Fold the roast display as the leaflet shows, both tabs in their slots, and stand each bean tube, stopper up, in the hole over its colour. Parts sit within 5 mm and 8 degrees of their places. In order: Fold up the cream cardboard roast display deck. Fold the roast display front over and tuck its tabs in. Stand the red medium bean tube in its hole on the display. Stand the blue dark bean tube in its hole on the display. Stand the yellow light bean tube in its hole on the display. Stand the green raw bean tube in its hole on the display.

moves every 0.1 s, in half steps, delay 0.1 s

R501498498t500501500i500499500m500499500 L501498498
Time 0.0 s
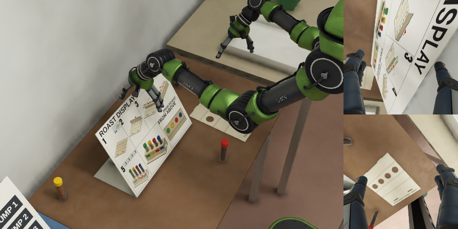C547 R560828648496600502593503537126t500425646i512574647m488574647e634770586 L468819565497600505405496530126t500575645i512426647m488426647e553764500

R502506487498498506500t500509500i500491500m500491500
R502516470495496518500t500512500i500488500m500488500
R502530443491494535500t500511499i500489499m500489499 L501486498
R502540419486492549500t500510499i500490499m500490499 L502468497
R505544397485492560500t500511500i500489500m500489500 L502442497
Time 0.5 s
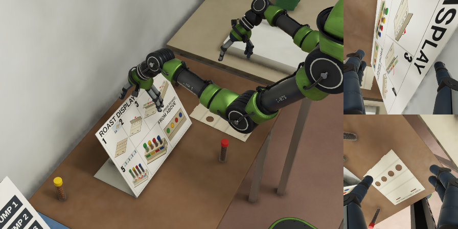C547 R560831643485599498591514538105t500438646i512560647m488560647e637772584 L468818565497600505405496530126t500575645i512426647m488426647e553764500

R509542385484496566500t500512500i500488500m500488500 L502420497t500499500i500501500m500501500
R513536378484500569500t500512500i500488500m500488500 L504410501504494498500t500491500i500509500m500509500
R516530378487504569500t500512500i500488500m500488500 L508414503509486497500t500488500i500512500m500512500
R518524389490506564500t500512500i500488500m500488500 L514434507520472492500t500489500i500511500m500511500
R517518405496508555500t500512500i500488500m500488500 L523456513531456487500t500489500i500511500m500511500
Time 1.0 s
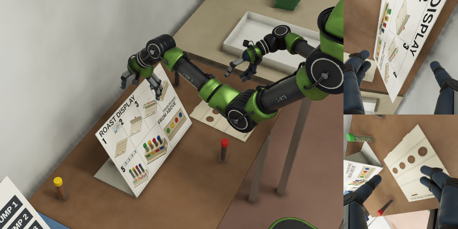C547 R561839618441580488573559536066t500458645i512541647m488541647e654780563 L469802566498599510403496524109t500564646i512438647m488438647e552764501

R515512433497508539500t500512500i500488500m500488500 L528472516540444484500t500489500i500511500m500511500
Rt500512500i500488500m500488500 L530480520545436480500t500489500i500511500m500511500
R504504483500504510500t500512500i500488500m500488500 L529482522548434480500t500489500i500511500m500511500
Rt500502500i500499500m500499500 L529482525548434480500t500497500i500503500m500503500
Rt500511497i500492498m500492498 L526482525548436480500t500484499i500512500m500512500
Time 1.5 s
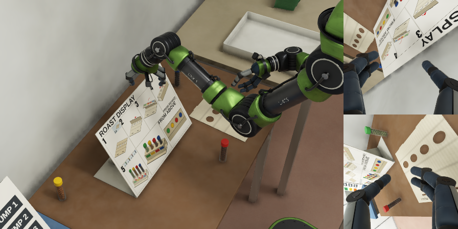C547 R562840610428569490563571533034t500474646i512525647m488525647e659780556 L474797571500592539402507483079t500549646i512453647m488453647e556767498

Rt500504500i500496500m500496500 L527482524547436477500t500499500i500501500m500501500
Rt500504500 L526482523547438477500t500485498i500512499m500512499
Rt500502500i500498500m500498500 L527484521549438475500t500503500i500499500m500499500
Rt500516494i500487496m500487496 L525484520549438475500i500498500m500498500
Rt500501500i500499500m500499500 L525486517550438473500
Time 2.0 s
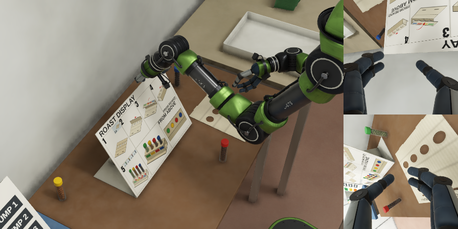C547 R562840610428569490563571533018t500483644i512518645m488518645e659780556 L479794576490576565420533450067t500542646i512458647m488458647e561771494

R501498498t500507498i500493499m500493499 L523486516548438472500
Rt500491503i500505502m500505502 L525490513548438470500
L525490510548438470500
L525494505546438468500
L526496501544438467500
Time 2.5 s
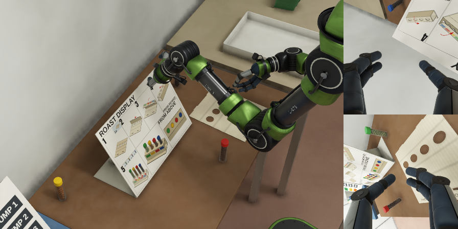C547 R562840610428569490563571533022t500480645i512519646m488519646e659780556 L483792579472555579454564439071t500544646i512456647m488456647e568774490

L528502498544440465500
L531506494543440462500
L530510492543440462500
L532514488542440461500
L535518485539440457500
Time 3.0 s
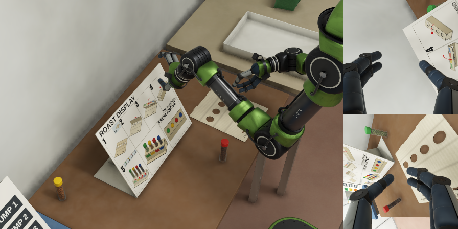C547 R562840610428569490563571533024t500479645i512520646m488520646e659780556 L488793579451542577497587451071t500544646i512456647m488456647e575777485

L537522482538440456500
L539526478536442454500
L542530478534442453500
L546532478534442451500
L550536476531442448500
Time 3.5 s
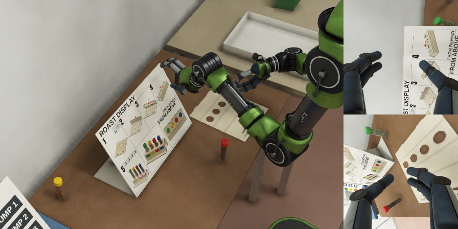C547 R562840610428569490563571533024t500479645i512520646m488520646e659780556 L495798575435542563540590482071t500544646i512456647m488456647e581779480

L553538476529444447500
L557540476527444446500
L559542477527444443500
L564542478525444442500
L565540479524446441500
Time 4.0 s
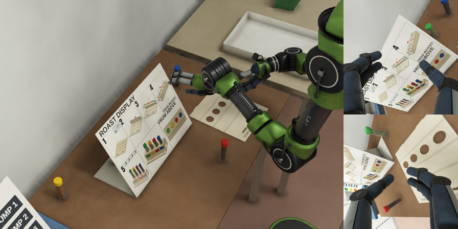C547 R562840610428569490563571533024t500479645i512520646m488520646e659780556 L506806570432557546570569520071t500545646i512456647m488456647e585780475

L570538483522448440500
L572536484522448440500
L577534487520448439500
L577530490519450438500
L573526492516454441500
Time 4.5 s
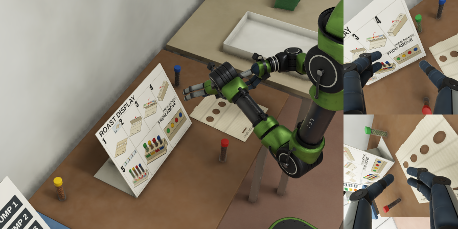C547 R562840610428569490563571533024t500479645i512520646m488520646e659780556 L521814567445577533577532555071t500545646i512456647m488456647e589780471

L562520494513462449500
L544512496508474464500
L526506498505486479500
hold
hold
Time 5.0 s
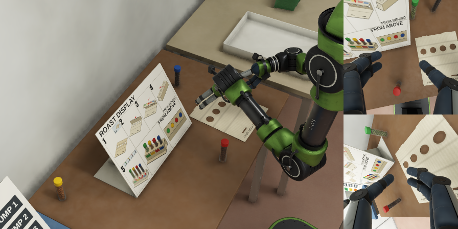C547 R562840610428569490563571533024t500479645i512520646m488520646e659780556 L530817567459587529571510570071t500545646i512456647m488456647e590780470

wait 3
L502498497
R502496497
hold
L502498497
hold
hold
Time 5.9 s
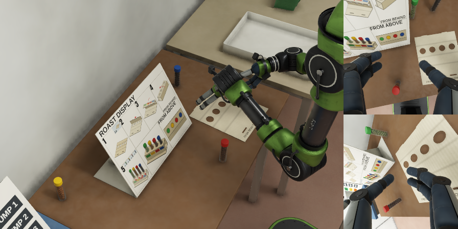C547 R563840610428569490563571533024t500479645i512520646m488520646e659780556 L530817567460587529571509570071t500545646i512456647m488456647e591780469

hold
B500499500
B502492502
B506481505
B510468508
B513456510
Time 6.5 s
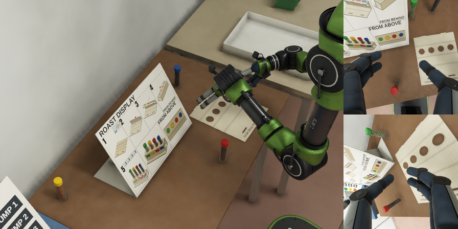C547 R563840612428569490563570534024t500479645i512520646m488520646e660780559 L531817569460587530571509570071t500545646i512456647m488456647e592780472

B515447513
R505502506 B517441514
B518439515
B518441515
B517445514
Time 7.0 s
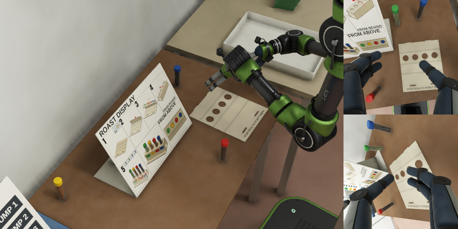C547 R570840640428568486560571537024t500479645i512520646m488520646e670780592 L540817596458587527567510574071t500545646i512456647m488456647e606780502

B514452512
B511461509
B508474506
B504487503
hold
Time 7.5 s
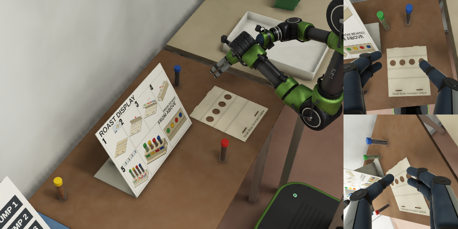C547 R572840656429568483559571538024t500479645i512520646m488520646e674780610 L544817610457587525564510576071t500545646i512456647m488456647e613780517

hold
hold
hold
R503500507
hold
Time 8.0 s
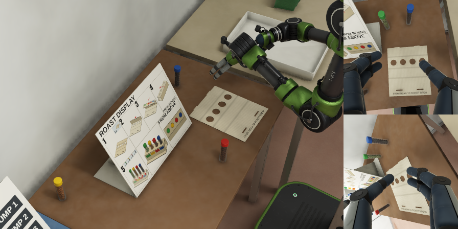C547 R572840654429569484559571539024t500479645i512520646m488520646e674780610 L543817608457587526564509576071t500545646i512456647m488456647e613780517

hold
hold
hold
hold
hold
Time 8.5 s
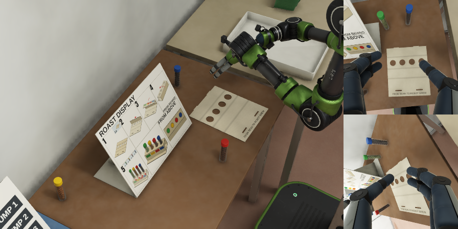C547 R572840655429569484559571539024t500479645i512520646m488520646e674780610 L543817609457587526564509576071t500545646i512456647m488456647e613780518

hold
hold
R501500498 L503500499
R501510498e499512502 L501510498e500512500
R501526498e500528500 L502526497e500528500
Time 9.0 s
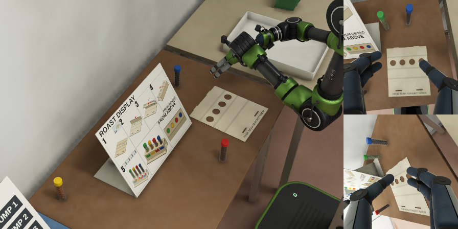C547 R572840655429569484559571539024t500479645i512520646m488520646e674780610 L543817609457587525564510576071t500545646i512456647m488456647e613780518

R501546498e499544502 L502546497e500544500
R501562498e497552505 L501562498e500554500
R501564498e497556505 L501564498e500556500
R501560498e498556503 L501562498e500556500
R501558498e499556502 L501558498e500556500
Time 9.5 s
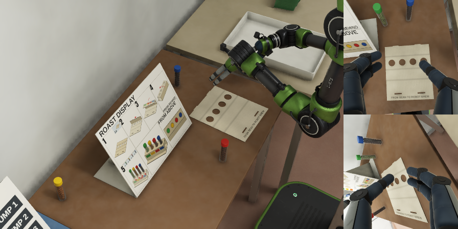C547 R572852655429569484559571539024t500479645i512520646m488520646e673790610 L543828609457587525564509576071t500545646i512456647m488456647e613790517

R501554498e499556502 L501556498e499556502
R501552498e500556500 L501552498e499556502
R501540498e502556497 L501542498e498556503
R501526498e502540497 Le498540503
hold
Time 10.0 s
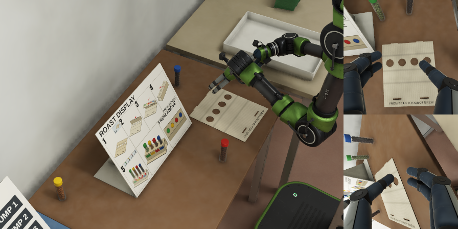C547 R572861654429569484559571538024t500479645i512520646m488520646e673801610 L543838609457587525564510576071t500545646i512456647m488456647e613801517

hold
hold
hold
L501524498
L500548500
L498584499
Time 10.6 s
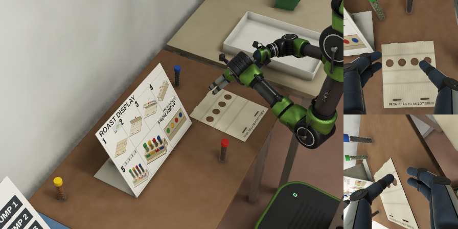C547 R572862654429569484559571539024t500479645i512520646m488520646e674802610 L543839609457587526564510576071t500545646i512456647m488456647e613802518

L497608501
L497626501
L497628501
L498612499
L499590497
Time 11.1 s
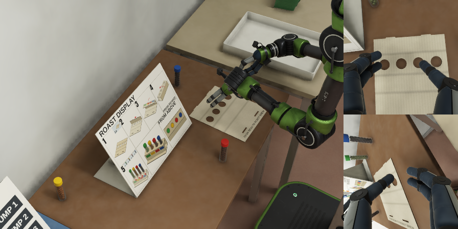C547 R572862654429569484559571539024t500479645i512520646m488520646e674802610 L543859609457587525564509576071t500545646i512456647m488456647e612802518

L499562497
L501542498
L501522498
hold
Lt500501500
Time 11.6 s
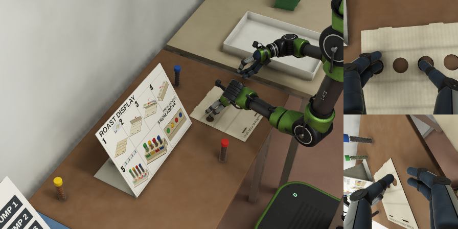C547 R572862654429569484559571539024t500479645i512520646m488520646e674802610 L542872609457587526564509576071t500544646i512456647m488456647e611802519

hold
Lt500502500
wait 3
Lt500492500i500508500m500508500
Lt500488500i500512500m500512500
L502506497t500488500i500512500m500512500
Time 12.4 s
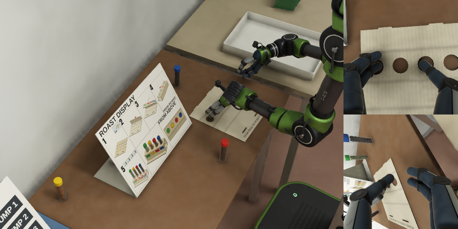C547 R572862654429569484559571539024t500479645i512520646m488520646e673802610 L542872610457587526564508576066t500542645i512460647m488460647e611802519

Lt500488500i500512500m500512500
R501498498 Lt500488501i500511500m500499500
Lt500495499i500503499m500505499
Lt500495498i500500499m500506498
Lt500496498i500499499m500509498
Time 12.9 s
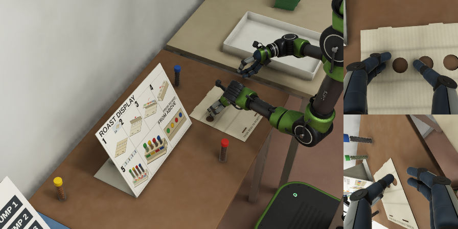C547 R572862655429568484559571539024t500479645i512520646m488520646e673802610 L542872610457586526564509576046t500532646i512474646m488464647e611802520

Lt500494498i500501499
Lt500493499m500509499
L502506497t500492499i500502500m500510499
Lt500491499i500502500m500511499
Lt500490498i500502499m500512498
hold
Lt500488497i500502499m500513498
hold
Lt500487497i500503500m500515498
hold
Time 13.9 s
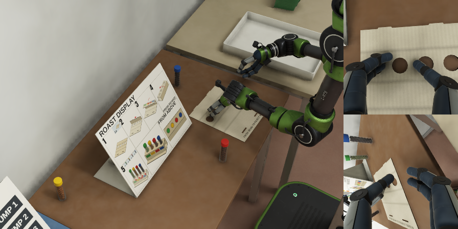C547 R572862655429568484559571539024t500479645i512520646m488520646e673802610 L542873610457586526564510576044t500532645i512478644m488463647e611802520

Lt500485496i500503499m500517497
hold
L503506495500500500500t500484496i500503499m500518497
L503500495502500504500
L503492495504502505500t500483495m500520496
L499486502507512507500t500482495i500502500m500521496
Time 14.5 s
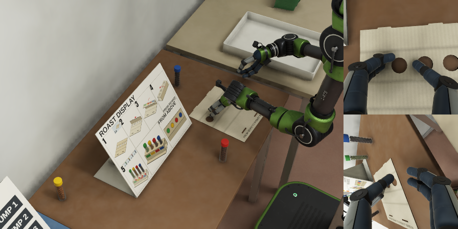C547 R572862655429569484559571539024t500479645i512520646m488520646e673802610 L542873610456586526564510576041t500530644i512482643m488462647e611802519

L493482510507524507500
L488484518508536506500t500482494i500503499m500523495
R501500498 L484486523507546505500t500485496i500510498m500518496
R499506497 L482488526507550505500t500489497i500512497m500513497
R498510496 L484490523505544503500t500513507i500491504m500492504
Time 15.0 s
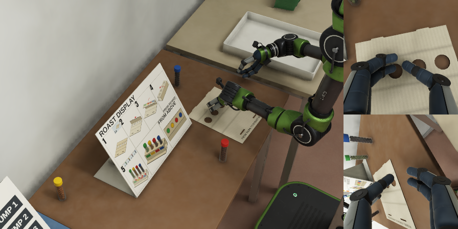C547 R572862654429569484559571539024t500479645i512520646m488520646e673802610 L540870613460582540580510560000t500507638i512490642m488489641e608801521

Lm500488505
hold
hold
hold
hold
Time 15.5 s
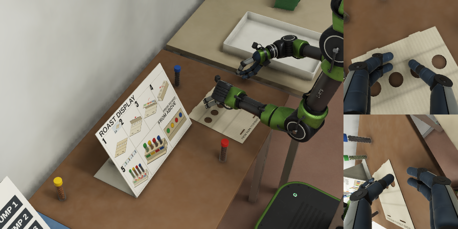C547 R572863654429569484559571539024t500479645i512520646m488520646e673802610 L539869615464581546586510550029t500523646i512478647m488478646e605801524

L502498494498494499500t500506500i500494500m500494500
L503500488497486498500t500514500i500486500m500486500
L506500480495476497500t500520500i500480500m500480500
L510500475495470494500m500484500
L509500472493466493500
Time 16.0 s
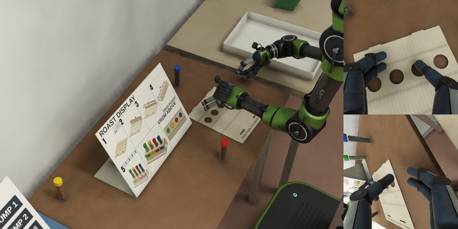C547 R572863654429569484559571539024t500479645i512520646m488520646e673802610 L539869613461583540581510558065t500542646i512460647m488460647e608801522

L509500472493464493500
L508500474493468493500
L508500478495472497500
L505498486497482498500
hold
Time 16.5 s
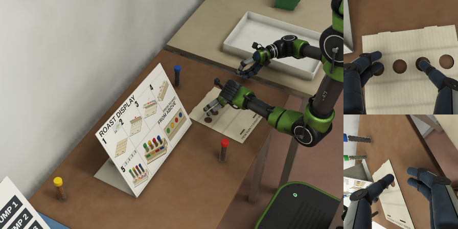C547 R572863654429569484559571539024t500479645i512520646m488520646e673802610 L541870608458586528568509573071t500545646i512457647m488457646e611802519

L502504497
L501512498
L501518498
L501520498
hold
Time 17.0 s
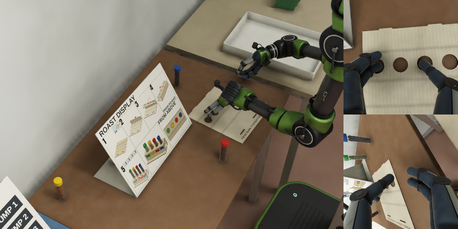C547 R572863654429569484559571539024t500479645i512520646m488520646e673802610 L541872608458587527567510574071t500545646i512457647m488456646e611802519

L501508498
hold
Lt500501500
hold
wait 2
L501506498
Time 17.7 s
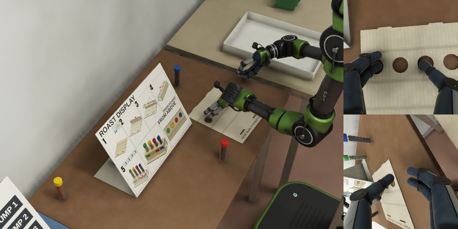C547 R572863654429569484559571539024t500479645i512520646m488520646e673802610 L541872608458586528567509574071t500544645i512457647m488456646e611802519

L501508498
Lt500502500
Lt500492500i500508500m500509500
Lt500488500i500512500m500512500
Lt500488500i500512500m500512500
L501508496t500488500i500512500
Lt500488500i500511500m500498500
Lt500500501i500505500
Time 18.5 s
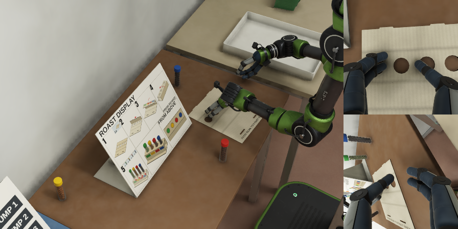C547 R572863654429568484559571539024t500479645i512520646m488520646e673802610 L541873608458586528567509574049t500534645i512471647m488466647e611802519

Lt500499500i500501500m500501500
L502510494t500492498i500505498m500510499
Lt500481495i500513496m500518497
Lt500474491i500518494m500523495
hold
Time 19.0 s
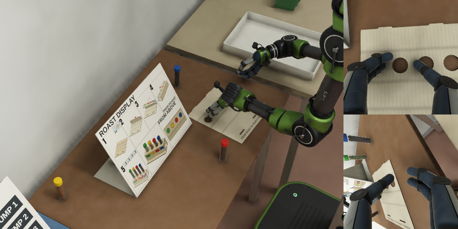C547 R572863654429568484559571539024t500479645i512520646m488520646e673802610 L541873608458586528567509574043t500532645i512480645m488463647e611802519

Li500507498
L501510496i500501500
Lt500479493
hold
hold
hold
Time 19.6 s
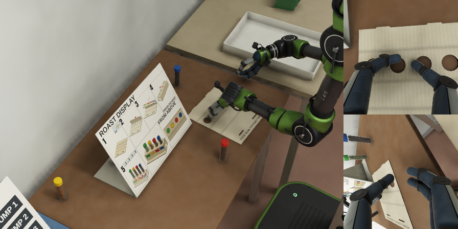C547 R572863654429568484559571539024t500479645i512520646m488520646e673802610 L541873608457586527566510574035t500528644i512492641m488460647e611802520

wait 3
L502502494502500501500
L503496495505502503500
L502490501508512506500
L498486511508522506500
L494484520508534506500
L490486529507542505500t500487496i500504499m500519495
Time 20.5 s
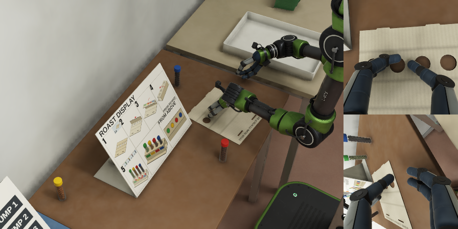C547 R572863654429569484559571539024t500479645i512520646m488520646e673802610 L541872609456584532571510570008t500511639i512492641m488480644e611802519

L490488532507546505500t500515508i500485506m500494504
L490490529505540503500i500485506
L495494518503526502500i500486504
L497496508502514501500
Li500498500
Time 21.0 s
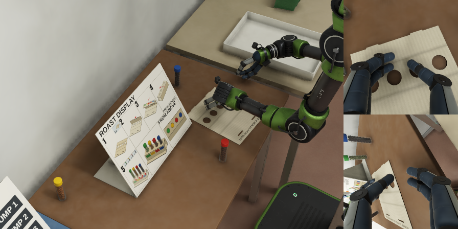C547 R572863654429569484559571539024t500479645i512520646m488520646e673802610 L539870615464582545586510551026t500522645i512479647m488479646e606801524

hold
hold
L501498496496496495500t500501500i500499500m500498500
L501498491490490490500t500510500i500490500m500490500
L502498487484484484500t500518500i500482500m500482500
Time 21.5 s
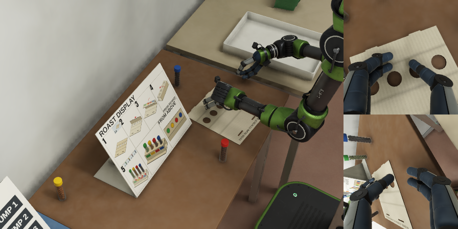C547 R572863654429569484559571539024t500479645i512520646m488520646e673802610 L539870614465582545586510549031t500525646i512477647m488476647e605801524

L501498484478480480500t500518500i500481500m500481500
L501496481475476476500m500487500
L499496480474474475500
L500498478472474474500
L499498480472474474500
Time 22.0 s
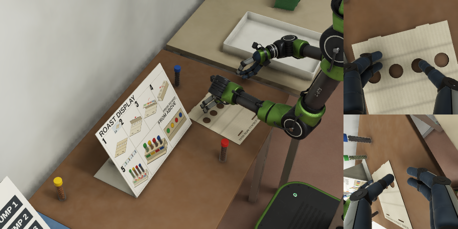C547 R572863654429569484559571539024t500479645i512520646m488520646e673802610 L539870611473592527579506560070t500544646i512457647m488457647e602800528

L501498481477478477500
L500498486481482482500
L501506488486488488500
L500512493
L501518496
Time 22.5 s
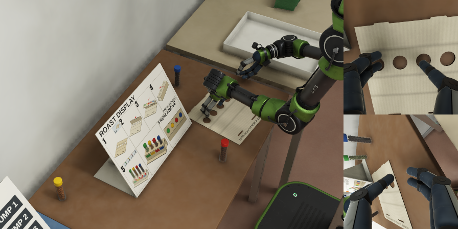C547 R572863654429569484559571539024t500479645i512520646m488520646e673802610 L539870608483598512572504569071t500544646i512456647m488456647e598799531

L502520497
hold
hold
L501504498t500501500
hold
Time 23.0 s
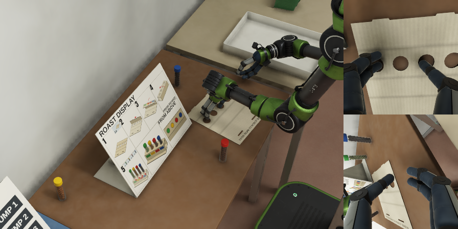C547 R572863654429569484559571539024t500479645i512520646m488520646e673802610 L539873607484598510571505570071t500544646i512456647m488456647e597799532

hold
Lt500502500
hold
L501504498
Lt500492500i500508500m500508500
Lt500488500i500512500m500512500
L501504498t500488500i500512500m500512500
Lt500488500i500512500m500512500
Lt500488500i500511500m500500499
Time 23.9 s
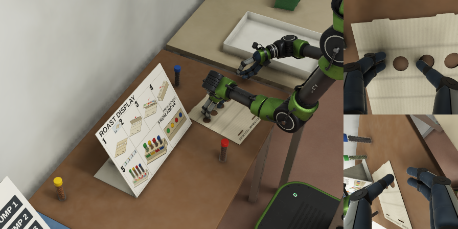C547 R572863654429568484559571539024t500479645i512520646m488520646e673802610 L539873608484598510571504570053t500536646i512467647m488464647e597798532

Lt500497499i500502499m500504499
Lt500489497i500505498m500511498
L501506496t500482494i500509496m500519496
Lt500480494i500511497m500521496
L502506497
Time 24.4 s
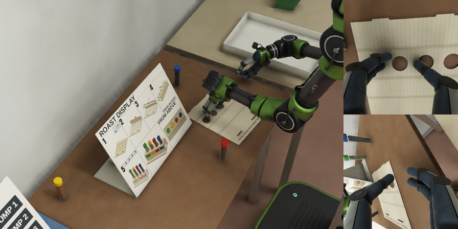C547 R572863654429569484559571539024t500479645i512520646m488520646e673802610 L539873608484598510571504570045t500532645i512477645m488462647e597798532

Li500503499
hold
hold
hold
L501506496
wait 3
L501502496502502501500
L501498496503502502500
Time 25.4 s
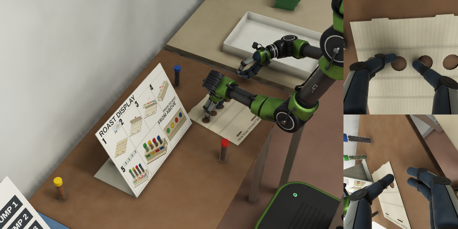C547 R572863654429568484559571539024t500479645i512520646m488520646e673802610 L539873608483598510571505570041t500531644i512484643m488461647e597798532

L503494495505500503500
L502488497507502505500
L502484504508508506500
L498484513507520507500
L496486524505530506500
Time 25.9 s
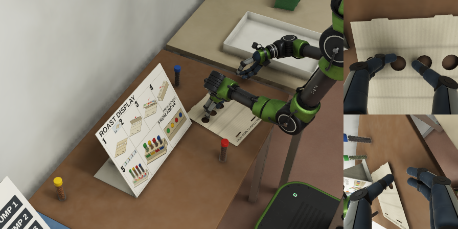C547 R572863654429569484559571539024t500479645i512520646m488520646e673802610 L539871608481597514574505568040t500529644i512484643m488460648e599799530

L495488533505538503500
L492488536505542503500
L493490539505544503500
R498508496 L491488538505544503500
R495518494 L492488536505544503500
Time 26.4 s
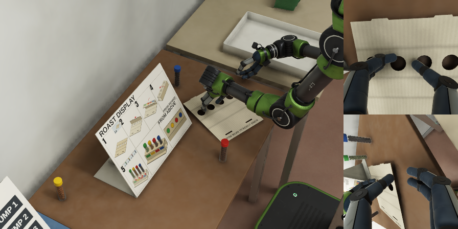C547 R572863654429569484559571539024t500479645i512520646m488520646e673802610 L537869615483596522589506545040t500529644i512484643m488460648e592796536

R491528492 L494490530506538502500
R490530493 L496492527504530501500
R492522494 L498494518504520501500
L499496509502510501500
hold
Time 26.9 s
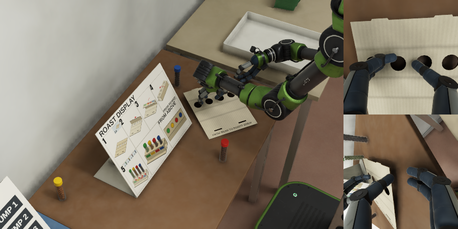C547 R570868653429569484559571538024t500479645i512520646m488520646e671802612 L536868621487595528596506527040t500529644i512484643m488460648e587794542

hold
hold
R493504493
R482508488
R466506482500502500500
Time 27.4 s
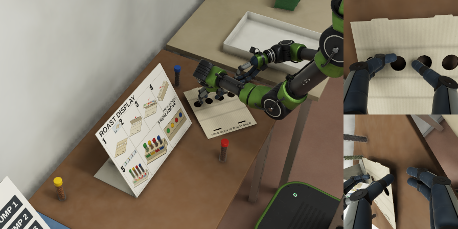C547 R569869653429569484559571538024t500479645i512520646m488520646e671802612 L536868621486595528596506526040t500529644i512484643m488460648e587793542

R453502477
R445500474
R443500473
R450498478
R459498482 Lm500523495
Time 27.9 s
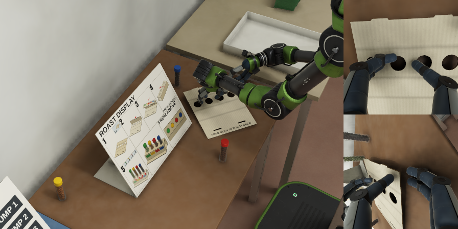C547 R560869648429569484560571538024t500479645i512520646m488520646e668801614 L536868621486595528596506527040t500529644i512484643m488460648e587793542

R475500487 L501504498t500493499i500491503m500516498
L501510498t500510501i500476504m500501499
Lt500522501i500468503m500491499
L501504498t500524502i500474501m500483500
L501490498
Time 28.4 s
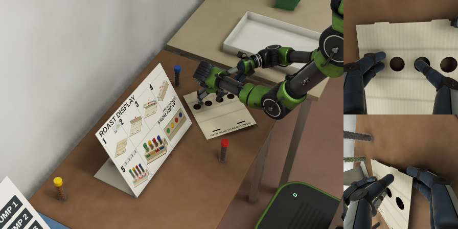C547 R555870647429569484560571538024t500479645i512520646m488520646e665801616 L536869620486595528596506527075t500547646i512455647m488455647e587793542

L504482498503500502500
L508482498515500506500
R501498498 L511490498526500511500
L516496499537500513500
L517500497540500516500
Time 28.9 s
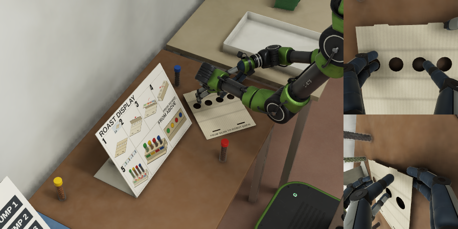C547 R555870647429569484560571538024t500479645i512520646m488520646e665801616 L537867621483592536596507527085t500552646i512450646m488450647e590795539

L517502497545500516500
L516504499545500516500
L516504499545498516500
L516504499545498516500
L514508497544498518500
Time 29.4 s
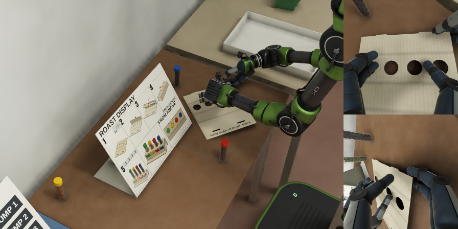C547 R555870646429569484560571538024t500479645i512520646m488520646e665801616 L540867621474575560595509530085t500552646i512450646m488450647e599799529

L512514496544500518500
L511524495544500518500
L506530495540500516500
L503530495530498513500
L502526497t500500499
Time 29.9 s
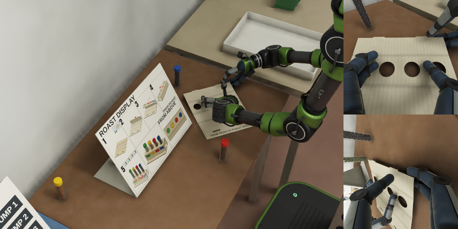C547 R555870646429569484560571538025t500479645i512520646m488522647e664801616 L541871621466550580594510533086t500552646i512450646m488450647e604801524

Rm500497499 L502524497
L501526498
Rm500496499 L502526497
L504526498
Rm500495498 L504526498t500499501
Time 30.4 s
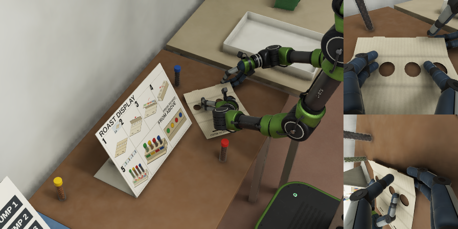C547 R555870646429568484559571538025t500479645i512520646m488523647e664801616 L541872621466545582594509534086t500553645i512450646m488450647e602800525

Lm500499500
Rm500494498
Lt500500501
Rm500493498
Lt500500501
R501498498502496501500m500492497
R502498494507492500500 Lt500500501
R502498489513484502500m500492497
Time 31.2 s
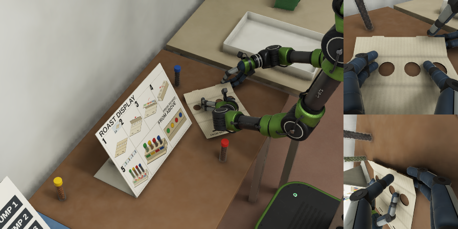C547 R555870646429568484559571539025t500479645i512520646m488522647e664801616 L541873621466545583594509534086t500552645i512450646m488449646e602800525

R503498485520476502500 Lt500500501
R505498482528470502500m500491497
R508500478530468502500
R509500477532466503500
R510500475532466503500m500490496 L504522498493498503500
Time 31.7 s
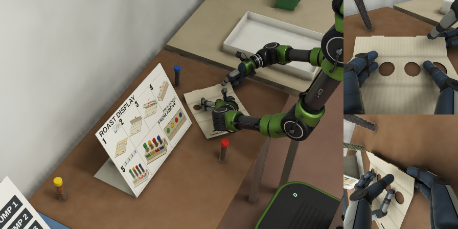C547 R556870644430570484548562562025t500479645i512521647m488522647e663800617 L541873621466545583594509533086t500552646i512450646m488449646e602800525

R510500475532466503500
R510500478532466503500m500489496
R511500481533466501500
R510500482533468501500i500496499 Lm500499501
R511500484533468501500m500488496
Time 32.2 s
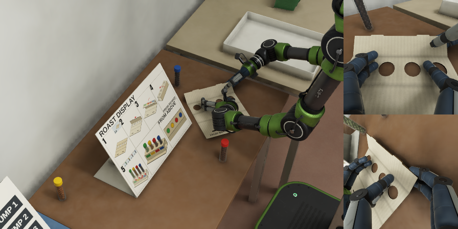C547 R557870641432571484531548582027t500479645i512524647m488522647e662800617 L541873621467545583594509533086t500552646i512450646m488449646e602800525

R510500485534468504500i500494498
R510500485534468504500i500493498m500488496 L503522499
R510500485534468504500i500492498 Lm500499500
R510500485537468503500i500491498
R511502484537470503500i500490498m500489496
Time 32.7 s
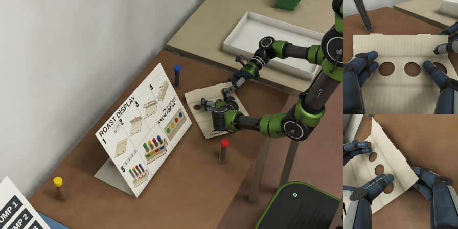C547 R559870639432573487509526596026t500479645i512524647m488520647e662800617 L542873621467545583594509533086t500552646i512450646m488449647e602800525

R510504482537470506500i500489497
R510504482537470506500i500489497
R511506484536470508500i500488497
R512506482536470508500i500487497 Lm500499499
R514508480535470509500i500487496
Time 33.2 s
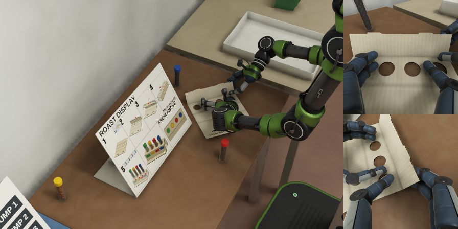C547 R560871637431572492491503600025t500479645i512524647m488518646e664801615 L542873621467545583594509533086t500552646i512450646m488449647e601800525

R514508480535470509500i500486496m500492497
R514508480532472510500i500485496m500493498
R512508482528474509500i500485495 Lm500499500
R510508485520480506500t500504500i500494498m500500501
Ri500497499m500502501
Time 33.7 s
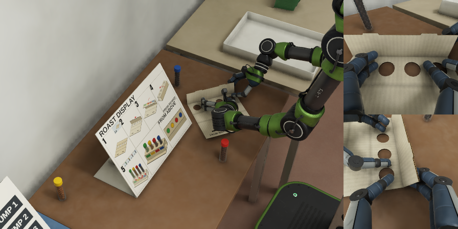C547 R562872635427568494474480595025t500479645i512523647m488518646e666801613 L541873621467545583594509532086t500552646i512450646m488449646e601800525

Rt500504500i500497499
Rt500504501i500497499
Rt500504501i500496499 Lm500499501
Rt500505500i500496498 Lt500501500
Rt500506500i500496499
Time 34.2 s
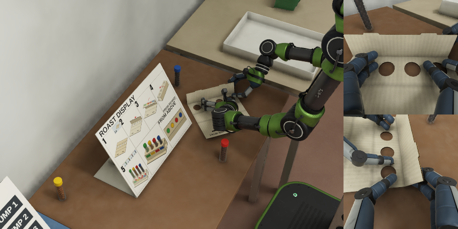C547 R562872635427568494471477593024t500486646i512532648m488522647e667801612 L541873621467545583594509533086t500552646i512450646m488449647e601800525

Rt500506500i500496499
Rt500506500i500497499m500498500
Rt500506497i500492498m500493498
Rt500515491i500481495m500483494
Rt500523484i500472491m500475490 Lt500500501
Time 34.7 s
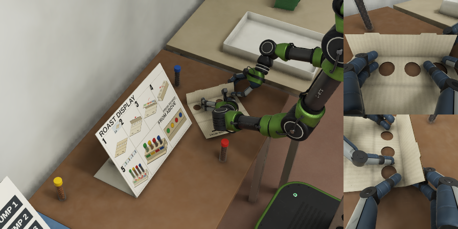C547 R562872635427568494471477593012t500497643i512531647m488521647e667801612 L541873621466545583594509533086t500552645i512450646m488449647e602800525

Rt500521485i500472490m500475489
R506502492t500513492i500476492m500477490 Lm500498500
Rt500510494m500477490
hold
Ri500479492
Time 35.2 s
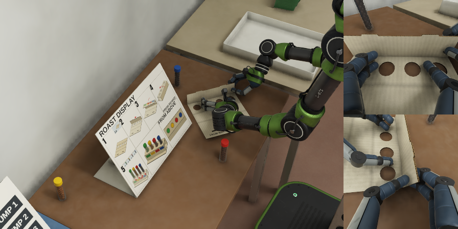C547 R562872635427568494471477593000t500507637i512523646m488517646e667801613 L542873621467545583594509533086t500552646i512450646m488449647e602800525

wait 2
R503502495 L503506499
R503502499 L503488495t500504500i500495500m500494499
R501502503 L509458477491498499500t500514500i500487500m500483499
R500502507 L516428453491500499500t500522499i500483500m500481499
R499504509 L525412425492500497500t500515499m500489500
R498504511 L533418406495498497500t500505499i500494500m500497500
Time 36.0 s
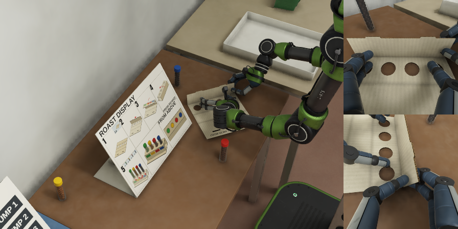C547 R562872635427568493470477593000t500506637i512523646m488515646e667801613 L543866617467549581594509533118t500569646i512435647m488432646e610802518

L537444390501492498500t500498500
L540472382508484503500t500495500i500504500m500505500
L539504379517482507500t500488500i500512500m500513500
L539524383522482510500t500488500m500512500
L533544402527494514500t500488500i500511500m500512500
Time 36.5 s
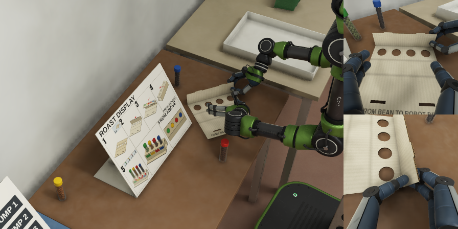C547 R561872637427568493470477593000t500506637i512523646m488515646e666801613 L550858595461545580591509540105t500562645i512440647m488440647e630801508

L527558422528506516500t500497500i500502500m500503500
L517560446526514518500t500489501i500508501m500509501
L510552464521516515500t500498500i500501500m500502500
L508534478515512510500t500490500i500507500m500508500
L505518489t500501499i500501499m500499499
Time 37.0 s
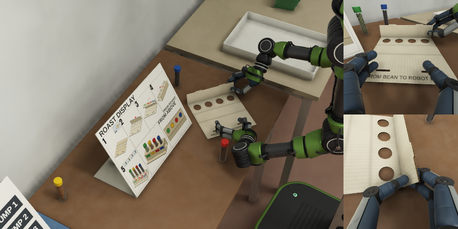C547 R561872637427568493470477593000t500506637i512523646m488515646e665801614 L554867582460528587592511538085t500551646i512448647m488450647e629801512

Lt500502500m500498500
L503502499t500504500m500497500
Li500499500
hold
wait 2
L502500501
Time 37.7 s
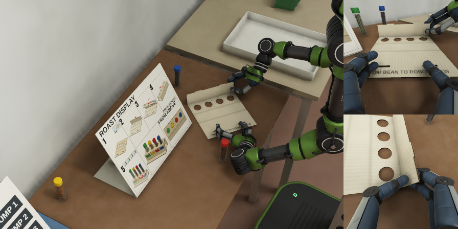C547 R561872637427568493470477593000t500506637i512523646m488515646e665801614 L554870581462524589593512536086t500552646i512449647m488449647e626801513

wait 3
L505510503502496497500t500504500i500496500m500496500
L507520507502492494500t500513500i500487500m500487500
L508524506t500516500i500484500m500484500
R503502499503500502500 L505522503501496496500
R505500496510500507500 L503520499
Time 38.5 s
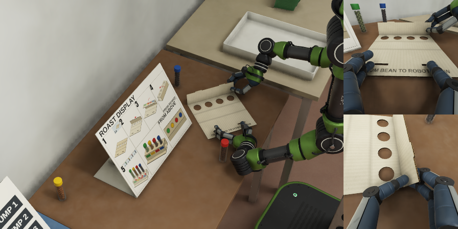C547 R561872637427568493470477593000t500506637i512523646m488515646e666801614 L555873582460524588592509539113t500565646i512436647m488436647e625801513

R506496492519502515500 L503520499t500502500i500498500m500498500
R506490487532502524500 L503522499t500502500
R507484483543504532500 L503524499t500502499m500498500
R509480480550502537500 Lt500503499
R509478477551502540500
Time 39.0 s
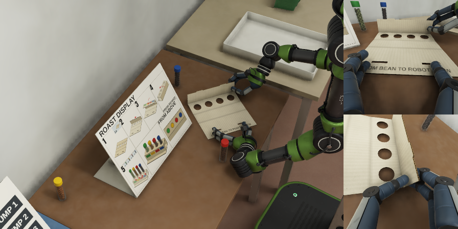C547 R562871636420560503475462589000t500506637i512523646m488516646e672802609 L555873582460523589592507539118t500568646i512432647m488433647e623801513

R510478475549498541500 Lm500498499
R511478474549494541500 Lm500497499
R514478473549488541500 Lt500503499
R515478471547482542500 Lt500504499
R515480467548476540500
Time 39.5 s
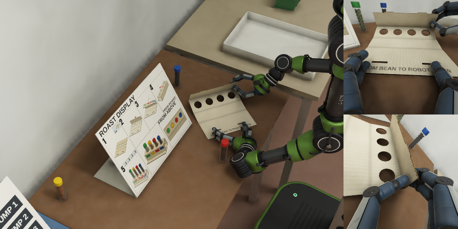C547 R563864632406530518490427568000t500506637i512522646m488516646e687801602 L555873582460522589592507539118t500568646i512432647m488433647e622802513

R517482465546472539500 Lm500496499
R517484461547470537500
R518486459547468534500 Lt500505499
R521492456546466532500
R521494456548464528500 Lt500505498m500495499
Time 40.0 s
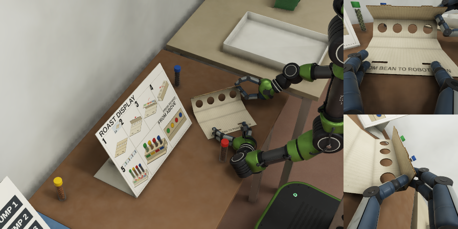C547 R566860625400501505501409541000t500506637i512521646m488515645e691800601 L555873582460522589592507539118t500568646i512432647m488433647e622802513

R519498458550464527500
R518502459551464525500 Lt500505498
R516504462553464522500 L504524501m500494498
R514504466555464518500 Lt500506498
R512502469555466516500 Lm500493498
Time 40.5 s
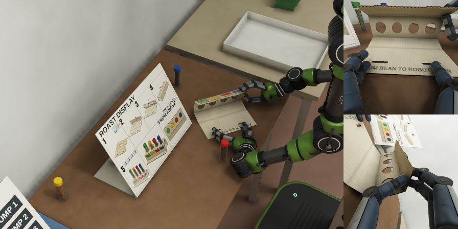C547 R570859617403486480512401510000t500504638i512521646m488514645e690801600 L555873582460522589592507539118t500568646i512432647m488434647e622802513

R511502474556466514500t500514491i500482493m500481491
R508502478557468512500
R506502480558468511500 Lm500492498
R505502482559470509500
R505502482559472506500t500515490m500483493 Lt500507498
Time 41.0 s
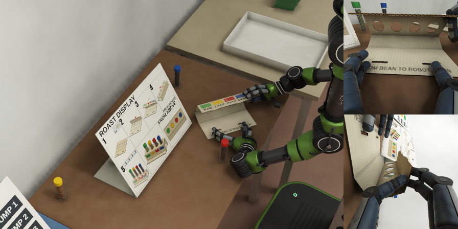C547 R572859611411490455522405476000t500503639i512522646m488513644e690801600 L555873582460522589592507539118t500568646i512432647m488433647e622802513

R504504483560474505500 Lm500492497
R503504485560476505500
R503504485563478504500 Lm500491497
R503504485564480503500t500517489m500484494 Lt500507497
R503504485564482503500
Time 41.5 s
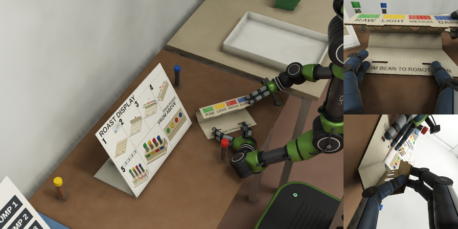C547 R574860608420509441532423445000t500503640i512522646m488513644e693800599 L555873582460522589592507539118t500568646i512432647m488433647e622802513

R502504487563482500500 Lt500508497
R502504487563484500500t500518487m500485494 Lm500490497
R501506484564488498500
R501504484560490500500
R502504487556492500500m500486495 Lt500509497
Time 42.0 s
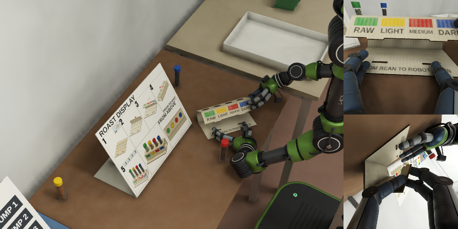C547 R575862605426534442539452422000t500502640i512522646m488512644e699799600 L555873582460522589592507539119t500568646i512432647m488433647e622802513

R501502488553494500500
R501504488550496501500t500519486m500487496
R501504488549496500500 Lm500489496
R501504488550496501500 Lt500509497
R501504488553498500500
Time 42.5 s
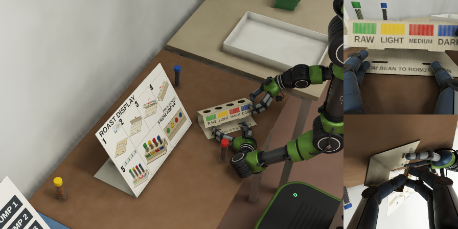C547 R576863603428550453542478412000t500502640i512522646m488513644e702798603 L555873582460522589592507539119t500568646i512432647m488433647e622802513

R499504487558500504500
R500506486563502504500 Lt500510497
R499506487563502507500 Lm500489496
R499504487557502505500
R497498491545502504500 Lm500489496
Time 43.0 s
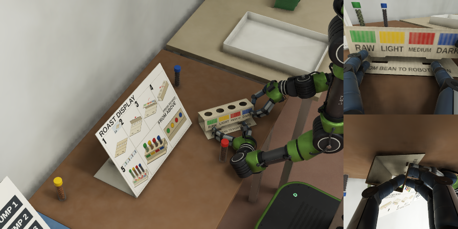C547 R578866601426563477541515410000t500502640i512522646m488514645e703798613 L555873582460522589592507539119t500568646i512432647m488432647e622802513

R497496493530500502500 Lt500510496
Rt500520484i500483493 Lm500489496
hold
Lt500511496
hold
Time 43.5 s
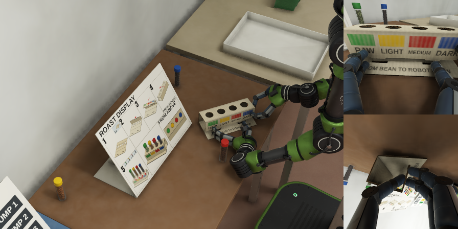C547 R578865600423563487539529412000t500502640i512521646m488514645e701798615 L555873582460521589592507539119t500568646i512432647m488432646e622802513

Lm500490497
R494502501508498496500
R494506501509498497500 Lm500491498
R493510500511498498500 Lm500492498
R493514500513498499500t500521483i500483494m500487496 Lt500511495m500493498
R493516500
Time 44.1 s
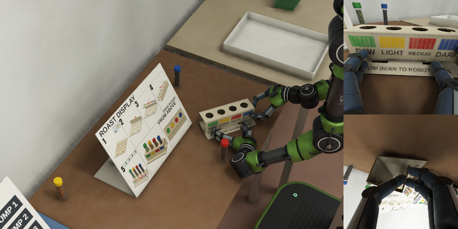C547 R578866600423563488539531413000t500502640i512521646m488514645e701798615 L555873582460522589592507540121t500569646i512432647m488429646e622802513

R494514501511500498500 Lm500494497
R493510500509500497500 L506526502t500511496m500495498
Lt500511496
Lm500496498
hold
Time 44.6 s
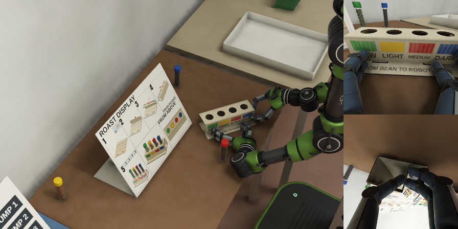C547 R578868600422562490538534414000t500502640i512521646m488514645e699799615 L554873582460522589591507540121t500569645i512432647m488430646e622802513

R494500501
Lm500497499
Rt500522482
R494502498 Lm500498500
R495506497
R495510497 Lt500510497m500499500
R494512498
R496514499 Lm500499500
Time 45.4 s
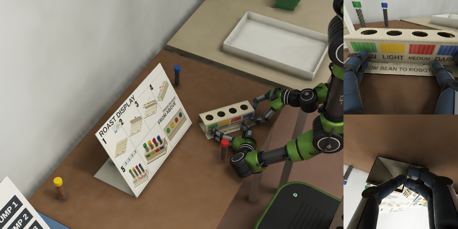C547 R578869599422562490538534414000t500502640i512521646m488514645e699799615 L554873582460522589592507540122t500570645i512432647m488430646e622802513

R496514499t500522481i500484494m500488497
Lm500500501
Lm500501500
Lt500509497m500501500
R496510499 Lm500501500
Lt500508497m500502501
R494514498t500520484i500487496m500490498 Lt500507497
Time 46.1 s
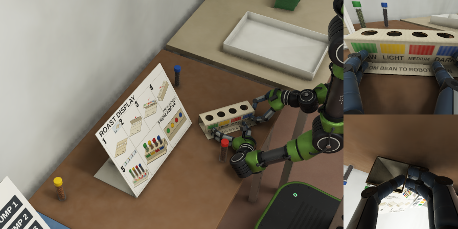C547 R578870599422562490538534414000t500501640i512521645m488514645e698799615 L554873582460522589592507540122t500570646i512432647m488430646e622802513

R496512499492498490500t500509494i500494498m500496499 Lt500497501i500504501m500506502
R497510501480498484500t500499500i500501500m500501500 Lt500490503i500508502m500510503
R498508499466498479500t500499500i500502500m500502500 L506518502t500487503i500510502m500513503
R500506500458498476500t500498500i500504500m500503500 L504510501
R504502498460498480500 L504504501t500490502i500505501m500513503
R510500500465500483500m500501500 L503498499t500493502i500502501m500510503
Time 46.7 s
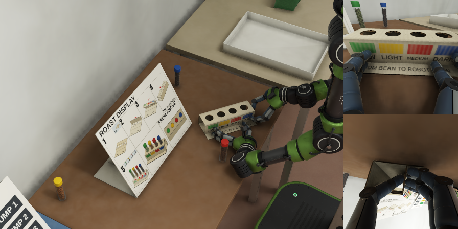C547 R578871599427566480541518410003t500498640i512521645m488516645e700799613 L555873582460523589592507539116t500567647i512438648m488429646e623802513

R518498502477500491500i500503501m500498500 L502496501t500496501i500499500m500507502
R526498508t500502499i500499501 L502496501t500499500i500497500m500504501
R535498512i500496500 L506488492t500502499i500496499m500501500
R540496516t500501499m500501500 L508474481498498499500t500501499i500499499m500502500
R544488518t500480503i500507500m500511501 L508448471494498481500t500493501i500506500m500507501
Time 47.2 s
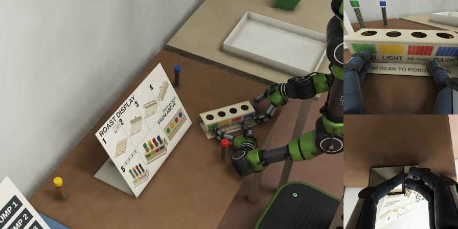C547 R582870600432567469542500409004t500497640i512522646m488515645e706797610 L555872582460525588592508539111t500564647i512436648m488435648e627801513

R540476520497504501500t500473505i500512501m500516501 L503420468486496461500t500483503i500514502m500514502
R515458527487514505500t500475504i500509501 L492402470473492447500t500499499i500501499m500502499
R482440536475528512500t500486502m500508500 L481400475462488442500t500496497i500505498m500506498
R446426543463540518500t500493501 L469408481450482449500t500498497i500505498m500505498
R419418547454550522500m500502500 L457422485443476456500t500493499i500509499m500509499
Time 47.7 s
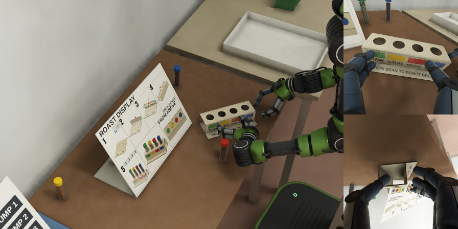C547 R586863605427562470534494406044t500469645i512531647m488531646e711795608 L554857576466548581589489544093t500555646i512445647m488446647e636799511

R404416548450554524500 L447434488439466465500t500489500i500511500m500511500
R398414549447556524500 L442442489440456474500t500488500i500512500m500512500
R403418550445556523500 L444450490446446483500t500489500i500512500m500512500
R407420550444556522500 L449454489452438489500t500489500i500511500m500511500
R417426550444554522500 L459462486460432494500t500492499i500506499m500506499
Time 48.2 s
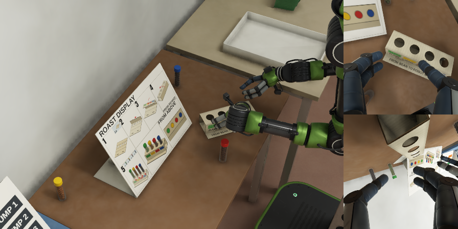C547 R566846615410540482502463407047t500467646i512531647m488532646e700799606 L544846573464582545572494569061t500540646i512462647m488462647e633800509

R423432552441552523500 L468466483468426497500t500498500i500502500m500502500
R429438551441552523500 L484472474477422501500t500496500i500503500m500503500
R432442550439550521500 L498478467486420503500t500488498i500509499m500509499
R436448548439550519500 L515486457492420504500t500497500i500502500m500502500
R439454546437548517500 L527492446499420504500t500502500
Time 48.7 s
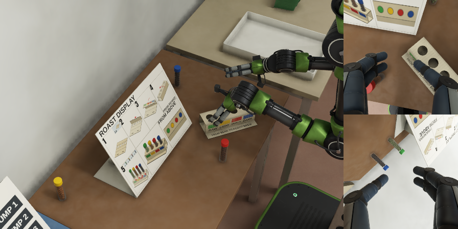C547 R551833626403523503481428433047t500467646i512531647m488532646e686801606 L539840567453588506529509595041t500528645i512471646m488471646e634799503

R443462544437548517500 L545500434507420505500
R446468540435548516500 L559506421513420506500
R448476537434546515500 L564508420514428507500
R449482535435546514500 L560510427514440507500
R450490531433544512500 L542506449511460505500
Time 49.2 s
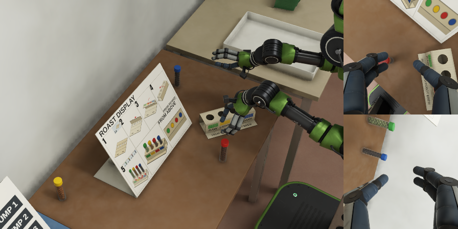C547 R539826635405518526476405479047t500467646i512531647m488532646e672802607 L548841553453587484476504597047t500533645i512468646m488469646e646793489

R450498527433544512500
R453504523432544511500
R455510520433544510500
R455514515431544509500
R458518512433544510500
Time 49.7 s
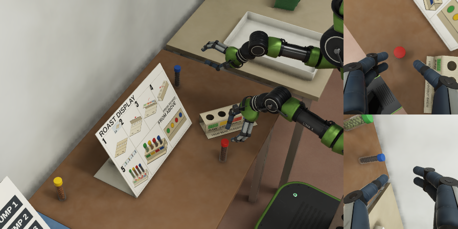C547 R530827640415528544485406530047t500467646i512531647m488532646e659800609 L551841548454587482464500593047t500533645i512468646m488469646e649791485

R460522509433544510500
R461524507433544510500
R461526504433546510500
R463528504434546508500 L503500499
R463528504434548508500
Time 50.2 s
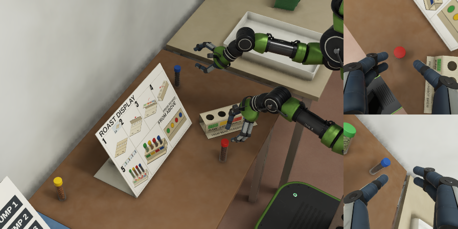C547 R522831642426543552504426567047t500467646i512531647m488532646e649798611 L552841548454587482464500593047t500533645i512468646m488469646e649791485

R466528503434548508500
R466526503434548511500
R467526502436548512500
R468524505438550513500
R469522506438552513500
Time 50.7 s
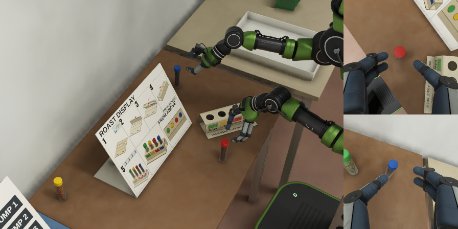C547 R514838643441564549537467587047t500467646i512531647m488532646e637793615 L552841548454587482464500593047t500533645i512468646m488469646e649791485

R472520505444546510500
R478518504453540509500
R483510503468526507500
hold
R499500502493506503500
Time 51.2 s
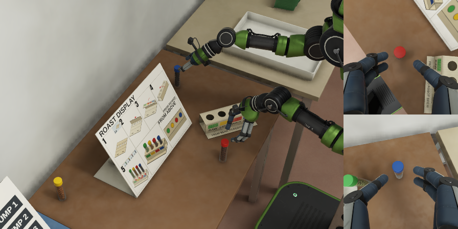C547 R510842644450576541561497580047t500467646i512531647m488532646e632791616 L552841548454587482464500593047t500533645i512468646m488469646e649791485

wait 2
R503498499
hold
L498504499
L492516494
L484528489
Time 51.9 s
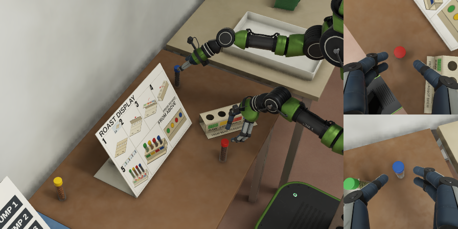C547 R509842644450577540563500578047t500467646i512531647m488532646e632790617 L551842548454587482464500593047t500533645i512468646m488469646e649791485

L477540484
L476544486t500499500i500501500
L478538490t500497500i500503500m500503500
L484528491t500499500i500501500m500501500
L492516494t500498500i500501500m500502500
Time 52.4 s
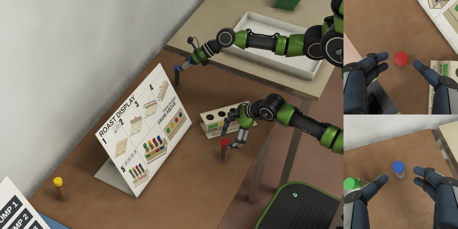C547 R509842644450577540563500578047t500467646i512531647m488532646e632790617 L547849546454587482464500593044t500531645i512470646m488470646e650792491

Lt500495499i500504499m500504499
Lt500499500i500501500m500501500
Lt500497500i500503500m500503500
Lt500496501i500504501m500505501
Lt500489500i500511500m500511500
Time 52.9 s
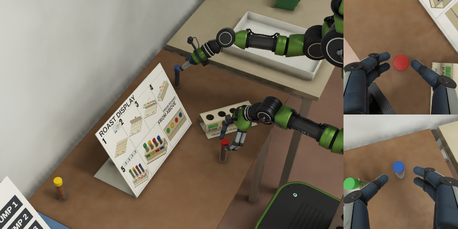C547 R509842644450577540563500578047t500467646i512531647m488532646e632790617 L546851545454587482464500593038t500528645i512472646m488473646e650792492

Lt500489500i500512500m500512500
Lt500498500i500502500m500502500
Lt500497499i500502499m500503499
Lt500494497i500503498m500504498
hold
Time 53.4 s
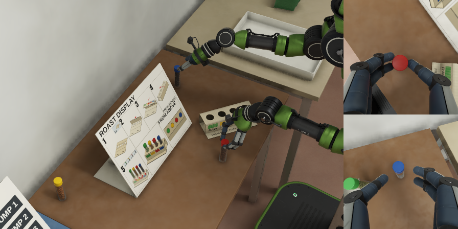C547 R509842644450577540563500578047t500467646i512531647m488532646e632790617 L546851545454587482464500593023t500520645i512480646m488480647e650792492

Lt500493498i500505499m500506498
hold
L502494501
L502478501
L504462505499506502500
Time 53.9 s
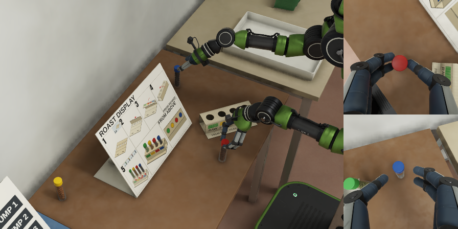C547 R509842644450577540563500578047t500467646i512531647m488532646e632790617 L546850546454587482464500593022t500519645i512480646m488480646e650792492

L507450515499516502500
L511448527498526503500
L514452539497536505500
L518458549497544505500
L522460556498548506500
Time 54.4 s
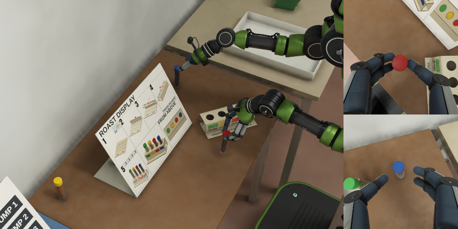C547 R509842644450577540563500578047t500467646i512531647m488532646e632790617 L547841551449585489480501598022t500519645i512480646m488480646e650792490

L526462561502548504500
L528464565507548505500
L531466568508548506500
L531470568510550507500
L533474569510548507500
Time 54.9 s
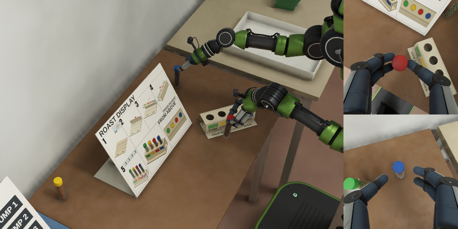C547 R509842644450577540563500578047t500467646i512531647m488532646e632790617 L552834564445583508513499599022t500519645i512480646m488480646e648792488

L531480568510548507500
L532484566509548508500
L530492562508548510500
L529498561508548513500
L525504559507548515500
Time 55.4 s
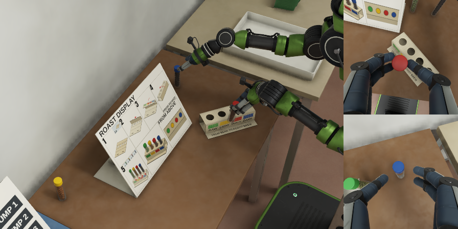C547 R509842644450577540563500578047t500467646i512531647m488532646e632790617 L558831578447579531545495589022t500519645i512480646m488480646e646793489

L524510557507546515500
L523514555506546516500
L523516552506544516500
L518514544505538513500
L515510535505530511500
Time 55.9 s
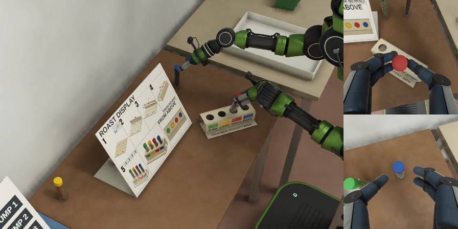C547 R509842644450577540563500578047t500467646i512531647m488532646e632790617 L562834588450572548568498573022t500519645i512480647m488480646e643794490

hold
hold
hold
hold
L506510502
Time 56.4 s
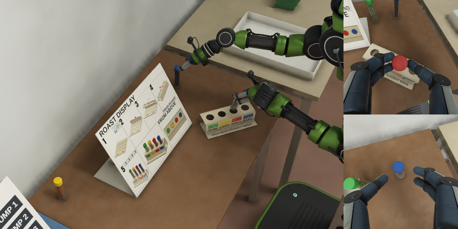C547 R509842644450577540563500578047t500467646i512531647m488532646e632790617 L563835592453570554575500566022t500519645i512480647m488480646e641796492

L509520501499500502500
L511524502
L508522498
L507516497
L505512496498500499500
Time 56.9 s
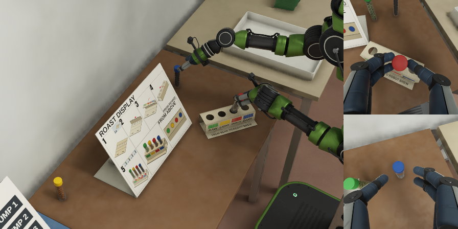C547 R509842644450577540563500578047t500467646i512531647m488532646e632790617 L564839592453570554575500566022t500519645i512480647m488480646e640795491

L495512507491500492500
L485516519481500482500
L476532532471500475500
L472548534466500472500
L479554527473500476500
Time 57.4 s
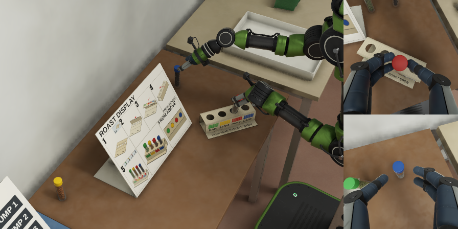C547 R509842644450577540563500578047t500467646i512531647m488532646e632790617 L561844595461581545575500566022t500519645i512480647m488480646e632799499

L488548514481500485500
L498532503
hold
L503504499498500499500
hold
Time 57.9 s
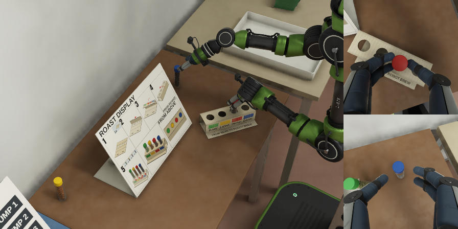C547 R509842644450577540563500578047t500467646i512531647m488532646e632791616 L560850597467586538575500566022t500519645i512480646m488480646e627800503

hold
hold
R491512503 Lt500497499i500503499m500503499
R480522508 Lt500499500i500500501m500500501
R469536513 Lt500502500i500498500m500498500
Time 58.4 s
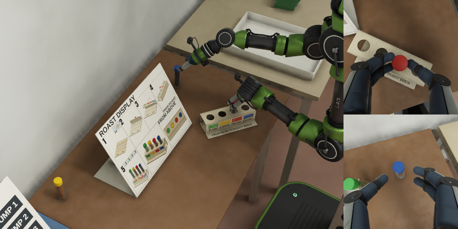C547 R508843644450577540563500578047t500467646i512531647m488532646e632790617 L560850597467587538575500566022t500520645i512481646m488480646e626801504

R468542519t500504500i500496500m500496500 Lt500503500i500497500m500497500
R470538518499500502500t500503500i500498500m500498500 Lt500504500i500496500m500496500
R480528515t500506499i500496499m500496500 L501496498t500507500i500494500m500494500
R490516510t500506500i500493500m500494500 L504480498
Rt500512500i500488500m500489500 L505462493
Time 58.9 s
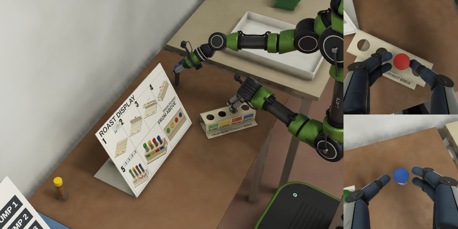C547 R502851647450577540563500578039t500472645i512528646m488529646e623785619 L560851597467587537575500566034t500526645i512475647m488475647e627801504

Rt500511500i500489500m500489500 L499440484t500506500i500494500m500494500
Rt500501500i500497500m500496500 L485428473499496502500
Rt500502499i500499499 L454432451498492503500
Rt500506497i500497498m500497498 L424442434497488505500
L402452416498486506500
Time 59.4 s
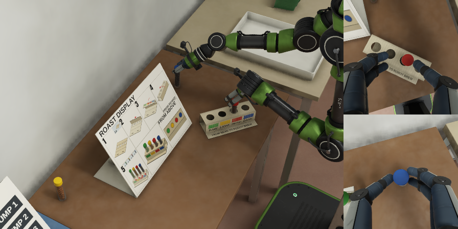C547 R502851648450577540563500578023t500480645i512520646m488521646e622784620 L554838590465586536573502568047t500533645i512468647m488468647e628800505

R501496498t500507498i500495499m500495499 L395456409498484506500
R501482498 L394456403500482507500
R506466495t500505499 L394456400502480508500
R528454480498498506500 L396456397503480509500
R554452464498498513500 L397456395504478512500
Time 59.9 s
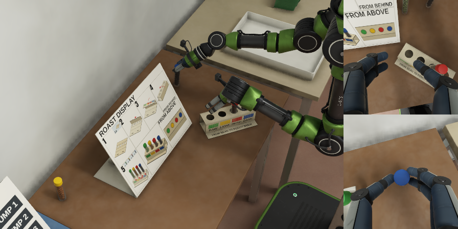C547 R503848647449576540562501578022t500481645i512519646m488521647e624786619 L533830572457584532565503576047t500533645i512468647m488468647e625801511

R583456446499494519500 L400456395504478512500
R605462436500492522500 L402454396505476513500
R616464434502490521500 L403454394507476515500
R623468434506488519500 L402454396509476516500
R623468437509486518500 L400454395510476517500
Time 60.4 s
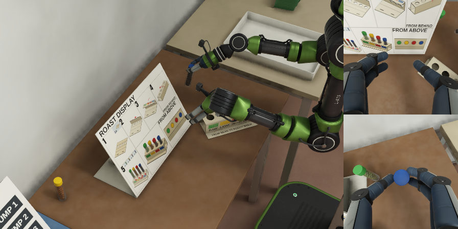C547 R521840635438569537558508581022t500481645i512519646m488521647e651798612 L513821551446579529552505585047t500533645i512468647m488468647e616802515

R625470438510484517500 L402456396512476518500
R624472440510482514500 L402454396511474520500
R625472438511480512500 L402454396512474521500
R625476438510478510500 L400454398512474521500
R626480436512476508500 L404456400512476521500
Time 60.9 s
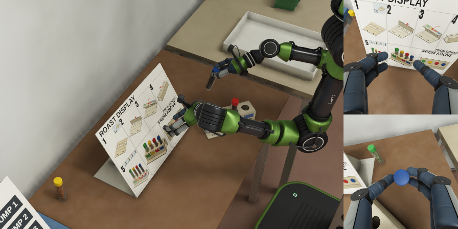C547 R545834623427560533546507588022t500481645i512519646m488521647e679802606 L493812530432569525537502593047t500533645i512468647m488468647e605801513

R623488434511474505500 L415460412511478520500
R619496429511470505500 L432468429508482517500
R616504427509466504500 L456478455
R611510426508464503500
R599510434504468501500 L494494491501496503500
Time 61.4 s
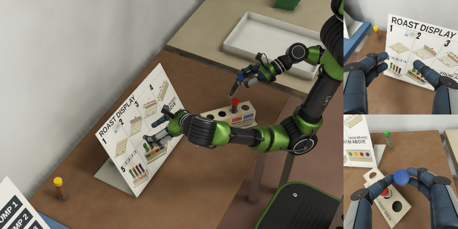C547 R568834609420556521527502596022t500481645i512519646m488521647e704798604 L479806517423561521527500596047t500533645i512468647m488468647e596800510

R579510445504474501500
R551506465
R528504480
R510500492500496500500
R504500498
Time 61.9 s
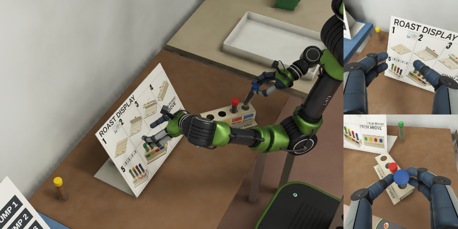C547 R579835601418556513516500599022t500481645i512519646m488521647e712794604 L479806516423560520526500597047t500533645i512468647m488468647e597800510

hold
hold
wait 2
R503500502 L504496501
hold
Rm500494498
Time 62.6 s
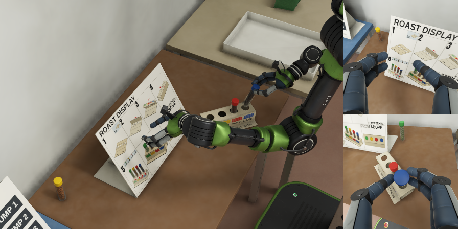C547 R579835601418556513515500599022t500481645i512519646m488521647e712794603 L479806516423560520525500597047t500533645i512468647m488468647e597800510

hold
hold
R506510499
R507518497
R508522496
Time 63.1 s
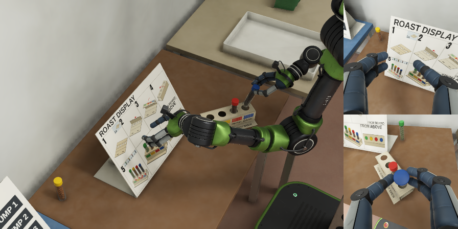C547 R579836602418556513515500599022t500480645i512519646m488520646e713794603 L479806517423560520525500597047t500533645i512468647m488468647e597800510

R508518496
R508514498
R506512499499500497500
R493512500497500486500
R476516503496500473500
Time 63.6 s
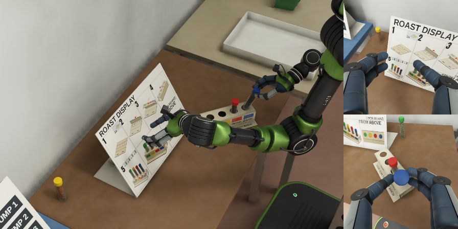C547 R580840601419557512515500599022t500480645i512519646m488520646e712794604 L479806517423560520525500597047t500533645i512468647m488468647e597800510

R464530507494500462500
R460548509493500457500 L502500501
R470554508493500464500
R482550505497500476500
R494532501
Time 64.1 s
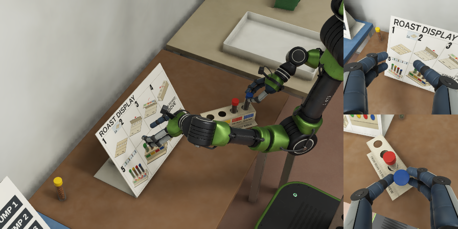C547 R574848602434574510515500599022t500480645i512519646m488520646e700799604 L479806517423560520525500597047t500533645i512468647m488468647e597800510

R501516498499500494500
R503504499
hold
hold
L502498501
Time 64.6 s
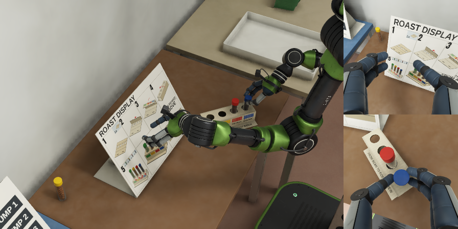C547 R573851602437577510515500599022t500480645i512519646m488520646e696800605 L479806517423560520525500597047t500533645i512468647m488468647e597800510

Rt500503499i500498499m500497499 L497498491
Rt500499500i500499500m500500501 L486496474
Rt500498500i500502500m500502500 L471498451
Rt500497500i500503500m500503500 L455498428502502501500
Rt500497500i500504500m500504500 L443500410
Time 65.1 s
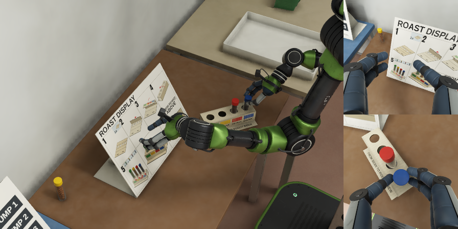C547 R573851602437577509515500599026t500478645i512521646m488522646e696800605 L475806511423560521526500597047t500533645i512468647m488468647e592799507

Rt500494500i500507500m500506500 L437498401500500500500
R504488501 L441496406
R508472498t500496500 L452496418
R508454503502498501500t500494500i500506500m500505500 L468496441
R500438507504494498500 L484496467
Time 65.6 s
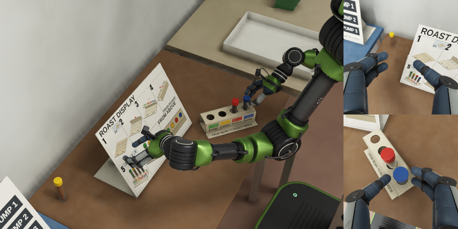C547 R574848602437577509515500599040t500471645i512528646m488528646e697799605 L464806493423560521526500597047t500533645i512468647m488468647e579793499

R477440523507484493500m500504500
R439454543510470485500 L499496497
R409478566511456481500
R393498582504444481500
R399506584496442485500
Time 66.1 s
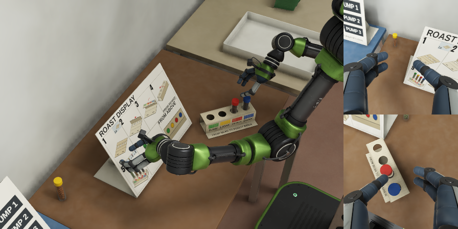C547 R562841610442582501494494600047t500467645i512532646m488532646e677802607 L463806491423560521526500597047t500533645i512468647m488468647e578792498

R416506576489450495500
R442502557489464502500
R470498533492480504500
hold
hold
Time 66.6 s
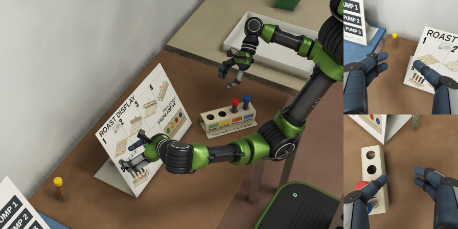C547 R550842620445582483470500595047t500467645i512532646m488532646e656799615 L463806492423560520526500597047t500533645i512468647m488468647e578793498

hold
hold
hold
R502500501
hold
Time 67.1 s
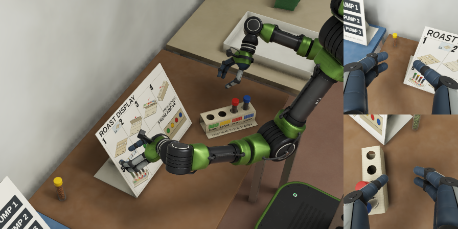C547 R550842620445582483470500595047t500467645i512532646m488532646e656799615 L463806492423560521526500597047t500533645i512468647m488468647e578793498

hold
L502498501
L502498501
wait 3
B502502499
B508509497
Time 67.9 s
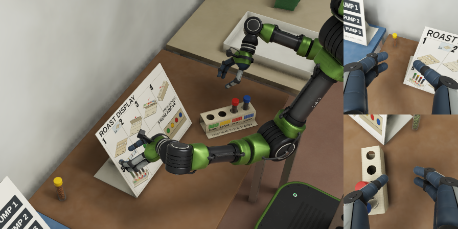C547 R550842620445582483470500595047t500467645i512532646m488532646e656799615 L463806492423560521526500597047t500533645i512468647m488468647e578792498

B517518494
B527528490
B535535487
B541542485
B545546484
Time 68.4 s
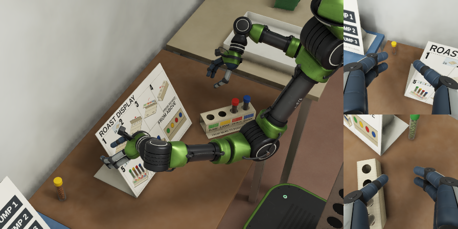C547 R532842620444582485473500596047t500467645i512532646m488532646e637799611 L440806495423560523529500596047t500533645i512468647m488468647e556792497

B546547483
B545546483
B542543484
B538539485
R506498502 B532532488
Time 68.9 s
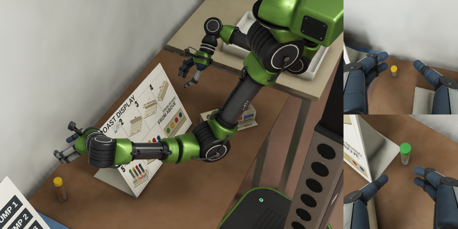C547 R507842621444582488479500598047t500467645i512532646m488532646e614799606 L408807501425560528534500594047t500533645i512468647m488468647e527793496

B524525491
B515515495
hold
hold
hold
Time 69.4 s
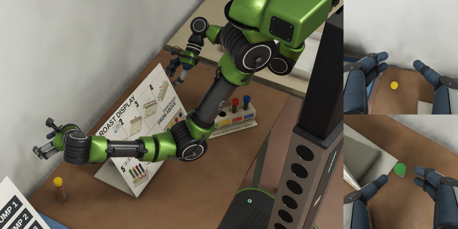C547 R496842622444582489481500598047t500467645i512532646m488532646e601799605 L395806504426560529537500593047t500533645i512468647m488468647e511793497

hold
hold
hold
hold
hold
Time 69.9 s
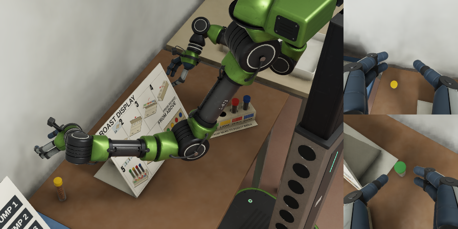C547 R496842622444582489481500598047t500467645i512532646m488532646e601799605 L395806504426560529537500593047t500533645i512468647m488468647e510792497

hold
hold
hold
hold
L507524497500492493500
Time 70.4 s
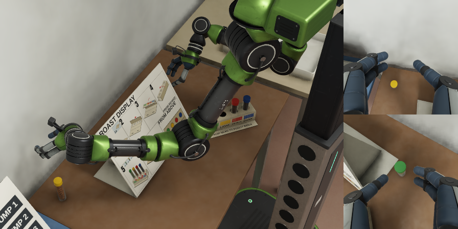C547 R497842622444582489481500598047t500467645i512532646m488532646e601799605 L395806504426560529537500593047t500533645i512468647m488468647e511792497

L516550494499484484500
L528586490497472476500
L535610488495464468500
L539630486495458465500
L538634487492456466500
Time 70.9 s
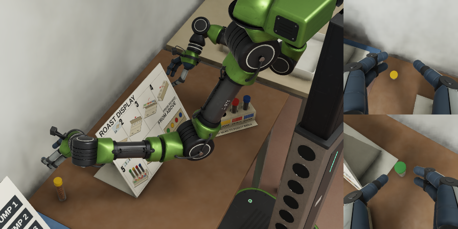C547 R496842622444582489481500598047t500467645i512532646m488532646e601799605 L400823502432572515519497598048t500533645i512468647m488468647e516795500

L534622489493460471500
L528598490493468478500
L521562495495480487500
hold
hold
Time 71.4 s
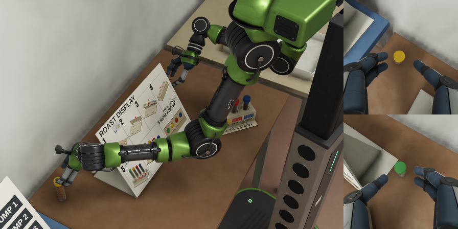C547 R496842622444582489481500598047t500467645i512532646m488532646e601799605 L405842500442582500499500600048t500533645i512468647m488468647e521797503

hold
L503498499
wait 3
L502496497
hold
hold
L503498499
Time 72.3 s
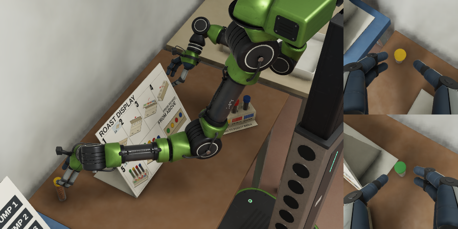C547 R496842622444582489481500598047t500467645i512532646m488532646e601799605 L405842500442582499499500600048t500533645i512468647m488468647e521797503

hold
hold
L497512501
L490524500
L480538501
L476542500501498498500t500496501i500504500m500504500
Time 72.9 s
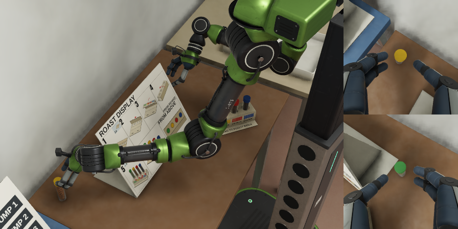C547 R496842622444582489481500598047t500467645i512532646m488532646e601799605 L403845499442582499499500600048t500533645i512468647m488468647e520797502

L477538501t500498500i500503500m500502500
L481528499t500495499i500505499m500505499
L490516500t500494500i500507500m500507500
Lt500489500i500512500m500512500
L502500501t500489500i500512500m500511500
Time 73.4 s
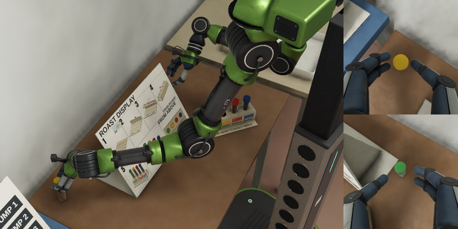C547 R496842622444582489481500598047t500467645i512532646m488532646e601799605 L399851499443582499498500600031t500524645i512477647m488476647e515795502

Lt500499500i500501500m500501500
Lt500497499i500502499m500502499
Lt500494497i500504498m500504498
Li500505498
Li500505499m500505499
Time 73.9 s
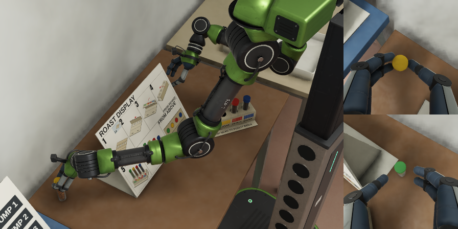C547 R496842622444582489481500598047t500467645i512532646m488532646e601799605 L399851499443582499498500600023t500520644i512481646m488480646e515795502

Lt500495499
L503494499i500505499
L503480499
L503458502
L506426519502504501500
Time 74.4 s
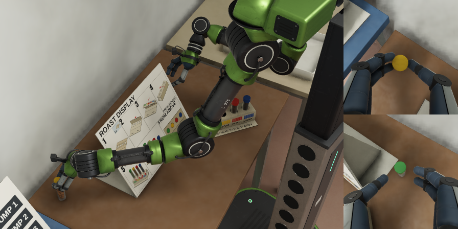C547 R496842622444582489481500598047t500467645i512532646m488532646e601799605 L399850499443582499498500600022t500520645i512481647m488480646e515795502

L513398538505508503500
L521376558508514506500
L529364571511516505500
L539362580514518505500
L549364587514520505500
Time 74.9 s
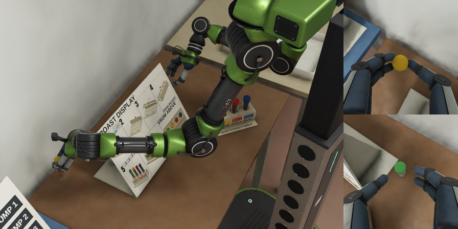C547 R496842622444582489481500598047t500467645i512532646m488532646e601799605 L402829509441581507505495600022t500520645i512481647m488480646e518796503

L560368592514522505500
L568374595515524503500
L579382598515526503500
L586390598515528503500
L595398599513530502500
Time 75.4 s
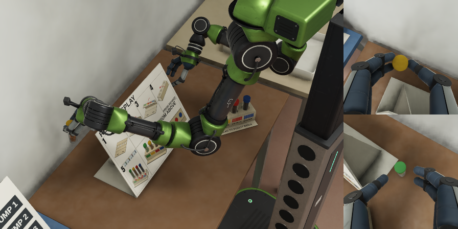C547 R496842622444582489481500598047t500467645i512532646m488532646e601799605 L414804527441578523520486597022t500520645i512481647m488480646e522798506

L602408599512532501500
L608416601512534501500
L613424600511536502500
L621434600511538502500
L627444597511540502500
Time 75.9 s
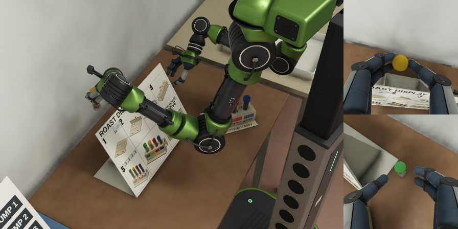C547 R496842622444582489481500598047t500467645i512532646m488532646e601799605 L434787547447575541540480589022t500520645i512481647m488480646e526799509

L633454596511542502500
L637464594511544502500
L640476593511546502500
L644488591511546502500
L645502590511548502500
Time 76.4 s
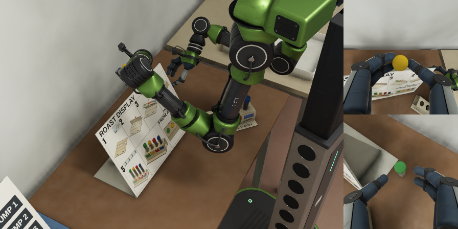C547 R496842622444582489481500598047t500467645i512532646m488532646e601799605 L460779567460570558564476573022t500520645i512481647m488480646e534801512

L645514585509550504500
L644528580509550504500
L645542575510550507500
L642558568510548507500
L638572561509546508500
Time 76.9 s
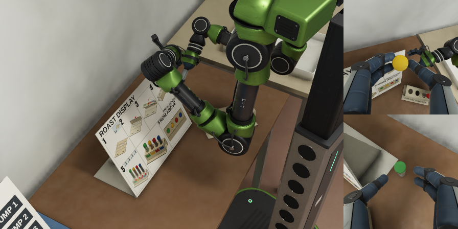C547 R496842622444582489481500598047t500467645i512532646m488532646e601799605 L491784585480565573586476545022t500520645i512481647m488480646e552802509

L634588548508544510500
L631600539506542512500
L626610521504542515500
L623616504503540517500
L620620488500540517500
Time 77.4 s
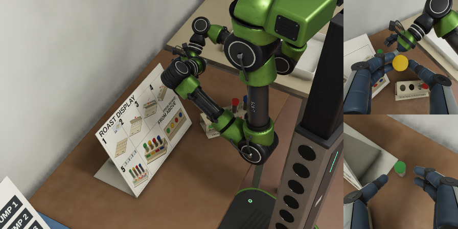C547 R497842622444582489481500598047t500467645i512532646m488532646e601799605 L517803593497562579597483518022t500520645i512481647m488480646e567799497

L618622477499538519500
L614622469499538519500
L611622465499538519500
L599608466498534518500
L582590472497528515500
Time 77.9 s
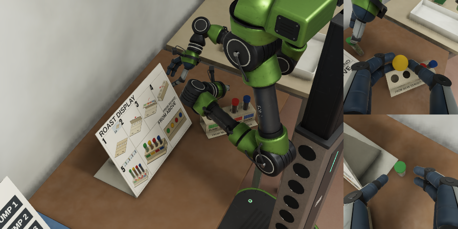C547 R497842622444582489481500598047t500467645i512532646m488532646e601799605 L539827588509562578600496492022t500520645i512481647m488480646e575794482

L555558480498518511500
L530530489499510504500
hold
L504502498
hold
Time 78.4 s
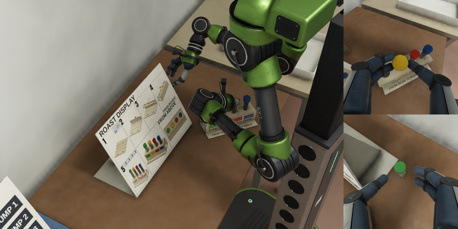C547 R496842622444582489481500598047t500467645i512532646m488532646e601799605 L546835585512563577599500485022t500520645i512481647m488480646e575793478

hold
L503510499
L504518498
L504522498
L502520497
L501516496
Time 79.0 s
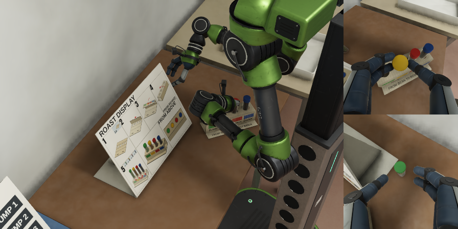C547 R496842622444582489481500598047t500467645i512532646m488532646e601799605 L546838585512563577599500484022t500520645i512481647m488480646e575793478

L501512496499500502500
L503512507488500504500
L506516523474500506500
L508532537461500507500
L509548543457500507500
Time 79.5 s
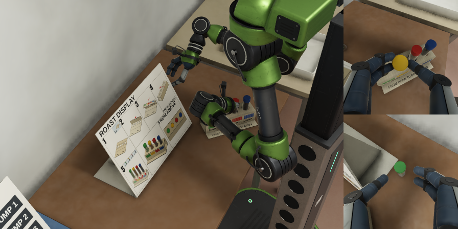C547 R497842622444582489481500598047t500467645i512532646m488532646e601799605 L546841587511569571599500484022t500520645i512481647m488480646e569795479

L507554532465500505500
L504548519478500504500
L503532507489500502500
hold
hold
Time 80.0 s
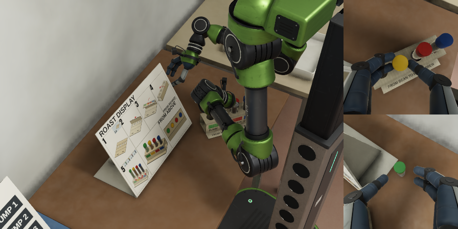C547 R496842622444582489481500598047t500467645i512532646m488532646e601799605 L547850592509581557599500484022t500520645i512481647m488480646e562798485

hold
hold
hold
R492512497 Lt500498499i500502499m500503499
R483524493 Lt500501500i500501500m500500501
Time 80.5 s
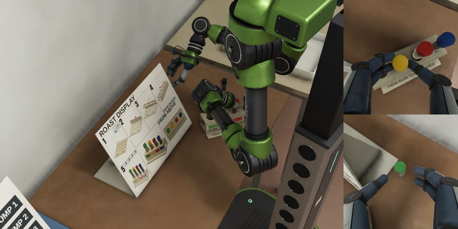C547 R496842622444582489481500598047t500467645i512532646m488532646e601799605 L547850592509582557599500484023t500520645i512481646m488480646e561798485

R472538491 Lt500501500i500498500m500498500
R468542490t500504500i500496500m500496500 Lt500502500i500497500m500497500
R471540492t500502500i500498500m500498500 Lt500504500i500496500m500496500
R477532494t500505499i500496499m500496499 L503496499t500507500i500493500m500494500
Rt500506500i500494500m500494500 L502482497
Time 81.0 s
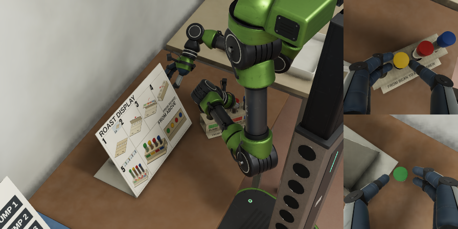C547 R490850621444582489481500598042t500470645i512529646m488530646e596798606 L547851591509582557599500484032t500525645i512477647m488476647e561798485

Rt500511500i500489500m500489500 L501464491
R501502498t500510501i500489501m500489501 L491448482498496503500t500505501i500494500m500494500
L479444471495490504500
Rt500502499i500499499m500498499 L457462456492478509500
Rt500505497i500497498m500497498 L435488446489466509500t500502500i500498500
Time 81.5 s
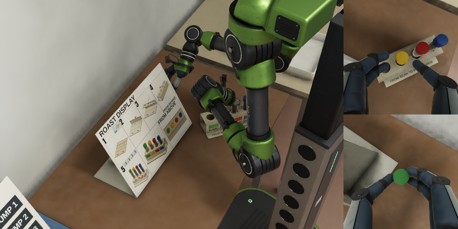C547 R490851620443582489481500598023t500479646i512520647m488520647e595798606 L544842588505583555599502489046t500532646i512469647m488469647e564797482

Rt500506497 L424508441488456511500
R501496498t500507498i500495499m500494499 L422516444489450509500
R501480498 L426518452490448508500
R508464498502502501500 L430514461492448504500
R541450494503508507500m500494498 L433508471496448502500
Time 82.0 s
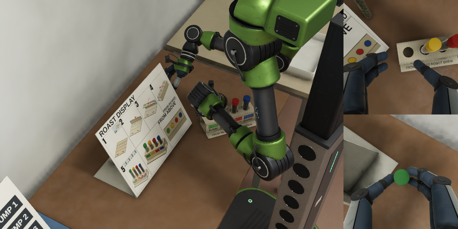C547 R490849620443582489481500598022t500481645i512520646m488520647e596798606 L528845577484587547598507520048t500533646i512468647m488468647e573794479

R576444489504516515500 L433500481502448501500
R610444474504522522500 L431488491507448500500
R626444461506524526500 L430478500513448502500
R632448442505520528500 L426464510517450504500
R629452429504516527500 L424458516521454505500
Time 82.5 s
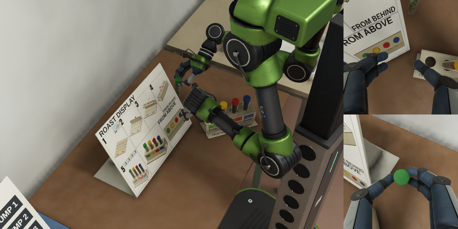C547 R506839617434575498493495600022t500480645i512520646m488520647e615802597 L515843575470585543586505550048t500533646i512468647m488468647e577793481

R624462415501510523500 L432456518520460506500
R621474408496506519500 L443462516518468505500
R619490405494502515500 L464474510512478503500
R614502404492500512500
R602508415492498509500
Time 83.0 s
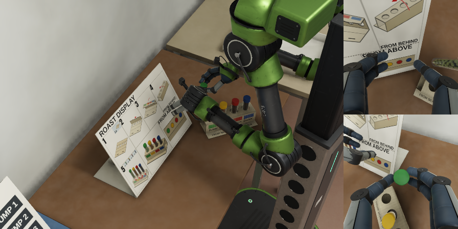C547 R530834600424565502499496600022t500480645i512520646m488520647e648797582 L503836578458579544572500569048t500533646i512468647m488468647e578794484

R582508430491498506500
R552506456
R526504476
hold
hold
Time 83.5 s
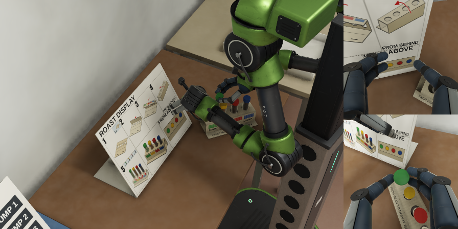C547 R543835589422563499499500600022t500480645i512520647m488520647e666788577 L503836578457579544571500570048t500533646i512468647m488468647e578793484

hold
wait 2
L500500500
R498500499 L499502502
hold
hold
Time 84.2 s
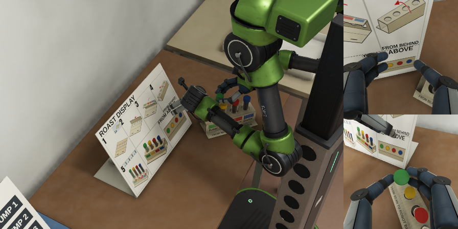C547 R543835589422563499499500600022t500480645i512520647m488520647e666788578 L503836578457579544571500570048t500533646i512468647m488468647e578794484

hold
hold
R500510500
R500520500
R500524500
R502520501
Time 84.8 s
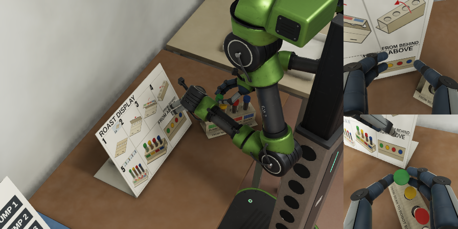C547 R543837589422563499499500600022t500480645i512520647m488520647e666788578 L503836578457579544571500570048t500533646i512468647m488468647e578794484

R504516501
R504514501499500497500
R491514499500498486500
R474516499501498474500
R460532499500500461500
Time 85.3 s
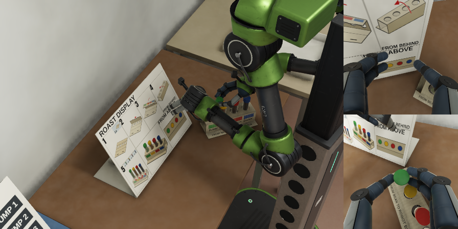C547 R543840589424566498498500600022t500480645i512520646m488520647e665789578 L503836578457579544571500570048t500533646i512468647m488468647e578794484

R456548501501502457500 L498500499
R466554501500502464500
R480548501501500477500
R493532500
hold
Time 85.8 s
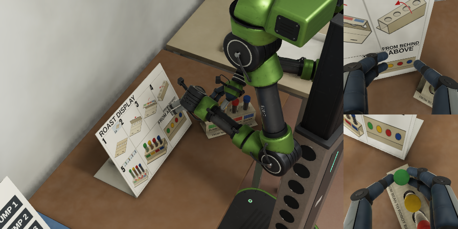C547 R536850589442581499498500600022t500480645i512520646m488520647e652796587 L502836578457579544571500570048t500533646i512468647m488468647e578794484

R501506498499500497500
hold
hold
hold
Rt500503499i500497499m500497499
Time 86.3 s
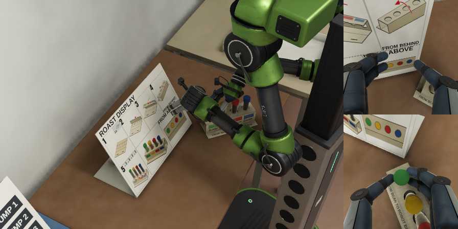C547 R536850589443582499498500600022t500481645i512519646m488520647e651796587 L503836578457579544571500570048t500533646i512468647m488468647e578794484

Rt500500501i500500501m500500501
Rt500498500i500502500m500502500
Rt500497500i500503500m500503500
Rt500496499i500504499m500504499
Rt500494500i500507500m500506500
Rt500494500
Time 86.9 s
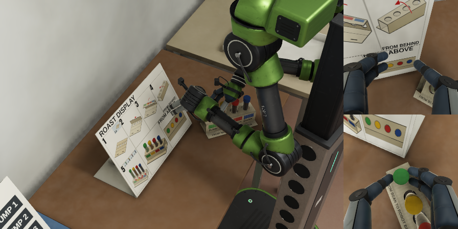C547 R536851589443582499498500600030t500476645i512523646m488524646e651796587 L503836578457579544571500570048t500533646i512468647m488468647e578794484

hold
hold
Rm500501500
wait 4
R503490499
R506474499
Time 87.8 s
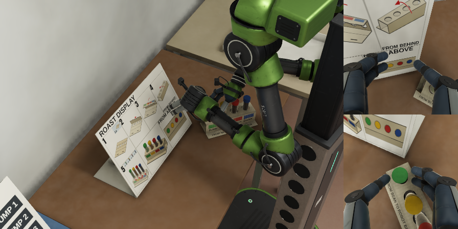C547 R536851589443582499498500600039t500471645i512528647m488528647e651796587 L503836578457579544571500570048t500533646i512468647m488468647e578794484

R513450495t500491501i500509500m500509500
R524430490t500485501i500515500m500515500
R541418475
R563416454
R571424442
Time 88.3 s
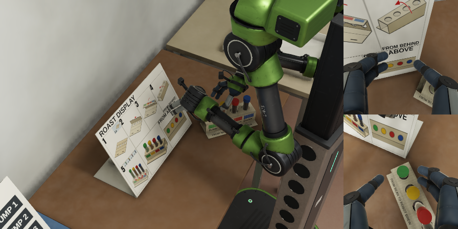C547 R542838585443582499498500600067t500457646i512541647m488541647e658794587 L503836578457579544571500570048t500533646i512468647m488468647e578794484

R568436443
R552454456
R531472475
hold
hold
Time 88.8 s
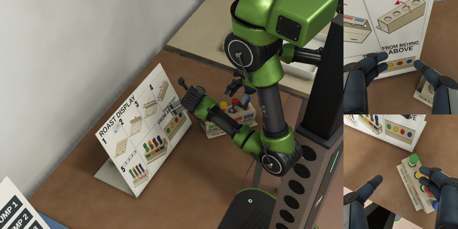C547 R552829578443582499498500600069t500456646i512542647m488542647e669788593 L503836578457579544571500570048t500533646i512468647m488468647e578794484

hold
hold
hold
hold
hold
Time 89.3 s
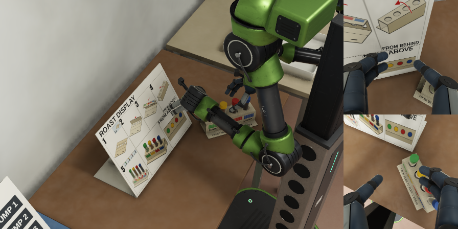C547 R552829577443582499498500600069t500456646i512542647m488542647e669788593 L503836578457579544571500570048t500533646i512468647m488468647e578794484

hold
L500500500
hold
hold
hold
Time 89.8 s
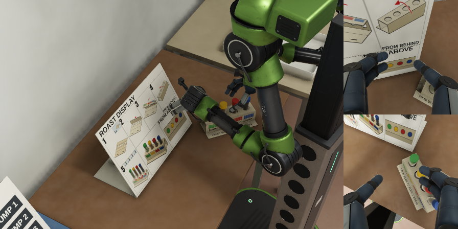C547 R552829578443582499498500600069t500456646i512542647m488542647e669788593 L503836578457579544571500570048t500533646i512468647m488468647e578794484

done
